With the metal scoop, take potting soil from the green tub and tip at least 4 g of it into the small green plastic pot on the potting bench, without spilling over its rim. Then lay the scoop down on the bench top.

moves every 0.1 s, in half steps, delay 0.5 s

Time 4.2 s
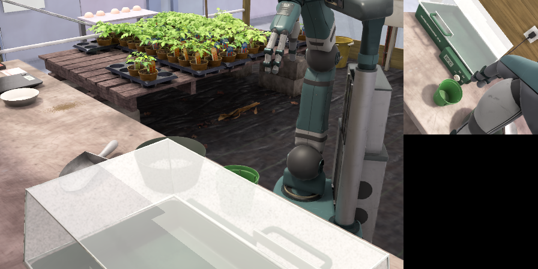C524 R549575519500600500447500415096t515488623i521606624m504606625e591591593

hold
R494500500500504498500
R485502500499512496500
R475504498498520492500
R467504498498526490500
R461504500495530489500
R457504501495532489500
R455506503495532489500
R453506504495532489500
R454504507495532489500
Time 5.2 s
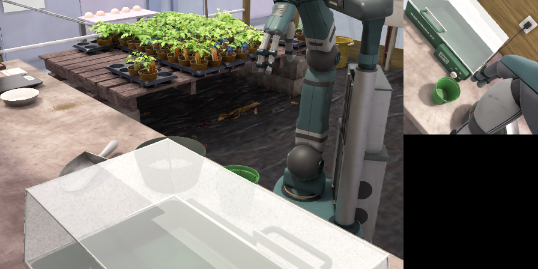C524 R545575518505600498438502422096t515488623i521606624m504606625e591591592

R455506509495532489500
R453506510493534489500
R453506512493534489500
R452506514493532489500
R453506516494532491500
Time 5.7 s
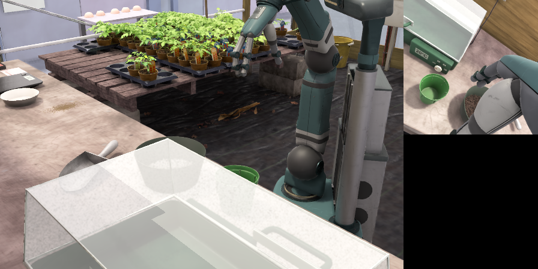C524 R534577518514599491418507444096t515488623i521606624m504606625e589590587

R453506516494532491500
R453504518493532489500
R454506520493534489500
R454506522494534491500
R455506526494532491500
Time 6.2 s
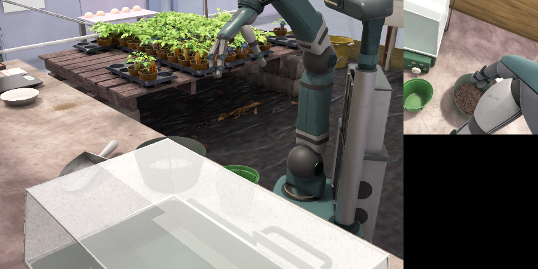C524 R522578520520596479405514471096t515488623i521606624m504606625e586590582

R453506526494532491500
R454506528494532491500
R454506530492534492500
R456506530492534494500
R456506532492532494500
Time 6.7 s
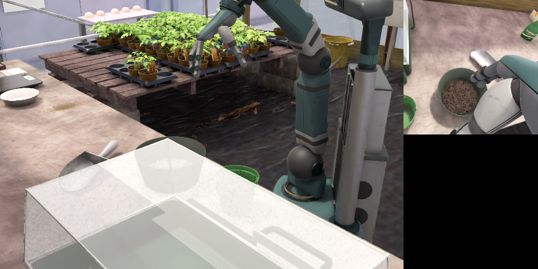C524 R510579524521592466402522501096t515488623i521606624m504606625e581590578

R459506533494532493500
R463504532494528493500
R470504526495524495500
R477504522495520497500
R486502516498512499500
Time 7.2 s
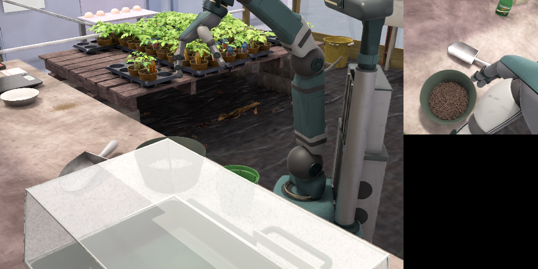C524 R498581531515588454409531529096t515488623i521606624m504606625e576590576

hold
hold
hold
hold
R498500500
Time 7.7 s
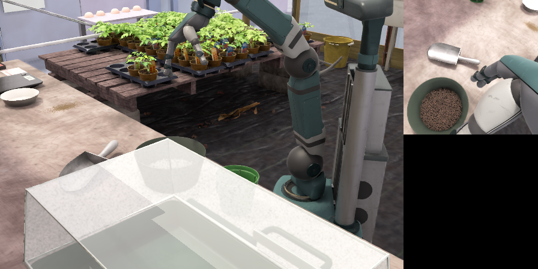C524 R489582536508584447419537546096t515488623i521606624m504606625e571591575

hold
R500502500e507492502
Re513486503
Re514484505
Re513484503
Re514482505
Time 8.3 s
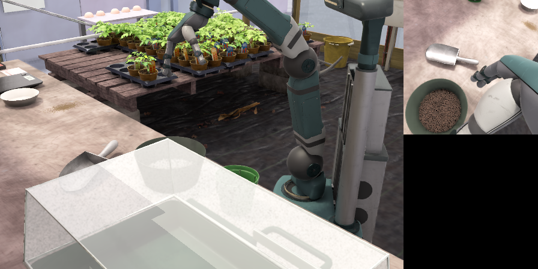C524 R488582537508584447420537547096t515488623i521606624m504606625e571591575

Re516480504
Re516478506
Re516476506
Re518474506
Re518472506
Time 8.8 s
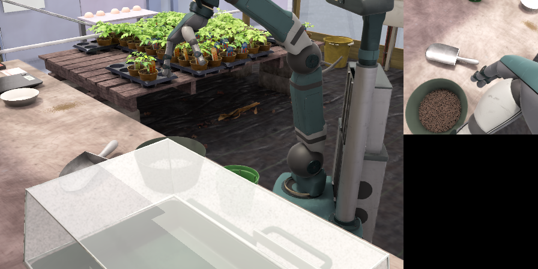C524 R488582537508584447420538547096t515488623i521606624m504606625e573588576

Re518470508
Re520468507
Re520466507
Re518466506
Re518464506
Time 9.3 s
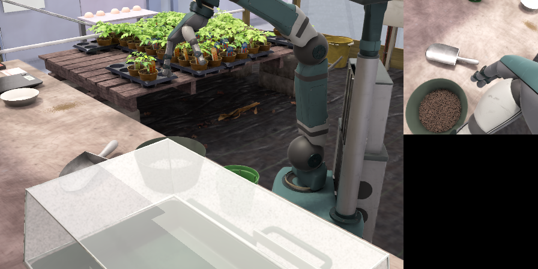C524 R488582537508584447420538547096t515488623i521606624m504606625e578581578

Re518462506
Re518460506
Re516460506
Re516460504
Re514460505
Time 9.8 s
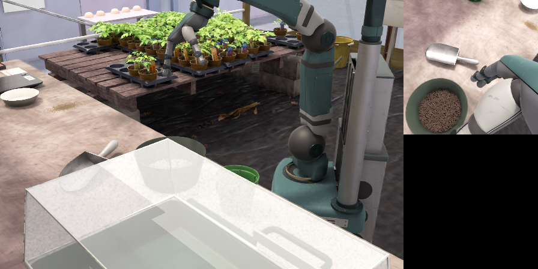C524 R488582537508584447420538547096t515488623i521606624m504606625e583573579

Re514460505
Re513460503
Re511460503
Re509460504
Re509460502
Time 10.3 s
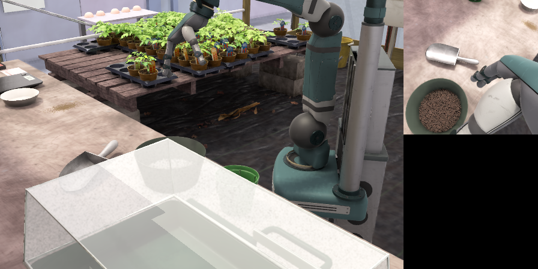C524 R489582537508584447420538547096t515488623i521606624m504606625e588562581

Re507460504
Re507460502
Re505460503
Re504460501
Re504460501
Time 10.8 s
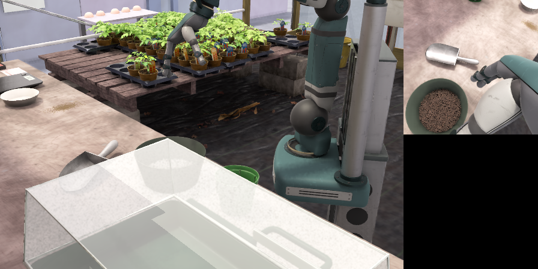C524 R488582537508584447420538547096t515488623i521606624m504606625e591551582

Re502460501
Re502460500
Re502460501
Re500460500
Re500460500
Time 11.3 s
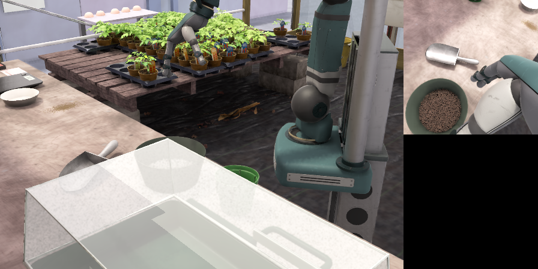C524 R488582537508584447420538547096t515488623i521606624m504606625e593540583

Re498460500
Re498460499
Re496460499
Re496460499
Re494460500
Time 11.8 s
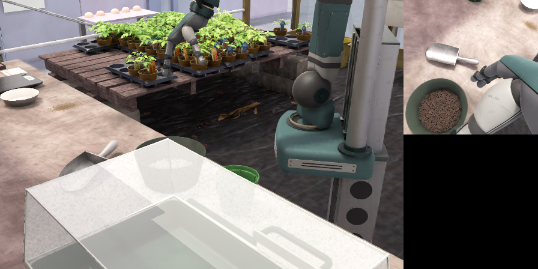C524 R489582537508584447420537547096t515488623i521606624m504606625e594529583

Re493458498
Re491458498
Re491458496
Re489458497
Re489458497
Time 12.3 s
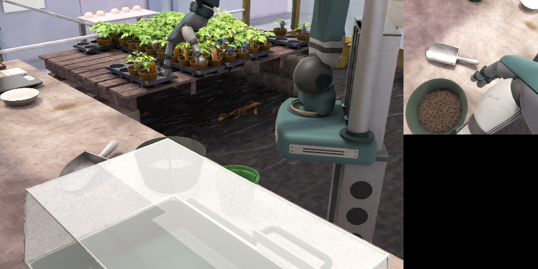C524 R489582537508584447420537547096t515488623i521606624m504606625e593518583

Re489460497
Re489466497
Re491470496
Re491474496
Re491476496
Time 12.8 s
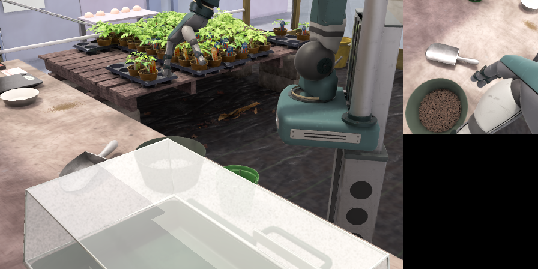C524 R489582537508584447420538547096t515488623i521606624m504606625e591506582

Re491478498
Re491480498
Re493482498
R500498500e493484498
Re495486497
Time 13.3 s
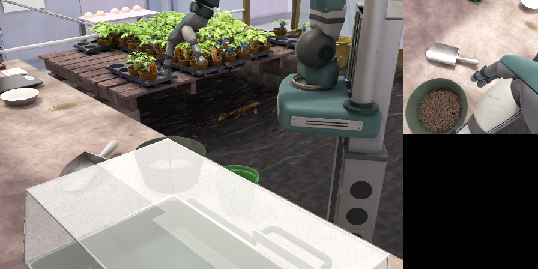C524 R488582537508584447420537547096t515488623i521606624m504606625e588497581

Re496490499
R500498502e496490499
Re496486499
hold
hold
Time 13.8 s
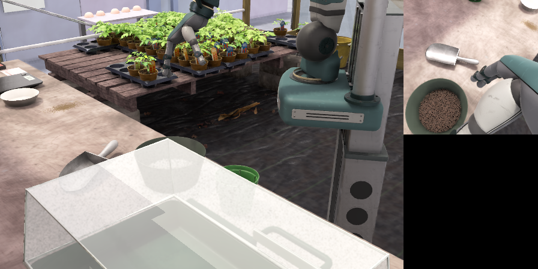C524 R488582537508584447420537547096t515488623i521606624m504606625e586492580

hold
R483512498499500504500
R462530495498500509500
R443546494497498513500
R433554494498498517500
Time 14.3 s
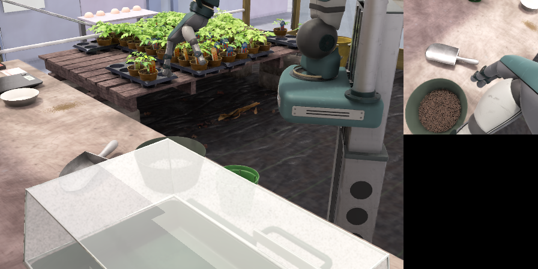C524 R489582537508584447420537547096t515488623i521606624m504606625e585490580

R427558498497498519500
R423562499497500521500
R422564501497500521500
R420564504499500521500
R421564506499500521500
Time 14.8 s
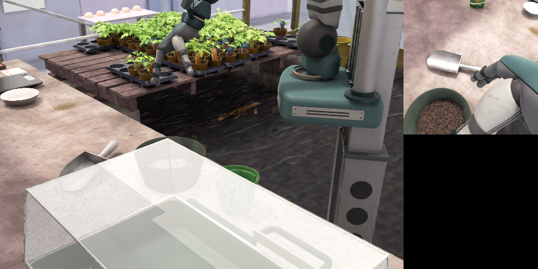C524 R479590536502584446417532546096t515488623i521606624m504606625e577490577

R419564506500500523500
R420564508500500523500
R420562512499502521500
R427558512499502521500
R435552512501502518500
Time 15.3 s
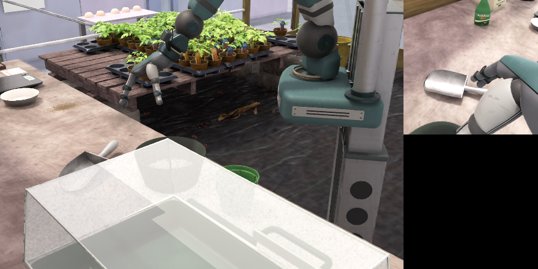C524 R458607535488582445412517545096t515488623i521606624m504606625e552495571

R447540511502500514500
R461530510501500512500
R479516507
hold
hold
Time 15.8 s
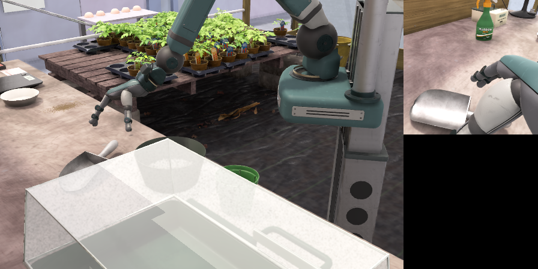C524 R437623537472579445411501545096t515488623i521606624m504606625e528510567

hold
hold
hold
R497514495
R491530488500498500500
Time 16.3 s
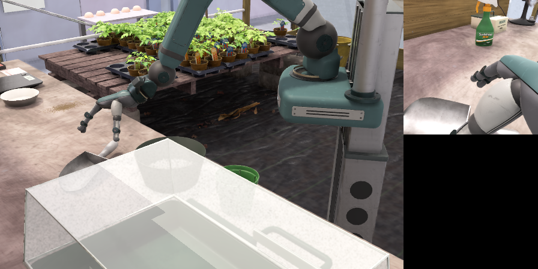C524 R429629538467577445411494545096t515488623i521606624m504606625e520518566

R487546483502496500500
R486554479502496500500
R488550478500496500500
R489544482
R490538486500498500500
R493534487500498500500
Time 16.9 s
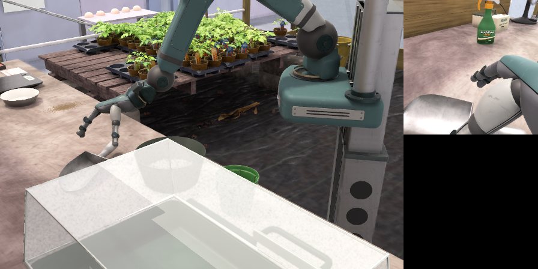C524 R428633537468577445411494545096t515488623i521606624m504606625e518520565

R495526489
R496518493
R497510497
hold
hold
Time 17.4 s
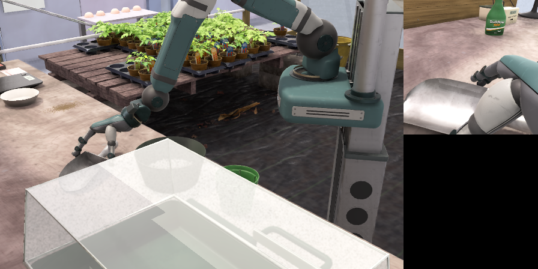C524 R425646532470577445409494542096t515488623i521606624m504606625e511531562

hold
hold
Rt500505501i500495501m500495500
hold
Rt500505501i500493501m500495500
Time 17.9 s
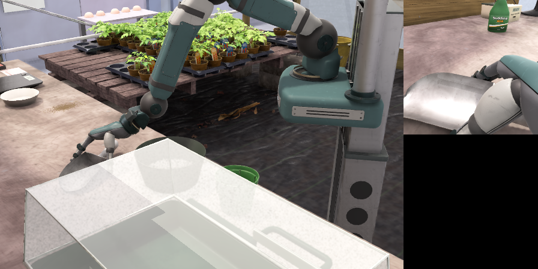C524 R424649530470577444409495541096t515488623i521606624m504606625e509535561

Rt500506500i500494500m500495500
Rt500506500i500495500m500495500
Rt500505500i500496500m500495500
Rt500505500i500495500m500495500
Rt500501500i500498500m500495500
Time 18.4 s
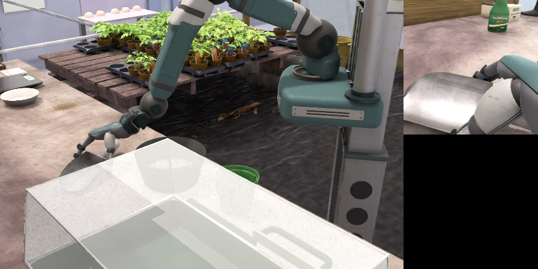C524 R424649530470577444409495541094t515493624i521601625m504602625e509535561

Ri500501500m500495500
Rm500495500
Rm500495500
Rm500495500
Rm500495500
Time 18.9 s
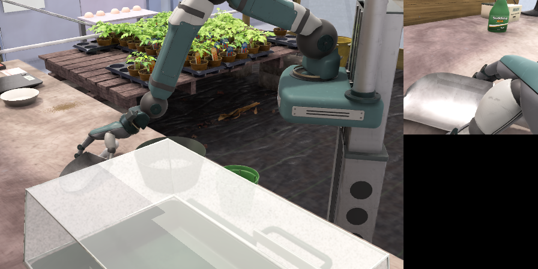C524 R424649530470577444409495541079t515499624i521593625m504594625e509535561

Rm500495500
Rt500503500i500499500m499500500
Rt500512501i500493501m500498500
Rt500522501i500487501m500495499
Rt501526500i500484501m501491499
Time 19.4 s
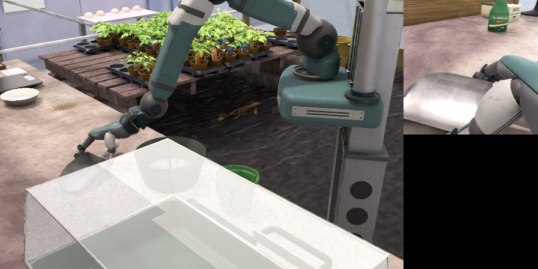C524 R424649530470577444409495541077t515499624i521595625m504587625e509535561

hold
Rt501525498i499484500m500490498
hold
Rt501525499
hold
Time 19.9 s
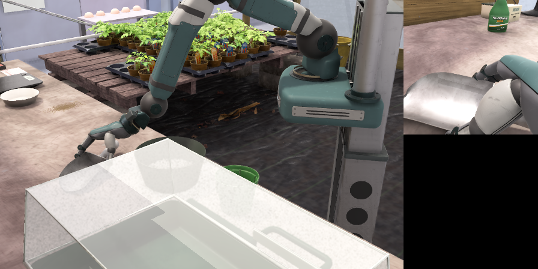C524 R424649530470577444409495541072t515502625i521592626m504586625e509535561

R502496500
R502490500e500490500
R500478500e500480500
R500468502e500470500
R500460502e500460502
R500452502e502454501
R500448500e504450501
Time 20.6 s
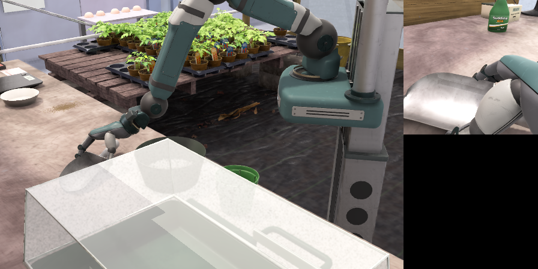C524 R424649530470577444409495541070t515502624i521590625m504585625e509535561

R500450500e504452501
R500458500e500460500
R500462500e500462500
R500462500e500462500
R502460500e500460500
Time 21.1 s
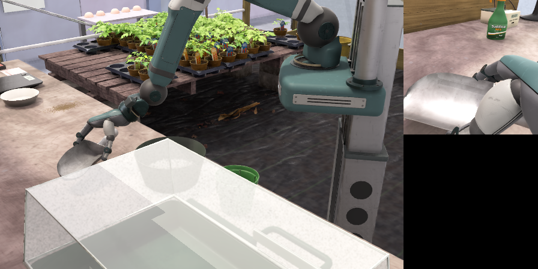C524 R424639530470577444409495541070t515502624i521590625m504585625e509526561

R502458501e500458500
R500458500e500458500
R500458500e500460500
R500460500e500460500
R500458502e500460500
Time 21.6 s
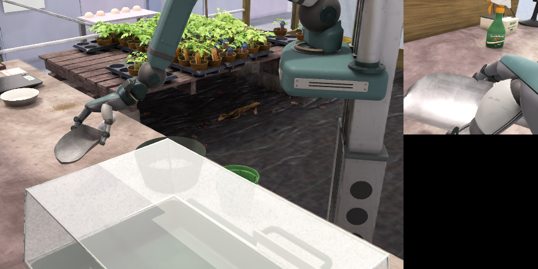C524 R424627530470577444409495541070t515502624i521590625m504585625e510515561

R500460502e500460500
R502460500e500460500
R502460500e500460500
R500458500e500458500
R500458500e500458500
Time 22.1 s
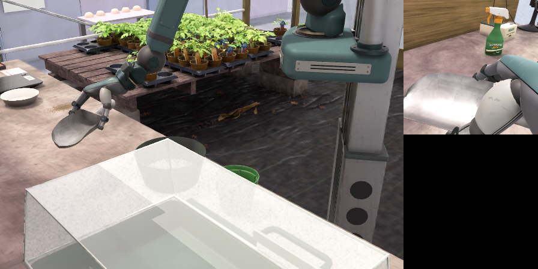C524 R424616530470577444409495541070t515502624i521590625m504585625e510503561

R500458500e500458500
R500458500e500458500
R500458502e500458500
R502466501e498464499
R500474500e496472499
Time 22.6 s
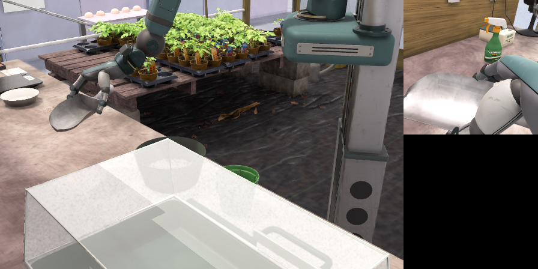C524 R424605530470577444409495541070t515502624i521590625m504585625e510492561

R500484500
hold
hold
hold
hold
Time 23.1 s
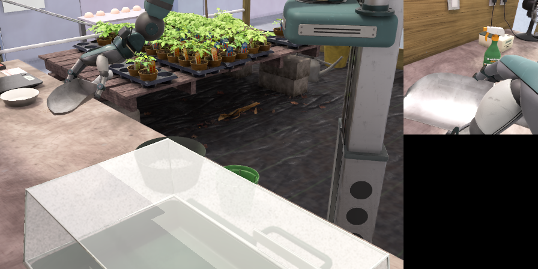C524 R424595530470577444409495541070t515502624i521590625m504585625e509481561

R505496503507494502500
R512494505516490504500
R517494508520486505500
R520492507524482504500
R522492507526480506500
R522492505526480506500
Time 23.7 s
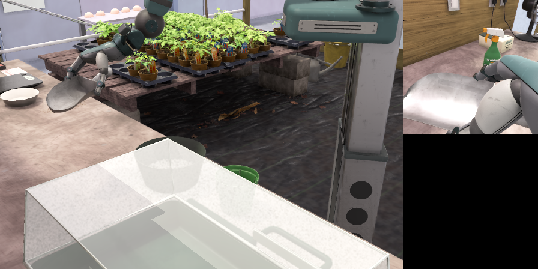C524 R424594530470577444409495541070t515502624i521590625m504585625e509480561

R524494504528478505500
R523492502528478505500
R525494500526478506500
R524496498526478506500
R524496496526476506500
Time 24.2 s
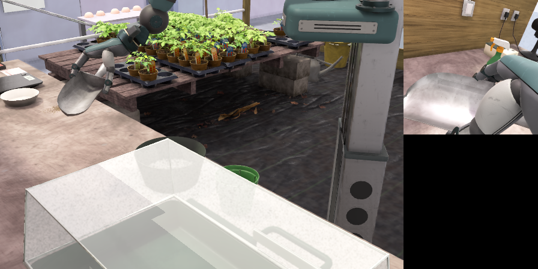C524 R429592532473586456405483526070t515502624i521590625m504585625e511476561

R524496496526476506500
R525496494526476506500
R527498491524476506500
R527500491524476506500
R529500491524476506500
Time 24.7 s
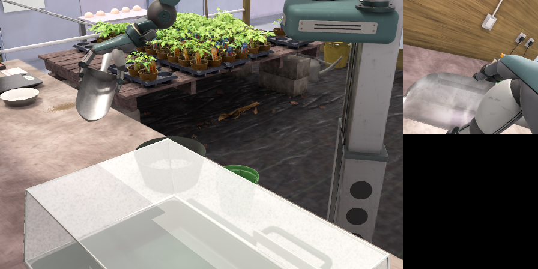C524 R435592534475593474403475500070t515502624i521590625m504585625e514472561

R530500488524476506500
R530502488525474508500
R530504488525474508500
R532506488522476507500
R533506485522476507500
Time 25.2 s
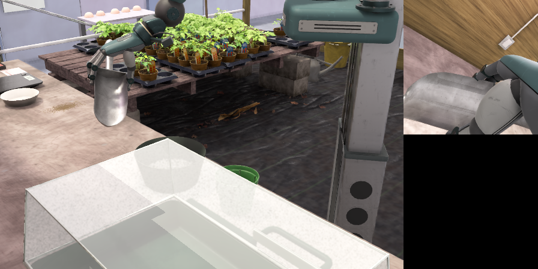C524 R442592533473596492408472472070t515502624i521590625m504585625e517469559

R536506487523474509500
R538508486523474509500
R538508486522474507500
R538510486522474507500
R540512488521474509500
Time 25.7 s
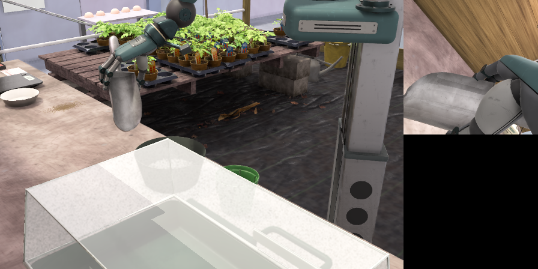C524 R450593530467594507420476445070t515502624i521590625m504585625e519467556

R539512490519476510500
R537510491517478508500
R531510492514482505500
R521508495511486503500
R512504497
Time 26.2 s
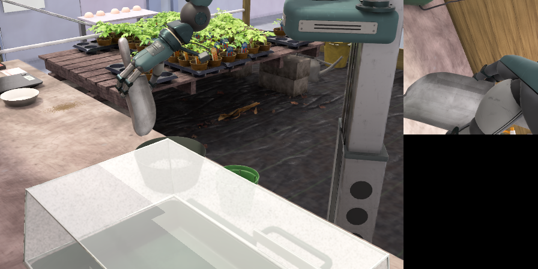C524 R460595527456588518438485423070t515502624i521590625m504585625e521467552

hold
hold
Rt502525499i499486500m501491499
R500500500
R500516500
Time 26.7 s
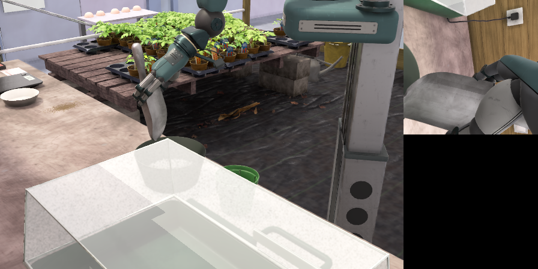C524 R468598525447582522454494411070t515502624i521590625m504585625e522468548

R500538500500498502500
R500556500502498501500
R500568498502498501500
R500572500
R502568500
R506558499500498500500
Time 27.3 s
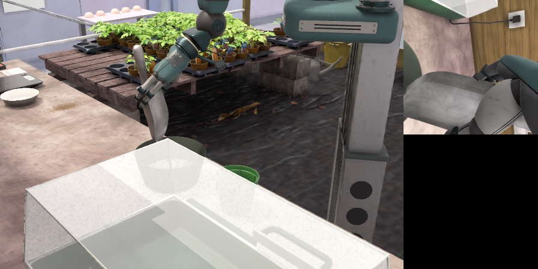C524 R469599524447582522455494411070t516502624i521590625m504585625e521469547

R511546495
R527530491500494500500
R545514489500492500500
R552504487500492500500t500525499i499487501
R550500485500492498500
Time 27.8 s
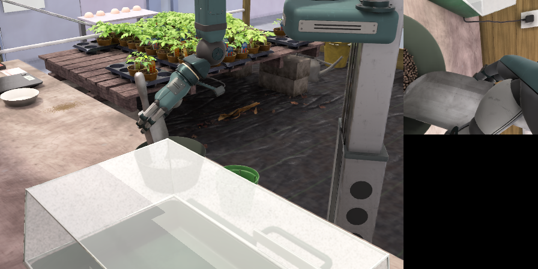C524 R468617524446581522456495410070t516502624i521590625m504585625e512486543

R544500485498496492500
R534500487497502486500
R517498494493510481500
R500496500492520475500
R491494504489526474500
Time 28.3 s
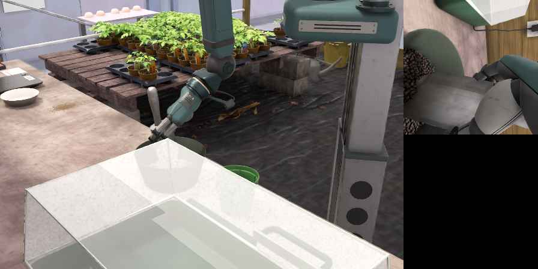C524 R476625522444581520461495408070t516502624i521590625m504585625e512493538

R487492507490526476500
R488490511490528478500
R491486513488528478500
R493486514489530480500
R492484517487530483500t499525499
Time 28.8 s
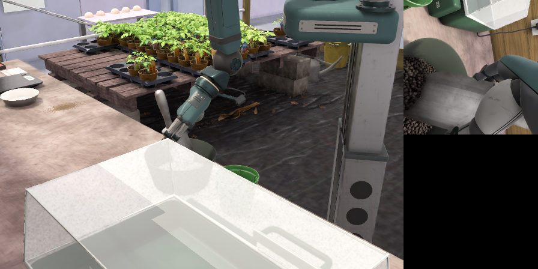C524 R484625520457588519455497411070t516503624i520591625m504585625e515489536

R492484518488530485500
R492482518488530485500
R494484518488530485500
R495482520488532485500
R497484521488532485500
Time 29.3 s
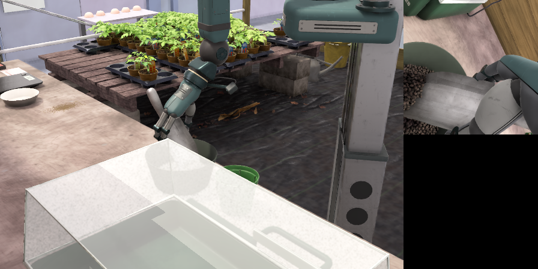C524 R482623522482597517432500426070t515503624i520591625m504585625e515483541

R500484523488532486500
R502486524487532491500
R506488523486532493500
R506488525486532493500
R509490527486534493500t502524499
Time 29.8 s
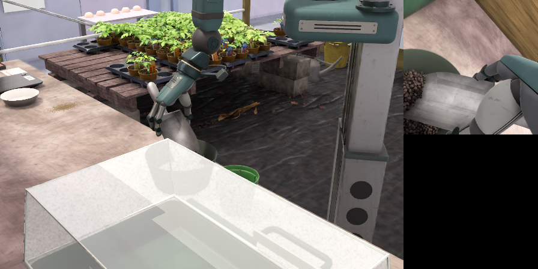C524 R481619527501600508414505449070t514503624i520591625m504585625e515478547

R511492526484534494500
R510490524484532496500
R514490521484532496500
R516492521484532494500
R520492514482532494500
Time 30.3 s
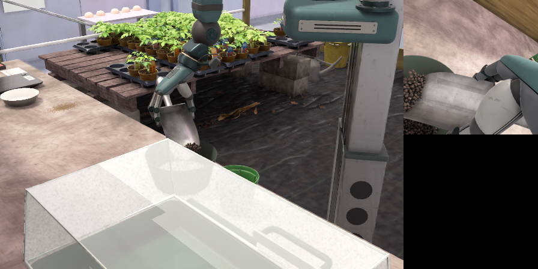C524 R482615532511599492403509476070t514503624i520591625m504585625e516474552

R525492502483528496500
R532496480489512497500
R539498459495496497500
R542498448498486499500
R542498446500482500500
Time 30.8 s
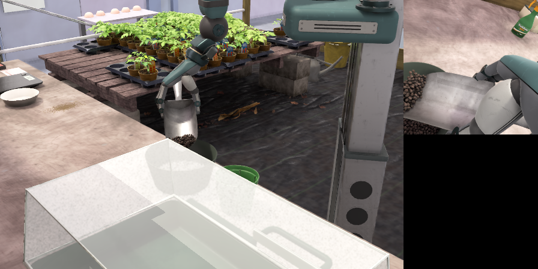C524 R486613537511596473401513506070t515503624i520591625m504585625e515472556

R542498448500482500500
R545498449500482500500
R547498451500482500500
R548498453500482500500
R543500458500484500500
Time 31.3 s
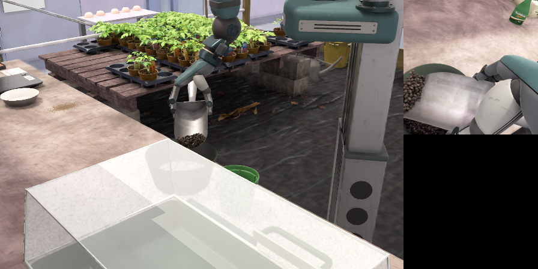C524 R495612530512592464402517511070t515503624i520591625m504585625e518472550

R537500466500486500500
R529498476500490500500
R521498484500494500500
hold
R505498497
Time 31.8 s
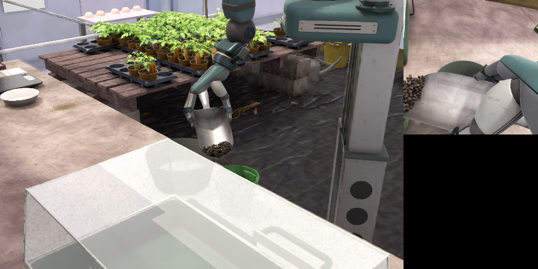C524 R507612517518592466402517494070t515503624i520591625m504585625e524471539

R502498500500500500500
hold
hold
R497496495503492503500
R492494492506484507500
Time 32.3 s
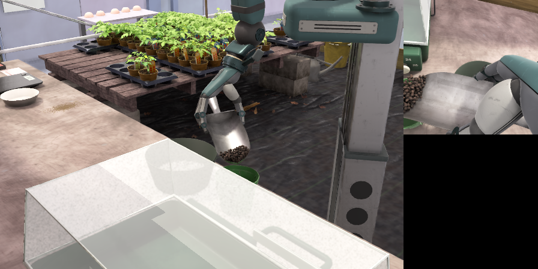C524 R513612512521592468402517485070t515503624i520591625m504585625e527472534

R486492487509478510500
R484490486510474514500
R485488483510470516500
R487488481512468515500
R486488479512468515500
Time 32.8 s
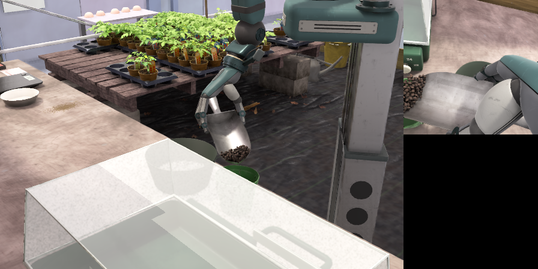C524 R513612511521593469403516483070t515503624i520591625m504585625e528471534

R488488478512470515500
R492488475510468516500
R494488475510468516500
R496490476512468515500
R496490476512468515500
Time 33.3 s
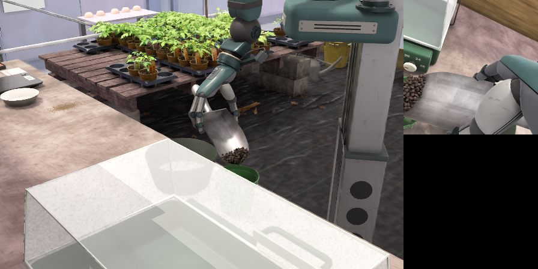C524 R509610508514597483408507460070t515503624i520591625m504585625e530469534

R498490476510470516500
R502490475510470516500
R504490474511468518500
R504490476509468518500
R508492475509470518500
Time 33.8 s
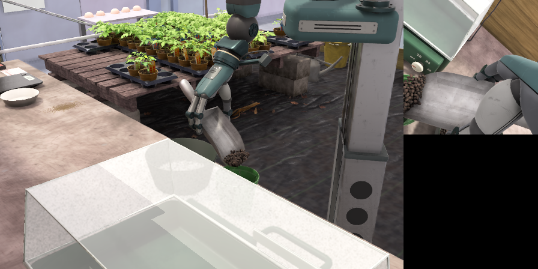C524 R506607502502600497424500435070t515503624i520591625m504585625e533467533

R510492475508470516500
R511494477509470518500
R513494478509470518500
R516496482509470518500
R518496481509468518500
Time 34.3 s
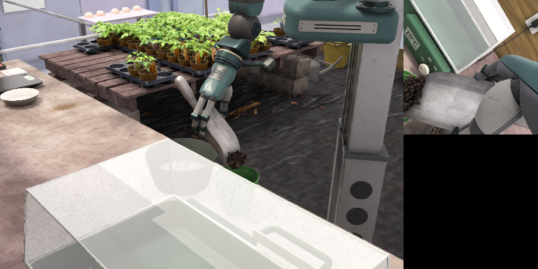C524 R506605495485599506447497415070t515503624i520591625m504585625e537466530

R520496482507470521500
R520498482507470521500
R523498484507470521500
R523500486505470521500
R524500490505472521500
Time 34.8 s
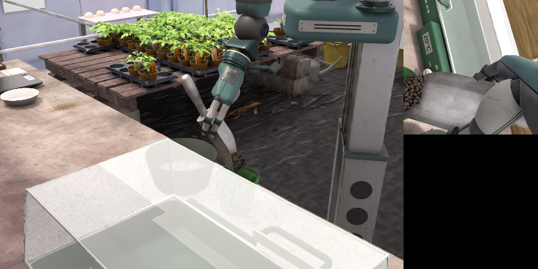C524 R508603489467594507474498403070t515503624i520591625m504585625e540466527

R527502491505472521500
R527502493506470523500
R528502495504472524500
R528504497504472524500
R531506500504472524500i500486500
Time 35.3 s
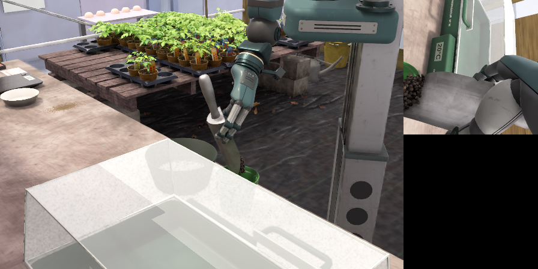C524 R513603484447585501502503400070t515503624i520591625m504585625e544468523

R529506501504472526500
R530506503503474526500
R528508505503474526500
R529510507503474526500
R529510509503476526500
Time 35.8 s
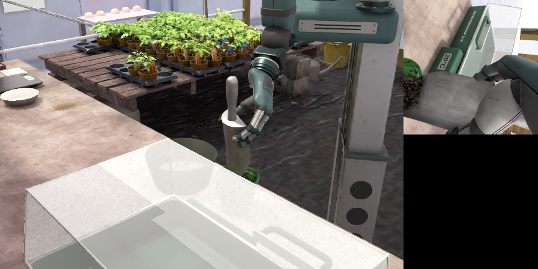C524 R519603482431572489528511405070t515503624i520591625m504585625e547471518

R523508509501482520500
R510504506501490510500
R502500501
R500498500500500500500
hold
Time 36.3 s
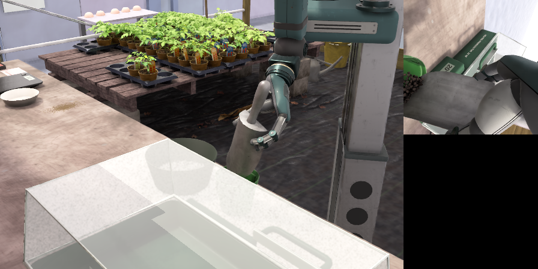C524 R527604482420553472546524415070t515503624i521590625m504585625e550478512

hold
hold
hold
hold
hold
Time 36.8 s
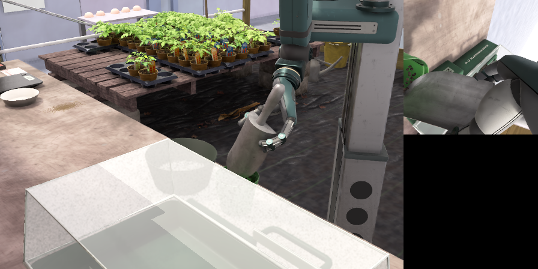C524 R530605483418546465551529419070t515503624i521590625m504585625e550482509

hold
hold
hold
hold
hold
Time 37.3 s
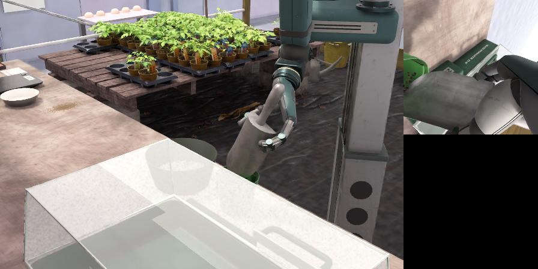C524 R530605483418546465551529419070t515503624i521590625m504585625e550482509

R500492500e500494498
R500478500e500480498
R500464502e500466498
R500458502e500460500
R500462502e500462500
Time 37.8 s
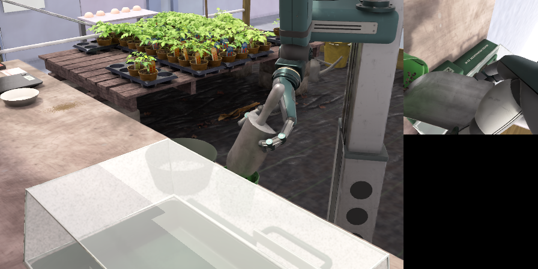C524 R530605483418546465551529419070t515503624i521590625m504585625e550482509

R500474500e500476500
R500490500
hold
hold
hold
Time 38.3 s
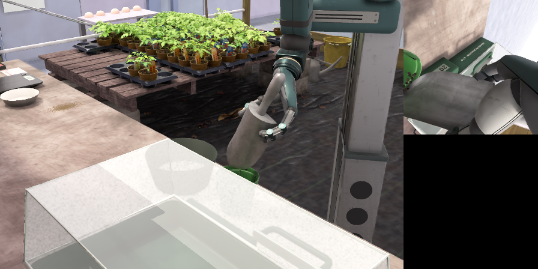C524 R530598483418546465551529419070t515503624i521590625m504585625e550475509

R496496501499506494500
R489494499497512486500
R481492497498518482500
R477492498497520478500
R477492500496524474500
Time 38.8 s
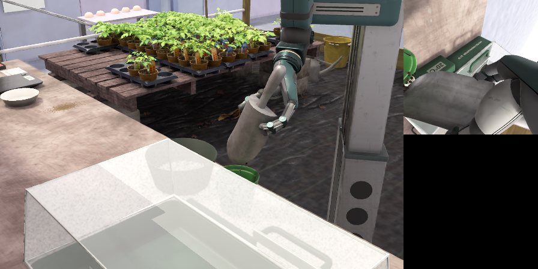C524 R530595483418546465551529419070t515503624i521590625m504585625e550472509

R478494502496526474500
R475494500496526474500
R474496503496526474500
R474496504494528475500
R475498506494528477500
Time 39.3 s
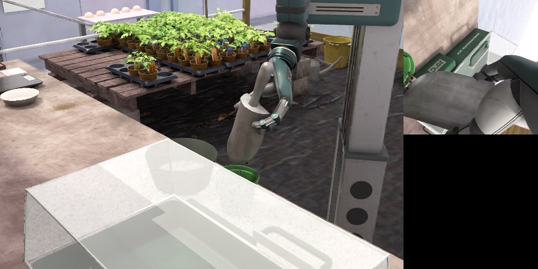C524 R526595483421556474544521413070t515503624i521590625m504585625e549468512

R475500508494528477500
R478500510494528477500
R476502512494528477500
R475504515495528479500
R468504520493530481500
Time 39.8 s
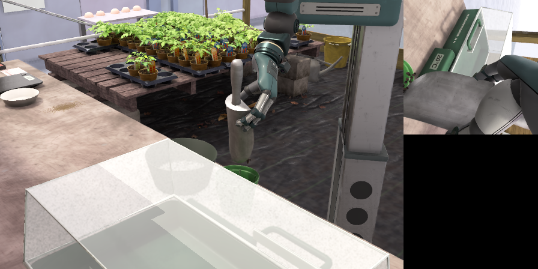C524 R520594484433573489524508403070t515503624i521590625m504585625e546463517

R459504527494530483500
R440506540494528491500
R425504552496524501500
R421502561498518509500
R424502565502514514500
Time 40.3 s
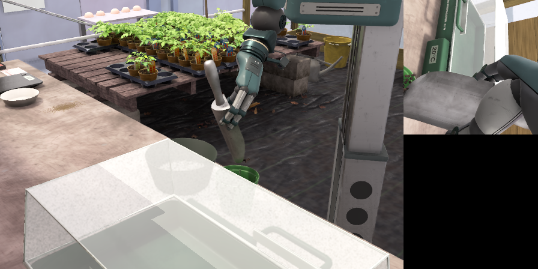C524 R514596487449586501498500400070t515503624i521590625m504585625e542460522

R428502566502514516500
R430502567504512516500
R439502569505512513500
R446502565503512512500
R458500554502510510500
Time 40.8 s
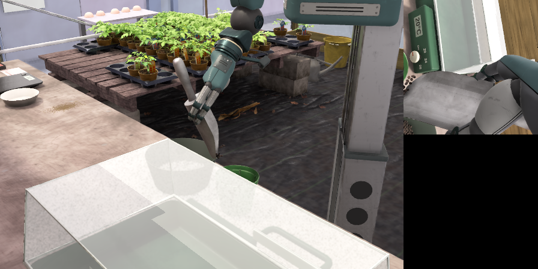C524 R498597498455589508474496403070t515503624i521590625m504585625e532462529

R471500540504506507500
R483500523
R494498508500502502500
R499498502500500502500
hold
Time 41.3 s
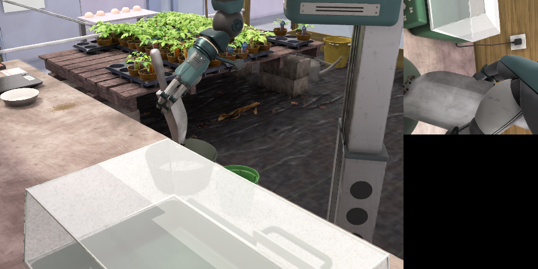C524 R480598516446582516464494407070t515503624i521590625m504585625e521466538

hold
hold
hold
hold
R500514500500500502500
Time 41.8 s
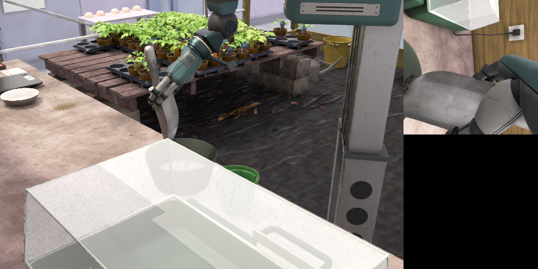C524 R476598521443580519461494408070t515503624i521590625m504585625e518467541

R499530502501498504500
R497546503502496508500
R495554503502496510500
R493558506504496509500
R491554506504496509500
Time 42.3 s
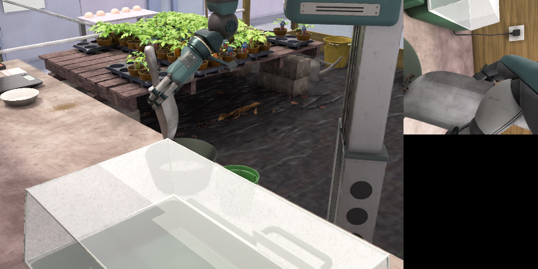C524 R476598521443580519461495408070t515503624i521590625m504585625e518467541

R487540505502500508500t501524499i500486501m499490498
R481524507
R478512510500504502500
R476506510500504502500
R475502508500504502500
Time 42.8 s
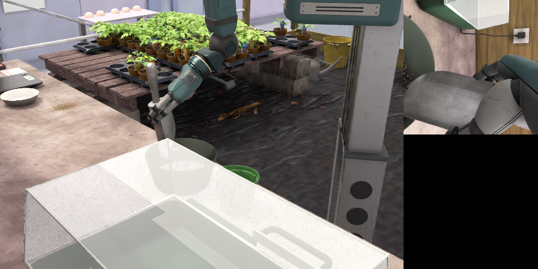C524 R474611522438576519464494407070t515503624i521590625m504585625e512481539

R475502508
R478500510500504500500
R480500509500504500500
R483500506
R489500505500502500500
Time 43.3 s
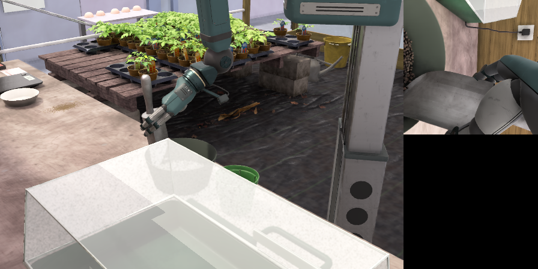C524 R469617524435573521463494407070t516503624i521591625m503585625e509490540

hold
R499498502
hold
hold
hold
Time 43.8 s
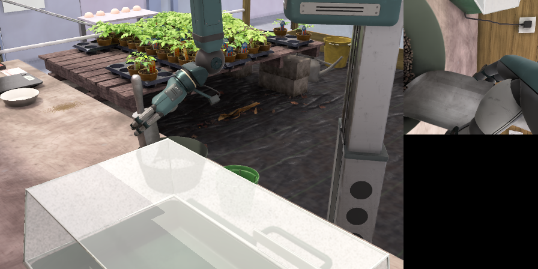C524 R463618526435573523461494408070t516503624i521591625m503585625e507490542

R509502502500502498500
R519508503499502494500
R526516506498504490500
R526524506496504491500t499524499m501491498
R530526503496502493500
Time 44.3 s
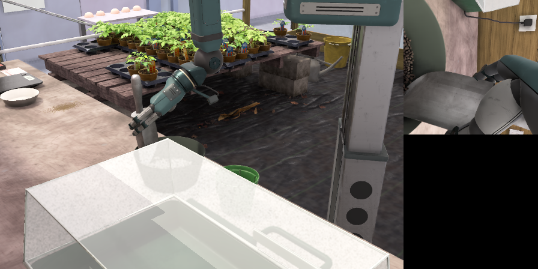C524 R462618526436573523460494409070t516503624i521591625m503585625e507490543

R535522499499500494500
R542512495499496496500
R550504494500494498500
R551500491500492498500
R547500488499494496500
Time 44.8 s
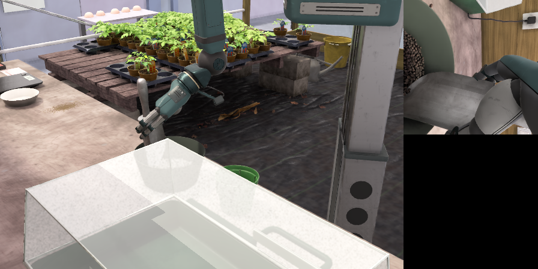C524 R467622527441577523457494410070t515503624i521591625m503584625e507492542

R532500488497500488500
R517498487495508481500
R504496493492516475500t502524500
R494494500489522474500
R486494503490524476500
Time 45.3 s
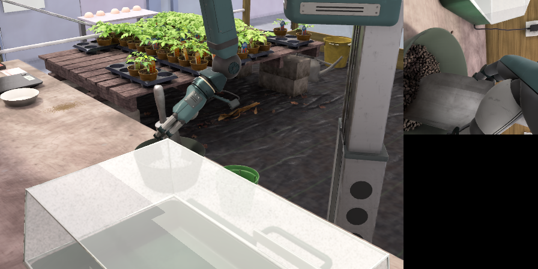C524 R479625526442579520461495408070t514503624i521591625m504585625e509494538

R484492504488526478500
R487488507488528478500
R490486509489528480500
R492486510487528483500
R493484512487528483500
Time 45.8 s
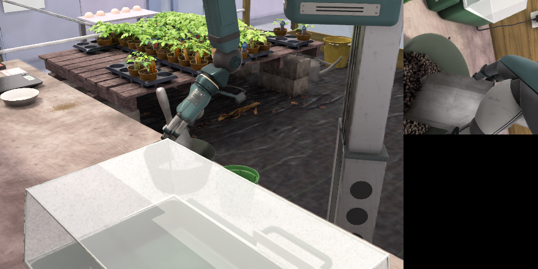C524 R484625524459589520451497413070t515502624i522591625m504585625e511489537

R491482515489528482500
R491482515488530485500
R494482516488530485500
R496484517488530485500
R499486519488530486500
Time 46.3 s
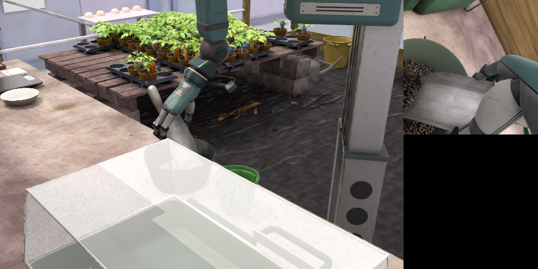C524 R481623526482597517430500429070t515502624i521591625m504585625e510482541

R499486521487532489500
R502486522485532491500
R504488524486532493500
R508490525486532493500
R508490525486532493500
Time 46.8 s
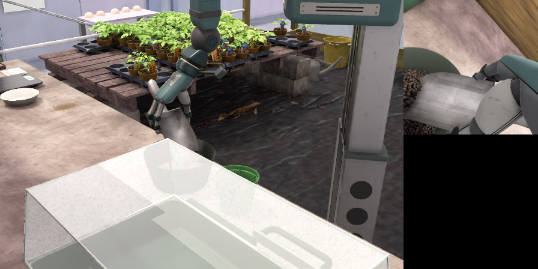C524 R480618529502600508413505451070t515502624i521591625m504585625e510476546

R510492522486532493500
R512492522484532496500t502525499i499486501
R513492519484532496500
R514492515484530496500
R521492503484526496500
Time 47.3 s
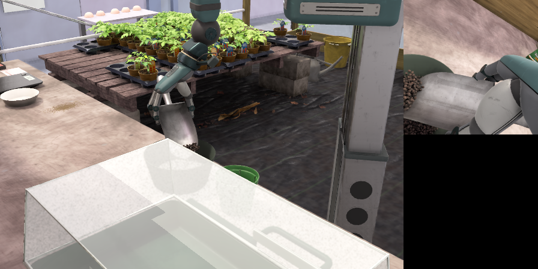C524 R482615534510599492403508478070t515502624i521591625m504585625e510473551

R528494489486520495500
R535496468491506496500
R540498453495492497500
R541498448500484498500
R541498448500482500500
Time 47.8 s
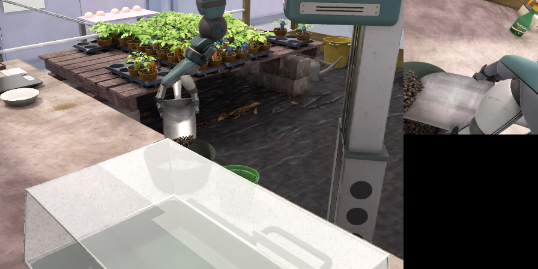C524 R485613539510596474401513506071t515502624i521591626m504585625e509472554

R541498448500482500500
R545498449500480500500
R546498453500482500500
R546498455500482500500
R542498461500484500500
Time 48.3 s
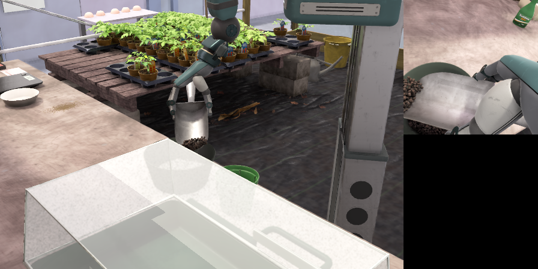C524 R495612530513593466402516507071t515502624i521591626m504585625e512472547

R535498468500488500500
R527500477500490500500
R521500484500494500500
hold
R503498497
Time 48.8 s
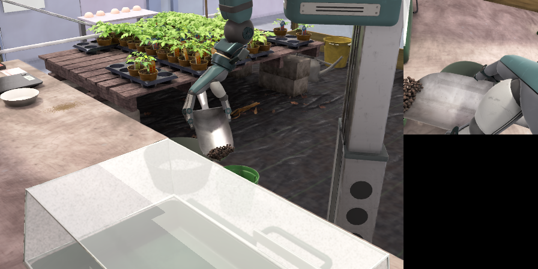C524 R506612517518593469402516490071t515502624i521591626m504585625e519472536

R502498500500500500500
hold
hold
hold
R495496495503492503500
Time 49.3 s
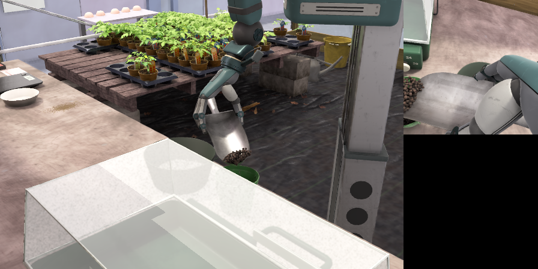C524 R513612512521593471403516482071t515502624i521591626m504585625e523472530

R491494490506484509500
R488492486507478511500
R488490485510474514500
R487488483510472514500
R487488481510470516500
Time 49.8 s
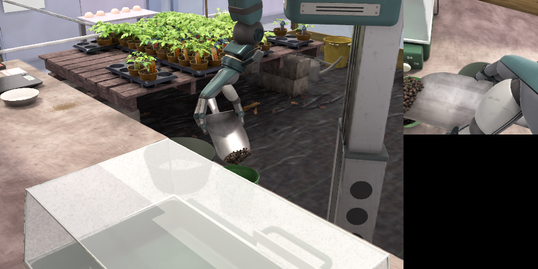C524 R513612512521593471403516482071t515502624i521591626m504585625e523472530

R488488478512468515500
R490488478512468515500
R492488477510470516500
R494488477510470516500
R496488474510470516500
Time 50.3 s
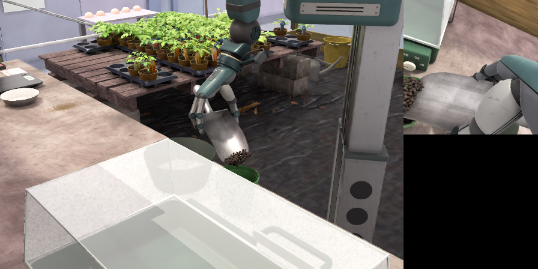C524 R510610508516597482407508463071t515502624i521591626m504585625e525470530

R497488474510470516500
R500490475510470516500t501524499i499485500m501491499
R502490477510470516500
R506490476510468516500
R506492476510468516500
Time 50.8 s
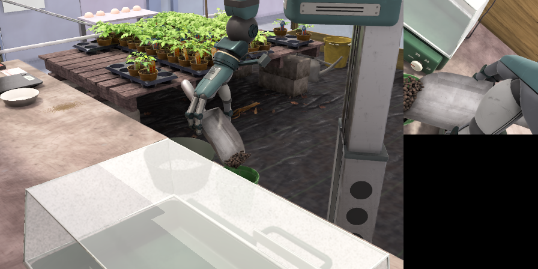C524 R506608503504600496422501438071t515502624i521591626m504585625e528467529

R508492475510470516500
R508492475508470516500
R511494477509470518500
R513494478509470518500
R515496480510470516500
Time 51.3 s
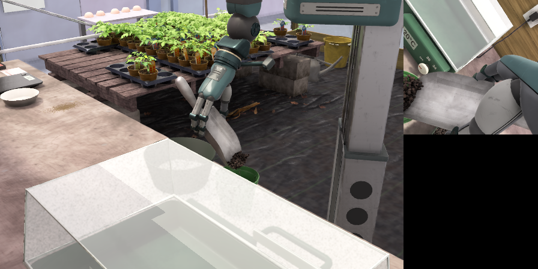C524 R506605496488599505443498418070t515502624i521590625m504585625e532465526

R517496479510470516500
R518496481509470518500
R520498482509470518500
R520500482509470518500
R521500484509470518500
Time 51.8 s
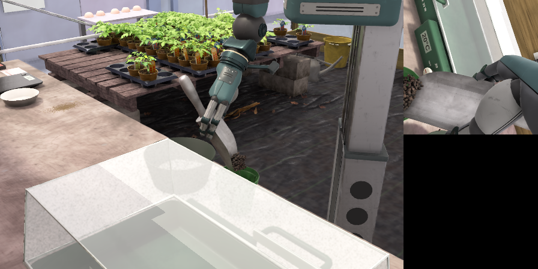C524 R507603490470595508470499405070t516502624i521590625m504585625e535465523

R523500486509470518500
R526500487509470518500
R526502489509470518500
R527502491507470519500t500525499
R525502494507470521500
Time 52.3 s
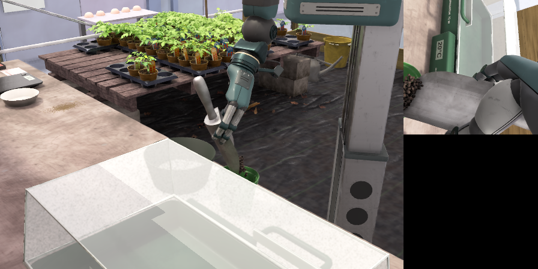C524 R511603484452588505498505400070t516502624i521590625m504585625e540466519

R526504496507472521500
R526506497505472521500
R529506499505472521500
R527506501505472521500
R528506503506472523500
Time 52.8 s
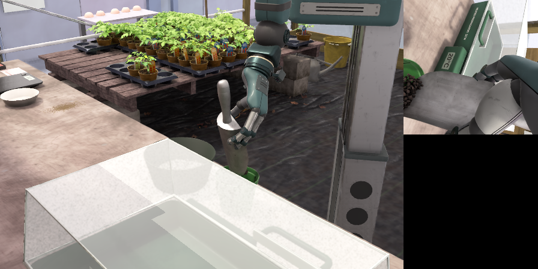C524 R517603481437577497524515404070t516502624i521590625m504585625e544467515

R526506506506472523500
R526508506506472523500
R527510508504472524500
R525510510504474524500
R524512513504474524500
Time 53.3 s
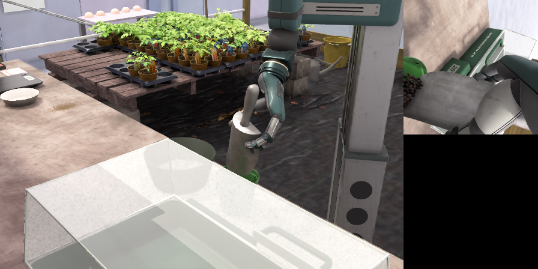C524 R524604480425564482545528415070t516502624i521590625m504585625e548471511

R522514513504474526500
R522514513503474526500
R522514515503476526500
R520516515504476526500
R518518516505476528500
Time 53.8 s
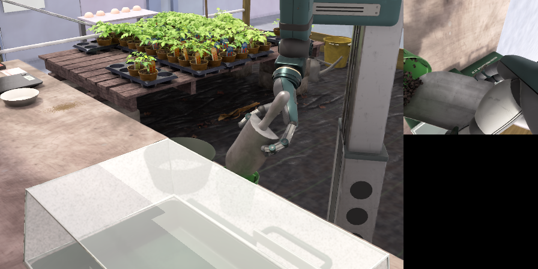C524 R531606481420547464557544430070t516502624i521590625m504585625e551478506

R516518514503478526500
R514518513502482524500
R509514512501486518500
R507510511502490514500
R503504505502494508500
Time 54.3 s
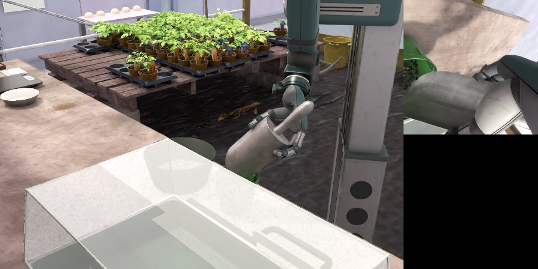C524 R537609483421529446559561446070t515502624i521590625m504585625e553489501

hold
hold
hold
hold
Rt499524499i500486501
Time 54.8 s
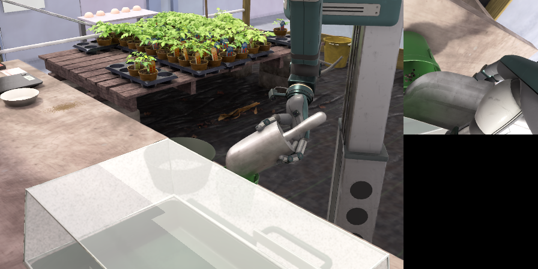C524 R540613486426515434553573457070t515502624i521590625m504585625e554500499

hold
R498496499499502496500
R495486495499508490500
R490474492502512483500
R484466487503518479500
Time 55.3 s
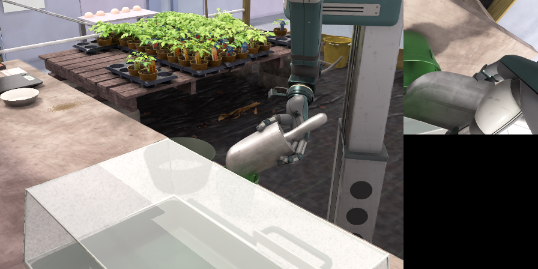C524 R540613486426514434552574458070t515502624i521590625m504585625e554500499

R480462485502522475500
R478462485501524473500
R476462486501524473500t502524499
R472464487502526475500
R466468490500528475500
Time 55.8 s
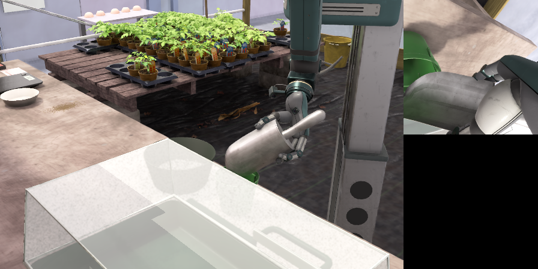C524 R539611485424520438555570455070t514503624i522591625m504585625e554494500

R461474493497530478500
R454478499495530481500
R452482504493530481500
R449486509494532483500
R446490514492532484500
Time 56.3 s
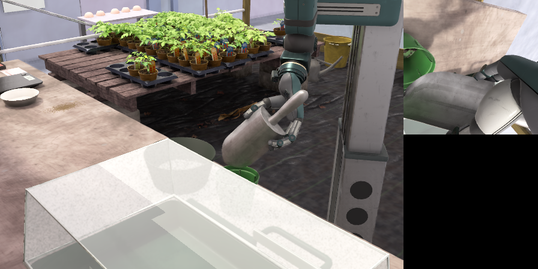C524 R532602482420540456559557443070t515503624i522591625m504585625e553474507

R443490519490532486500
R442492523488532486500
R441496527489534488500
R440498532487532489500
R441498536487532491500
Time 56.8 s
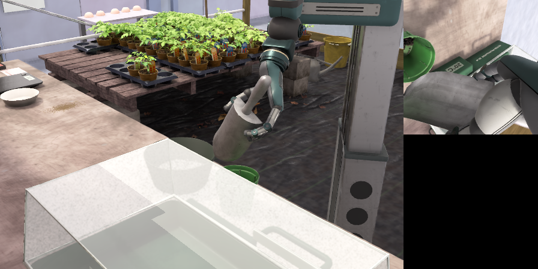C524 R520597483419554477550543425070t515503624i522591625m505585625e547465515

R442498540487532491500
R443500543485534491500
R445500545485534491500t502524499i498485500
R446500547485532491500
R447500551483532492500
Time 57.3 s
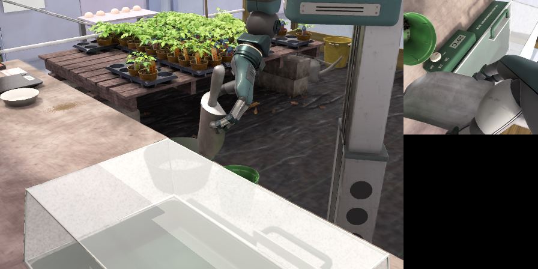C524 R505596490423563496529529409070t515503624i522591625m505585625e538463522

R449502552484532494500
R452502554484532494500
R456502554484532494500
R462502553486530493500
R469502547486524495500
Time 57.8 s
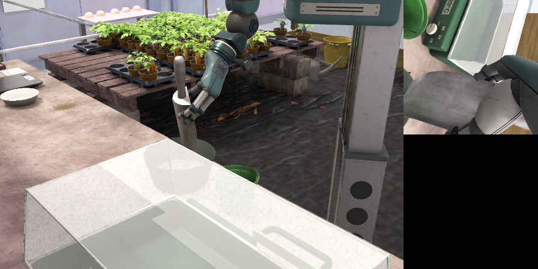C524 R490596501430571510501514401070t516503624i521590625m505585625e529464529

R475502539489520499500
R484502527494512500500
R493500512
R497498505500502500500
Rt499524499i500486501
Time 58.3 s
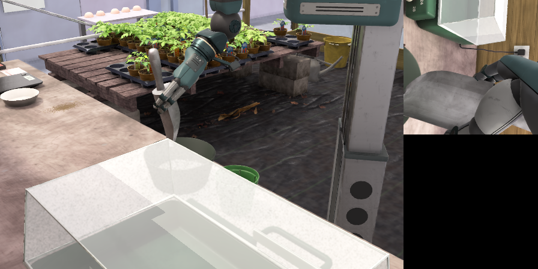C524 R478598515440578518472500404070t516502624i520590625m504585625e521466538

hold
R500506500500498502500
R500522500503498503500
R498540500503496505500
R494554501502496508500
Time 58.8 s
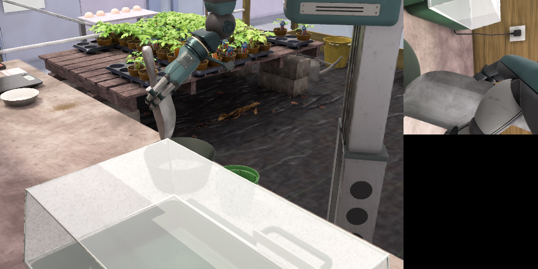C524 R474598521443579520462496408070t516502624i520590625m504585625e518467542

R492560502502496510500
R493558504504496509500
R489546505504498507500
R481530505501500506500
R474516504501502504500
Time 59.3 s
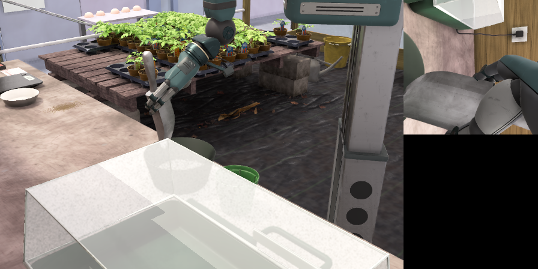C524 R474603521440578520464496407070t515503624i521591625m504585625e515472541

R473508507500504502500
R475502506500504500500
R477500506500504500500
R479500505
R483500504500502500500
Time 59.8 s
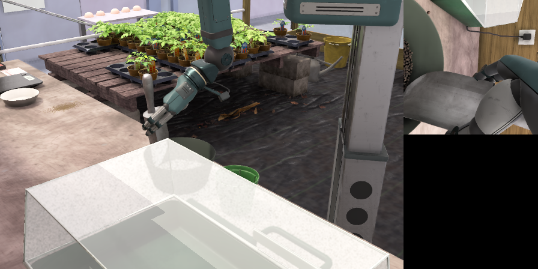C524 R471616522435573520466496406070t515503624i521591625m504585625e510488539

R488500503
hold
hold
hold
R507502496497500497500
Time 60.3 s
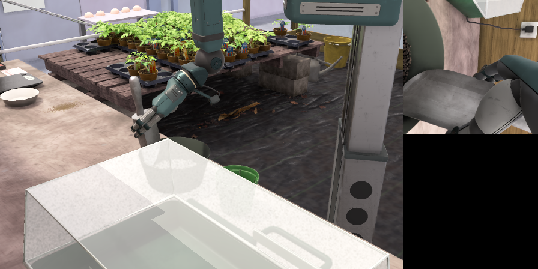C524 R463618524435572523463496407070t515503624i521591625m505585626e508490541

R516506490496502493500
R519514487496502491500
R523522486495502489500
R527526485496500491500
R531524484497498495500
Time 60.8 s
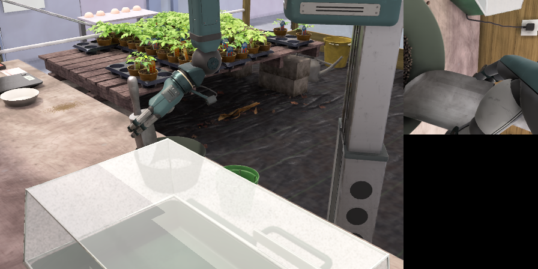C524 R462618524435572523463496407070t515503624i521590625m505585626e508490542

R538514480499494496500
R546504478500492498500
R548500479500492498500
R546500484499494496500
R537500491497500488500
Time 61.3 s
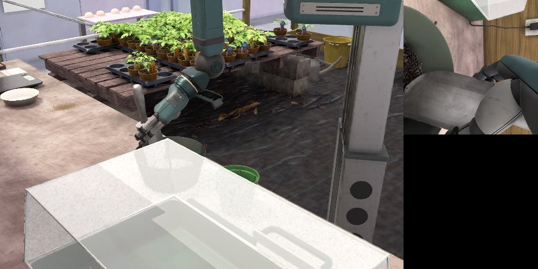C524 R467623521442578521461496408070t515503624i521591625m505585626e509492539

R524498496495510481500
R507496504494518475500
R494494510492524475500
R491494513490526476500
R489492515490526476500
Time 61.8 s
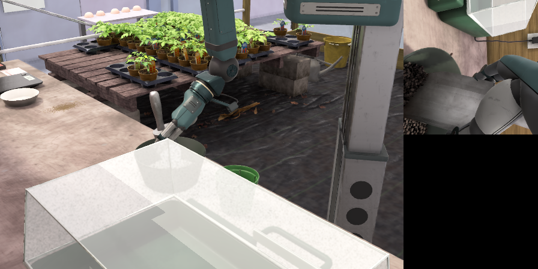C524 R479625515443580517467496406070t515503624i521591625m504585625e512493533

R490490519490528478500
R492486518489528480500
R495484520489530482500
R493484520489530482500
R493484522489530482500
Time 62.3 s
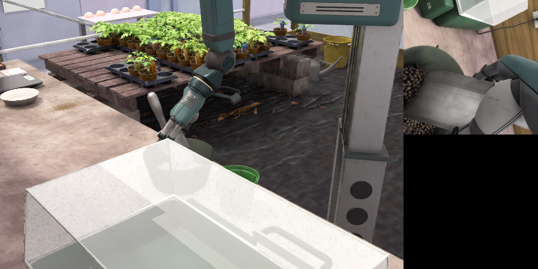C524 R481625517464591519450498413070t515503624i521591625m504585625e513487534

R493484522490530484500
R495484522488532485500
R498482523488532486500
R500484525488532486500
R501486527489532488500
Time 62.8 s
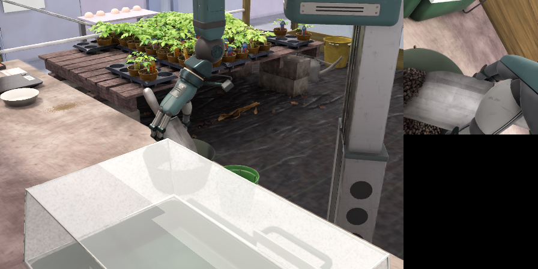C524 R480622522487598516428502430070t515503624i521591625m504585625e512481540

R503488526487532491500t502524499
R507488527486532493500
R507488529486532493500
R509490527486532493500
R511492526484532494500
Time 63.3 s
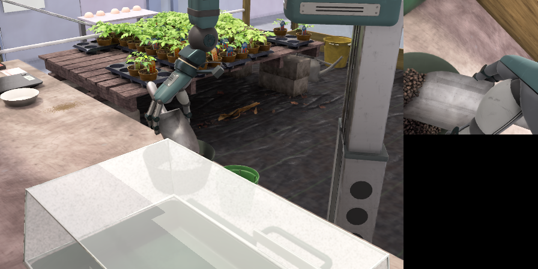C524 R480618527505600506411507454070t515503624i521591625m504585625e511476545

R513492526484534494500
R514492523484532494500
R518492522484532496500
R522492513484530496500
R527494501484526494500
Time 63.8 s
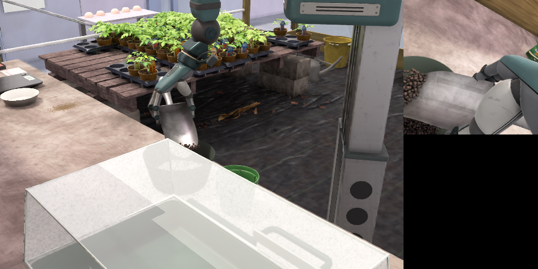C524 R482615533512599489402510482070t516502624i521591625m504585625e510473551

R534496479488512495500
R539496457493494498500
R540498446498486500500
R540498446500482500500
R542498448500480500500
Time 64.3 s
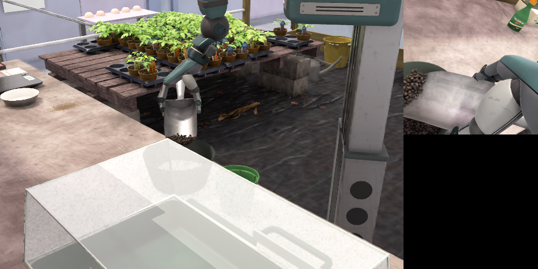C524 R487613538511595470402514510070t516502624i521591625m504585625e510472554

R545498449500480500500
R547500451500482500500
R546498453500482500500
R543498458500484500500
R537498466500486500500
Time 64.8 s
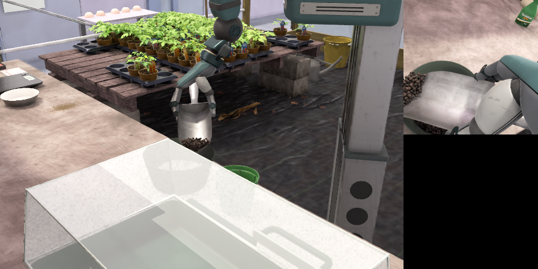C524 R497612528514593465402517507070t516502624i521591625m504585625e513472545

R529500476500490498500
R521498484500494498500
R511498493
R503498497
hold
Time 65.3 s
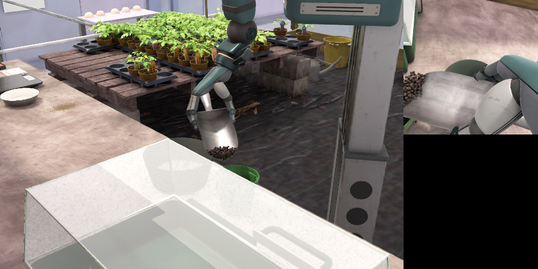C524 R509612516520593469402517490070t516502624i521591625m504585625e520472534

hold
hold
hold
hold
hold
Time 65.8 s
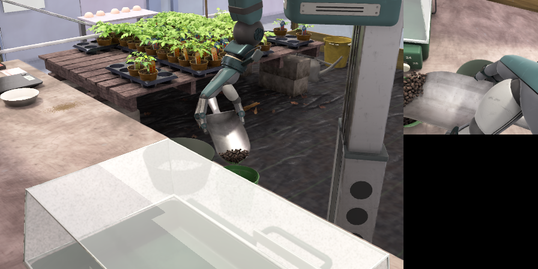C524 R513612512522593470403518485070t516502624i521591625m504585625e523472530

hold
R497496497503492503500
R492494494506484507500
R487492489510478508500
R486490487513474509500
R485488483513472511500
R485488481512470514500
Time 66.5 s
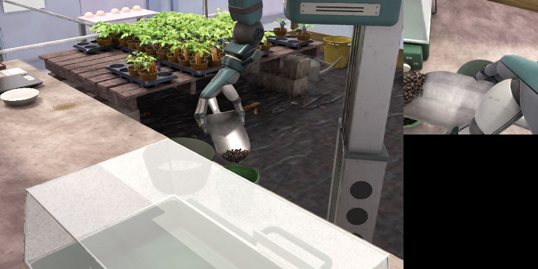C524 R513612512522593469403518485070t516502624i521591625m504585625e523472530

R487488481512468514500
R489490480513468511500
R491490480511470512500
R492490477510470514500
R494490477510468514500
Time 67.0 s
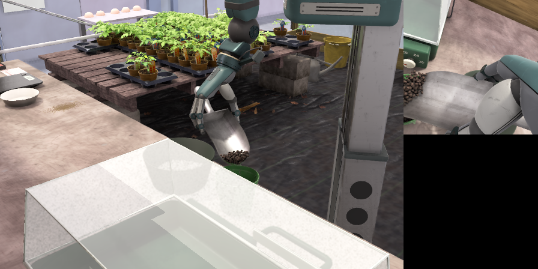C524 R510610509519597483407513466070t516502624i521591625m504585625e525468531

R497490478510468514500
R498490478510470514500
R500490477508470516500
R502492477506470517500
R503492479506470517500
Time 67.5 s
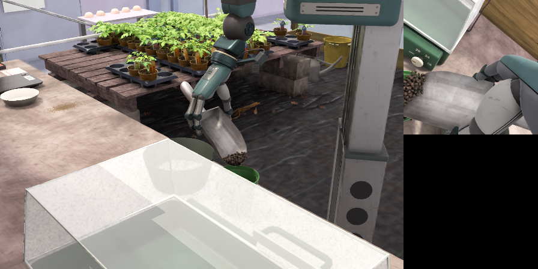C524 R506608504510600498420507441070t516502624i521591625m504585625e528466530

R505492480508470516500
R507492480508470516500
R509492477506470517500
R511492479506470517500
R513494478507470519500t500524499i500486501m500491499
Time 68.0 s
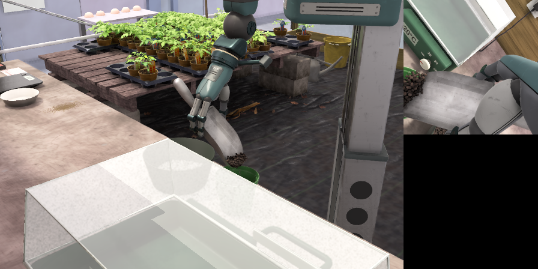C524 R505606498494599508440502420070t516502624i521591625m504585625e531465527

R514494480507470519500
R516496482508470516500
R518496481508470516500
R518498481507470519500
R518498483507470519500
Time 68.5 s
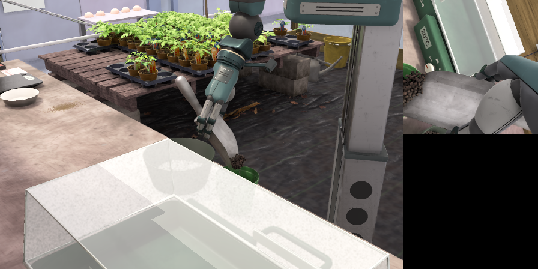C524 R506604492475596511465501407070t516502624i521591625m504585625e534465524

R521498484509470518500
R523500486508472516500
R524500488507472519500
R524502488507470519500
R524502490507470519500
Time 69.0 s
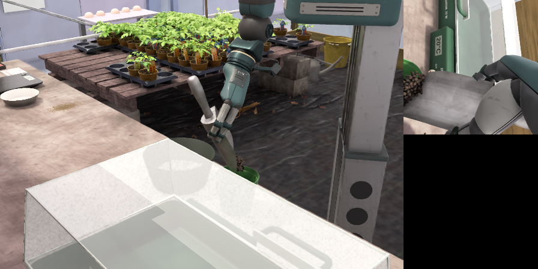C524 R509603487458590508489504401070t515503624i521591626m504585626e538465520

R525502492507472519500
R525502494505472521500
R528504495505472521500
R528506497505472521500
R527506499505472521500
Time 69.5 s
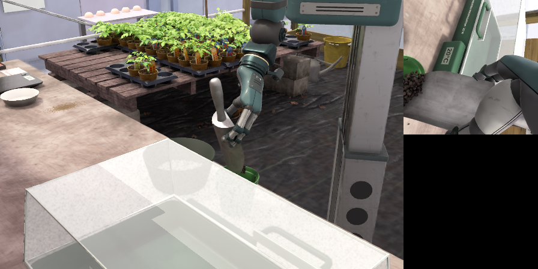C524 R515603483439579500518513403070t515503624i521591626m504585626e542467516

R525506502505472521500
R528506503505472521500
R526508506504474524500
R526510506504474524500
R524510506504474524500
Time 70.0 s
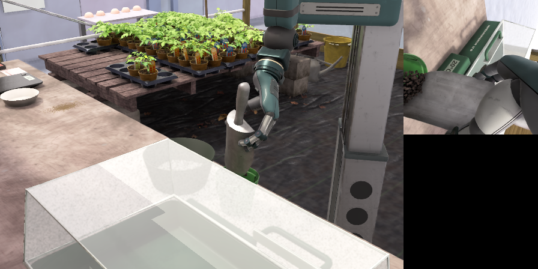C524 R521603480427566486540525412070t515503624i522591626m504585626e546470512

R525510510504474524500
R526512512504474524500
R524514513503476526500
R522514513503476526500
R520516514503476526500
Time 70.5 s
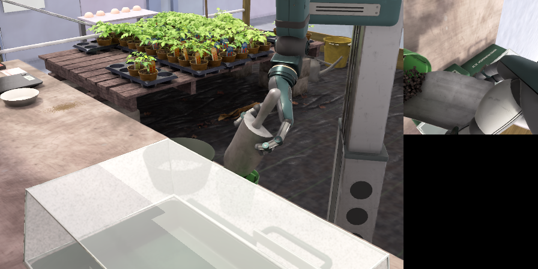C524 R528605480420551468554539426070t515503624i522591626m504585626e550476507

R518518514503478528500
R518518516503478528500
R518518514503480526500
R514518513502482524500
R511514512502486518500
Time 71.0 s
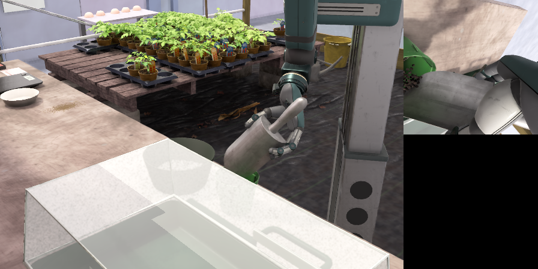C524 R535608482419532451558555441070t515503624i522591626m504585626e552486502

R506510509502490514500
R503504503
hold
hold
R500500502
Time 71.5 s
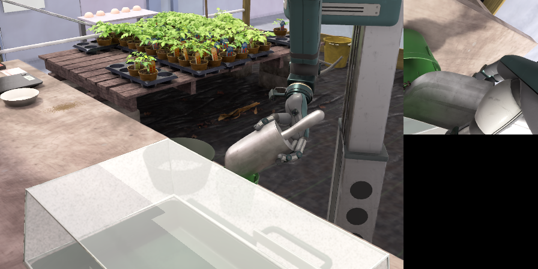C524 R539612486425514436553571454070t515503624i522591626m504585626e554499499

hold
hold
hold
hold
hold
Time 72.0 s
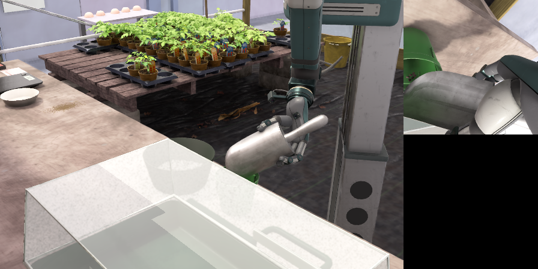C524 R540614486427510432550575456070t515503624i522591626m504585626e554503499

hold
hold
hold
hold
hold
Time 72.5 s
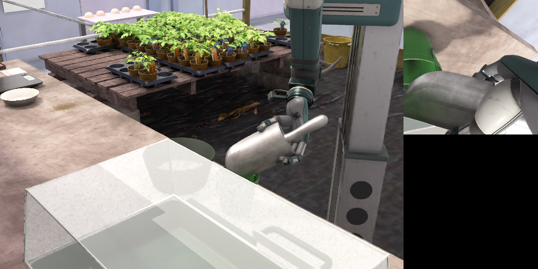C524 R540614486427510432550575456070t515503624i522591626m504585626e554503499

R495490495500504494500
R487480491500510485500
R482472488503516479500
R478468485504520474500
R475464484503524472500
R473464484503526470500
R472466487501526471500
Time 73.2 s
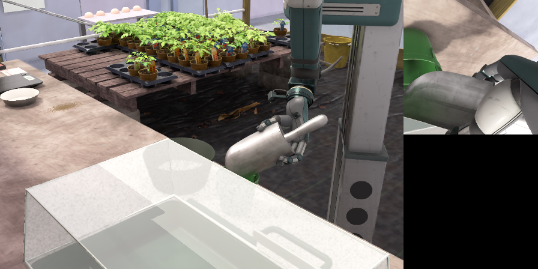C524 R540613486426511433551574456070t515503624i522591626m504585626e554501499

R470468489499528473500
R469472493498528476500
R466478496496530476500
R465482501494530477500
R464484505494530477500
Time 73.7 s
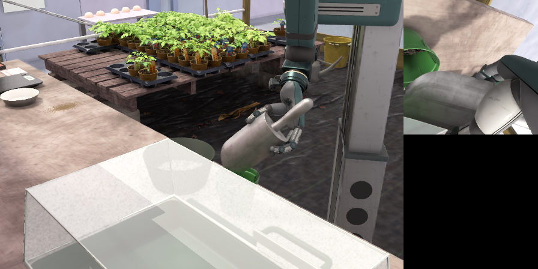C524 R534605483420532449558562447070t515503624i522591626m504585626e552481504

R465486507493530479500
R463488507491532480500
R463490509491532480500t502524499i499485500m500491498
R462492514491532482500
R461494516489532482500
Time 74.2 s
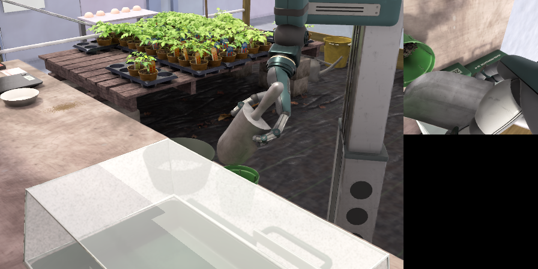C524 R525599482419550470554546430070t515503624i522591626m504585626e549468512

R463494518489532482500
R463494518488532485500
R462496520488532485500
R462496522486532485500
R463496524486532485500t499524499
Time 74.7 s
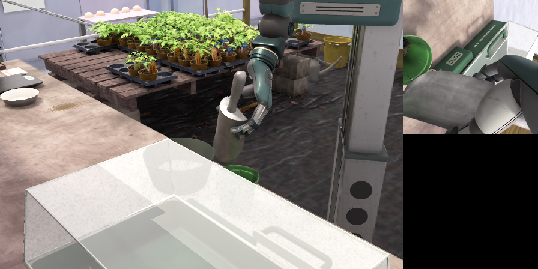C524 R515597485424564489538531413070t516502624i521590625m504584626e544463518

R463498526486532485500
R463500526486532487500
R461502526484532487500
R461502526484532487500
R461502524484532487500
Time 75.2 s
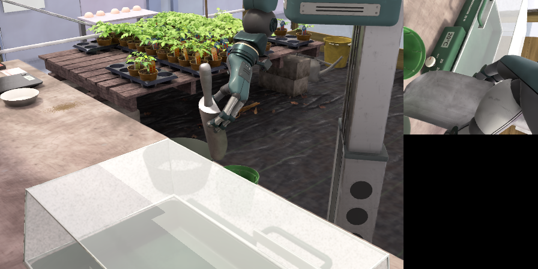C524 R505597490435576503513515402070t517502624i521590625m504584625e538462523

R461504524484532487500
R461506526484532487500
R461506524482532488500
R459506525482532488500
R459508525482532488500
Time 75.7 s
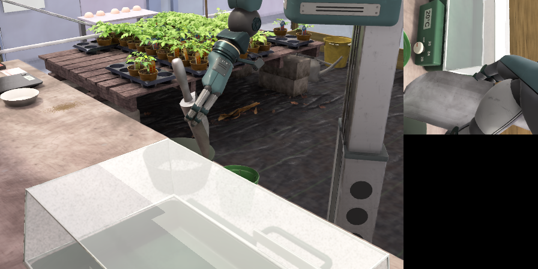C524 R496597497448585510484501401070t516502624i521590625m504584625e532463528

R456510523482532488500
R456512523481532490500
R454512524481532490500
R454514524481530490500
R454516524481530490500
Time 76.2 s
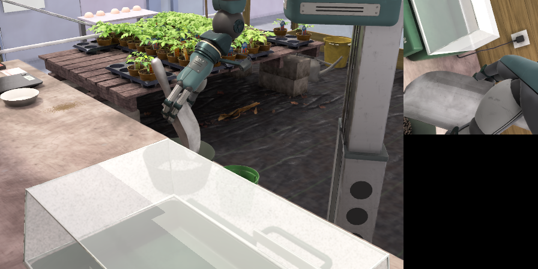C524 R486600503462592509455490411070t515502624i521590625m504584625e525465533

R453518524481530490500
R451520525479532491500
R448520523479532491500
R446522524480530493500
R446526524480530493500
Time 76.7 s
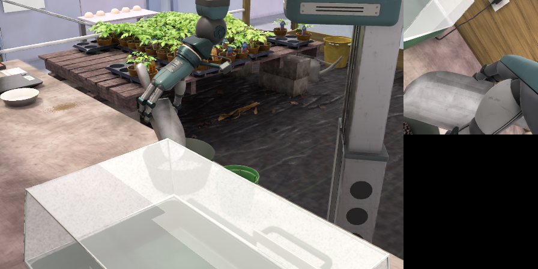C524 R474604509474597501429482432070t515502624i521590625m504584625e518470538

R446528524478530493500
R444528524478530493500
R444528524478530493500
R445530526478530493500
R445532528478530493500
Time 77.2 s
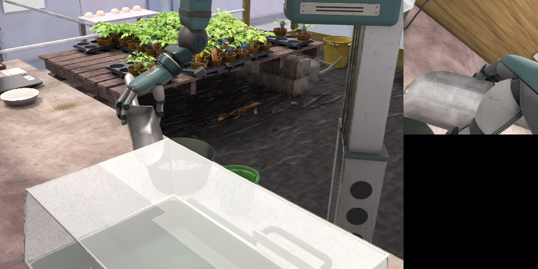C524 R461610514482598489411479459070t515502624i521590625m504584625e511478544

R446534530476530494500
R446538532476530496500
R448540532476528496500
R453544533478528495500
R456548530478526495500
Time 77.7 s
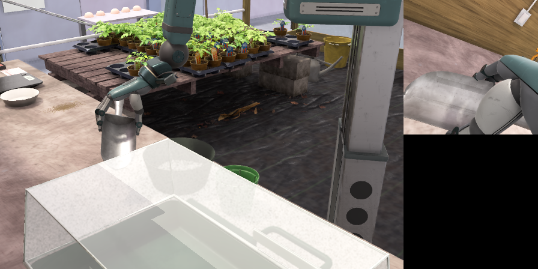C524 R446618519484595473402480490070t515502624i521590625m504584625e505490549

R465558525481522497500
R476562519483518498500
R485558514487514499500
R490548511492510500500
R496534507496506499500
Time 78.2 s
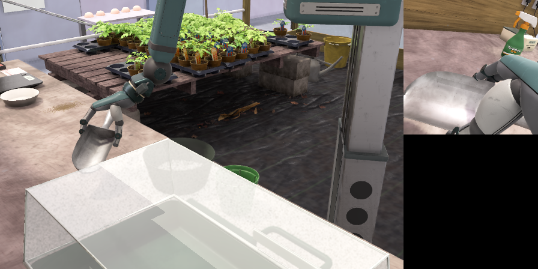C524 R431629526479588457403488521070t515502624i521590625m504584625e500505555

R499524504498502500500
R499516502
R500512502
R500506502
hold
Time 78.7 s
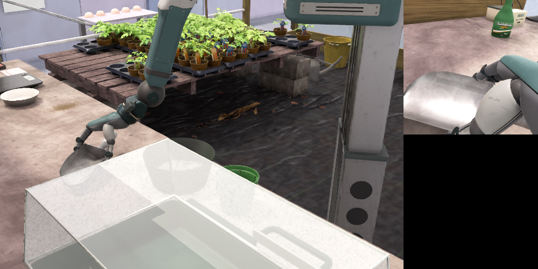C524 R425644530474581448407495537070t515502624i521590625m504584625e501524558

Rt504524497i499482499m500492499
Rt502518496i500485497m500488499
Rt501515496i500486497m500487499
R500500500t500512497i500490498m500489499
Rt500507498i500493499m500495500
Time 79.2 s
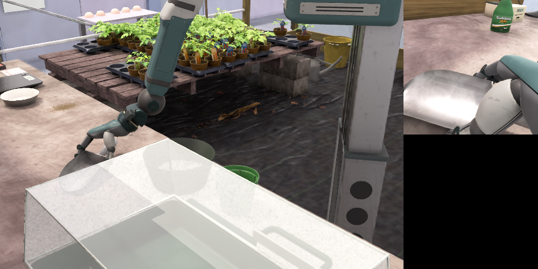C524 R424649530474581447408495538061t514508624i521588625m504579625e502530559

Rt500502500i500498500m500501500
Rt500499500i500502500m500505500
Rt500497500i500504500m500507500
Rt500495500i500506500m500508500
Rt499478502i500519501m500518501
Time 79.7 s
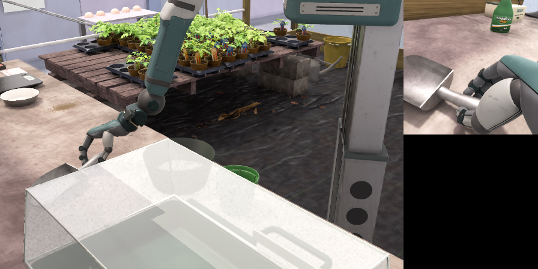C524 R424649530474581447408495538017t516534621i521567624m504565623e502530559

Rt499468503i500529501m500524502
Rt500467502i500526501m500530501
hold
Rt500487497i500508498
Rt499493498
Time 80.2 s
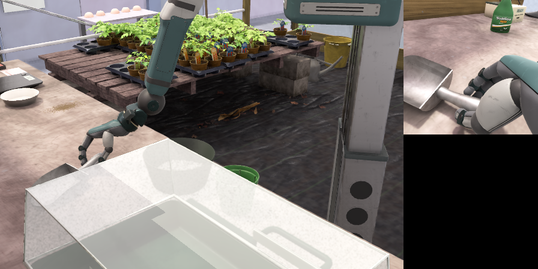C524 R424649530474581447408495538026t516531622i521571624m504571624e502530559

hold
Rm500501500
hold
hold
hold
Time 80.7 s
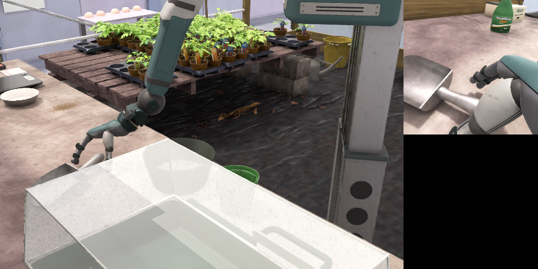C524 R424649530474581447408495538096t516493624i521603625m504605625e502530559

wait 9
R503488503
R504476507500502500500
R505464511
R508460515500502498500
R508454516500502498500
R508450516500504500500
R510440522
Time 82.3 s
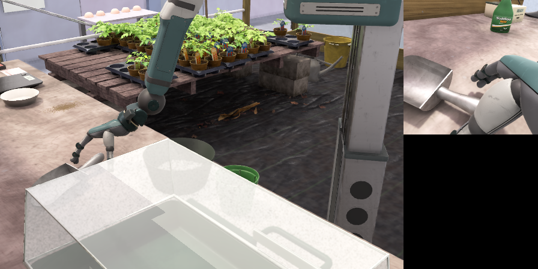C524 R425648531474581447408495538096t515488623i521606624m504606625e501529559

R513430528500504500500
R516422531500506500500
R516422531
R515428527500504500500
R515436525500504498500
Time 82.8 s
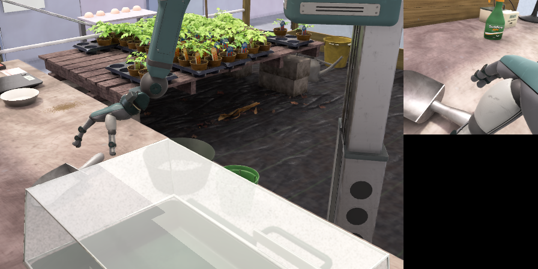C524 R426638534473581448409495540096t515488623i521606624m504606625e499515560

R511448520500504498500
R508462515
R504480507
R500494502500500500500
hold
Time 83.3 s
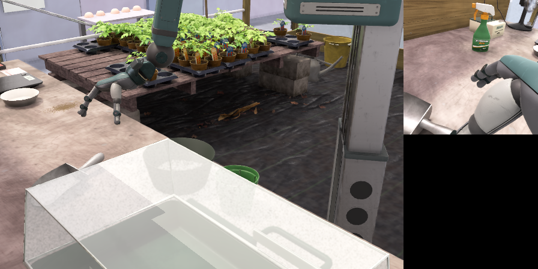C524 R430616543470581449411495545096t515488623i521606624m504606625e499493564

hold
hold
hold
hold
hold
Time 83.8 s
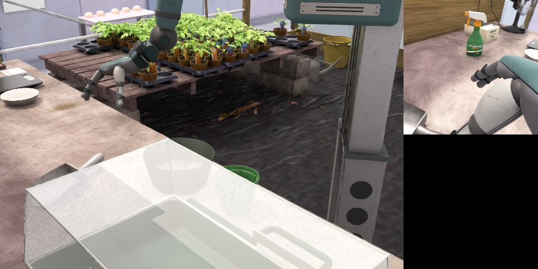C524 R432608546469581450412495546096t515488623i521606624m504606625e501484566

hold
hold
hold
hold
hold
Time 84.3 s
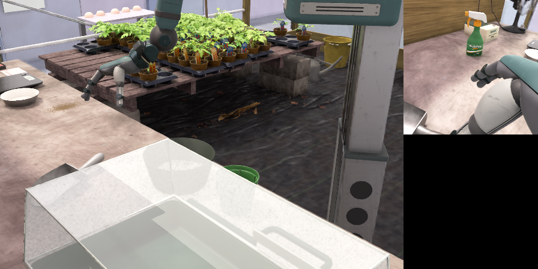C524 R432608546469581450412495546096t515488623i521606624m504606625e501485566

hold
hold
hold
hold
hold
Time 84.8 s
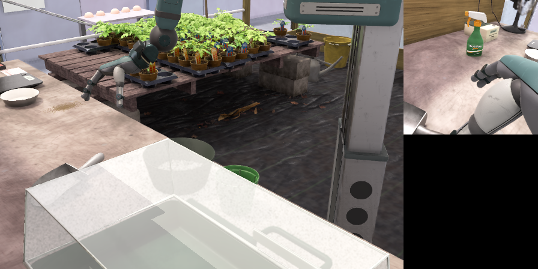C524 R432608546469581450412495546096t515488623i521606624m504606625e501485566

done
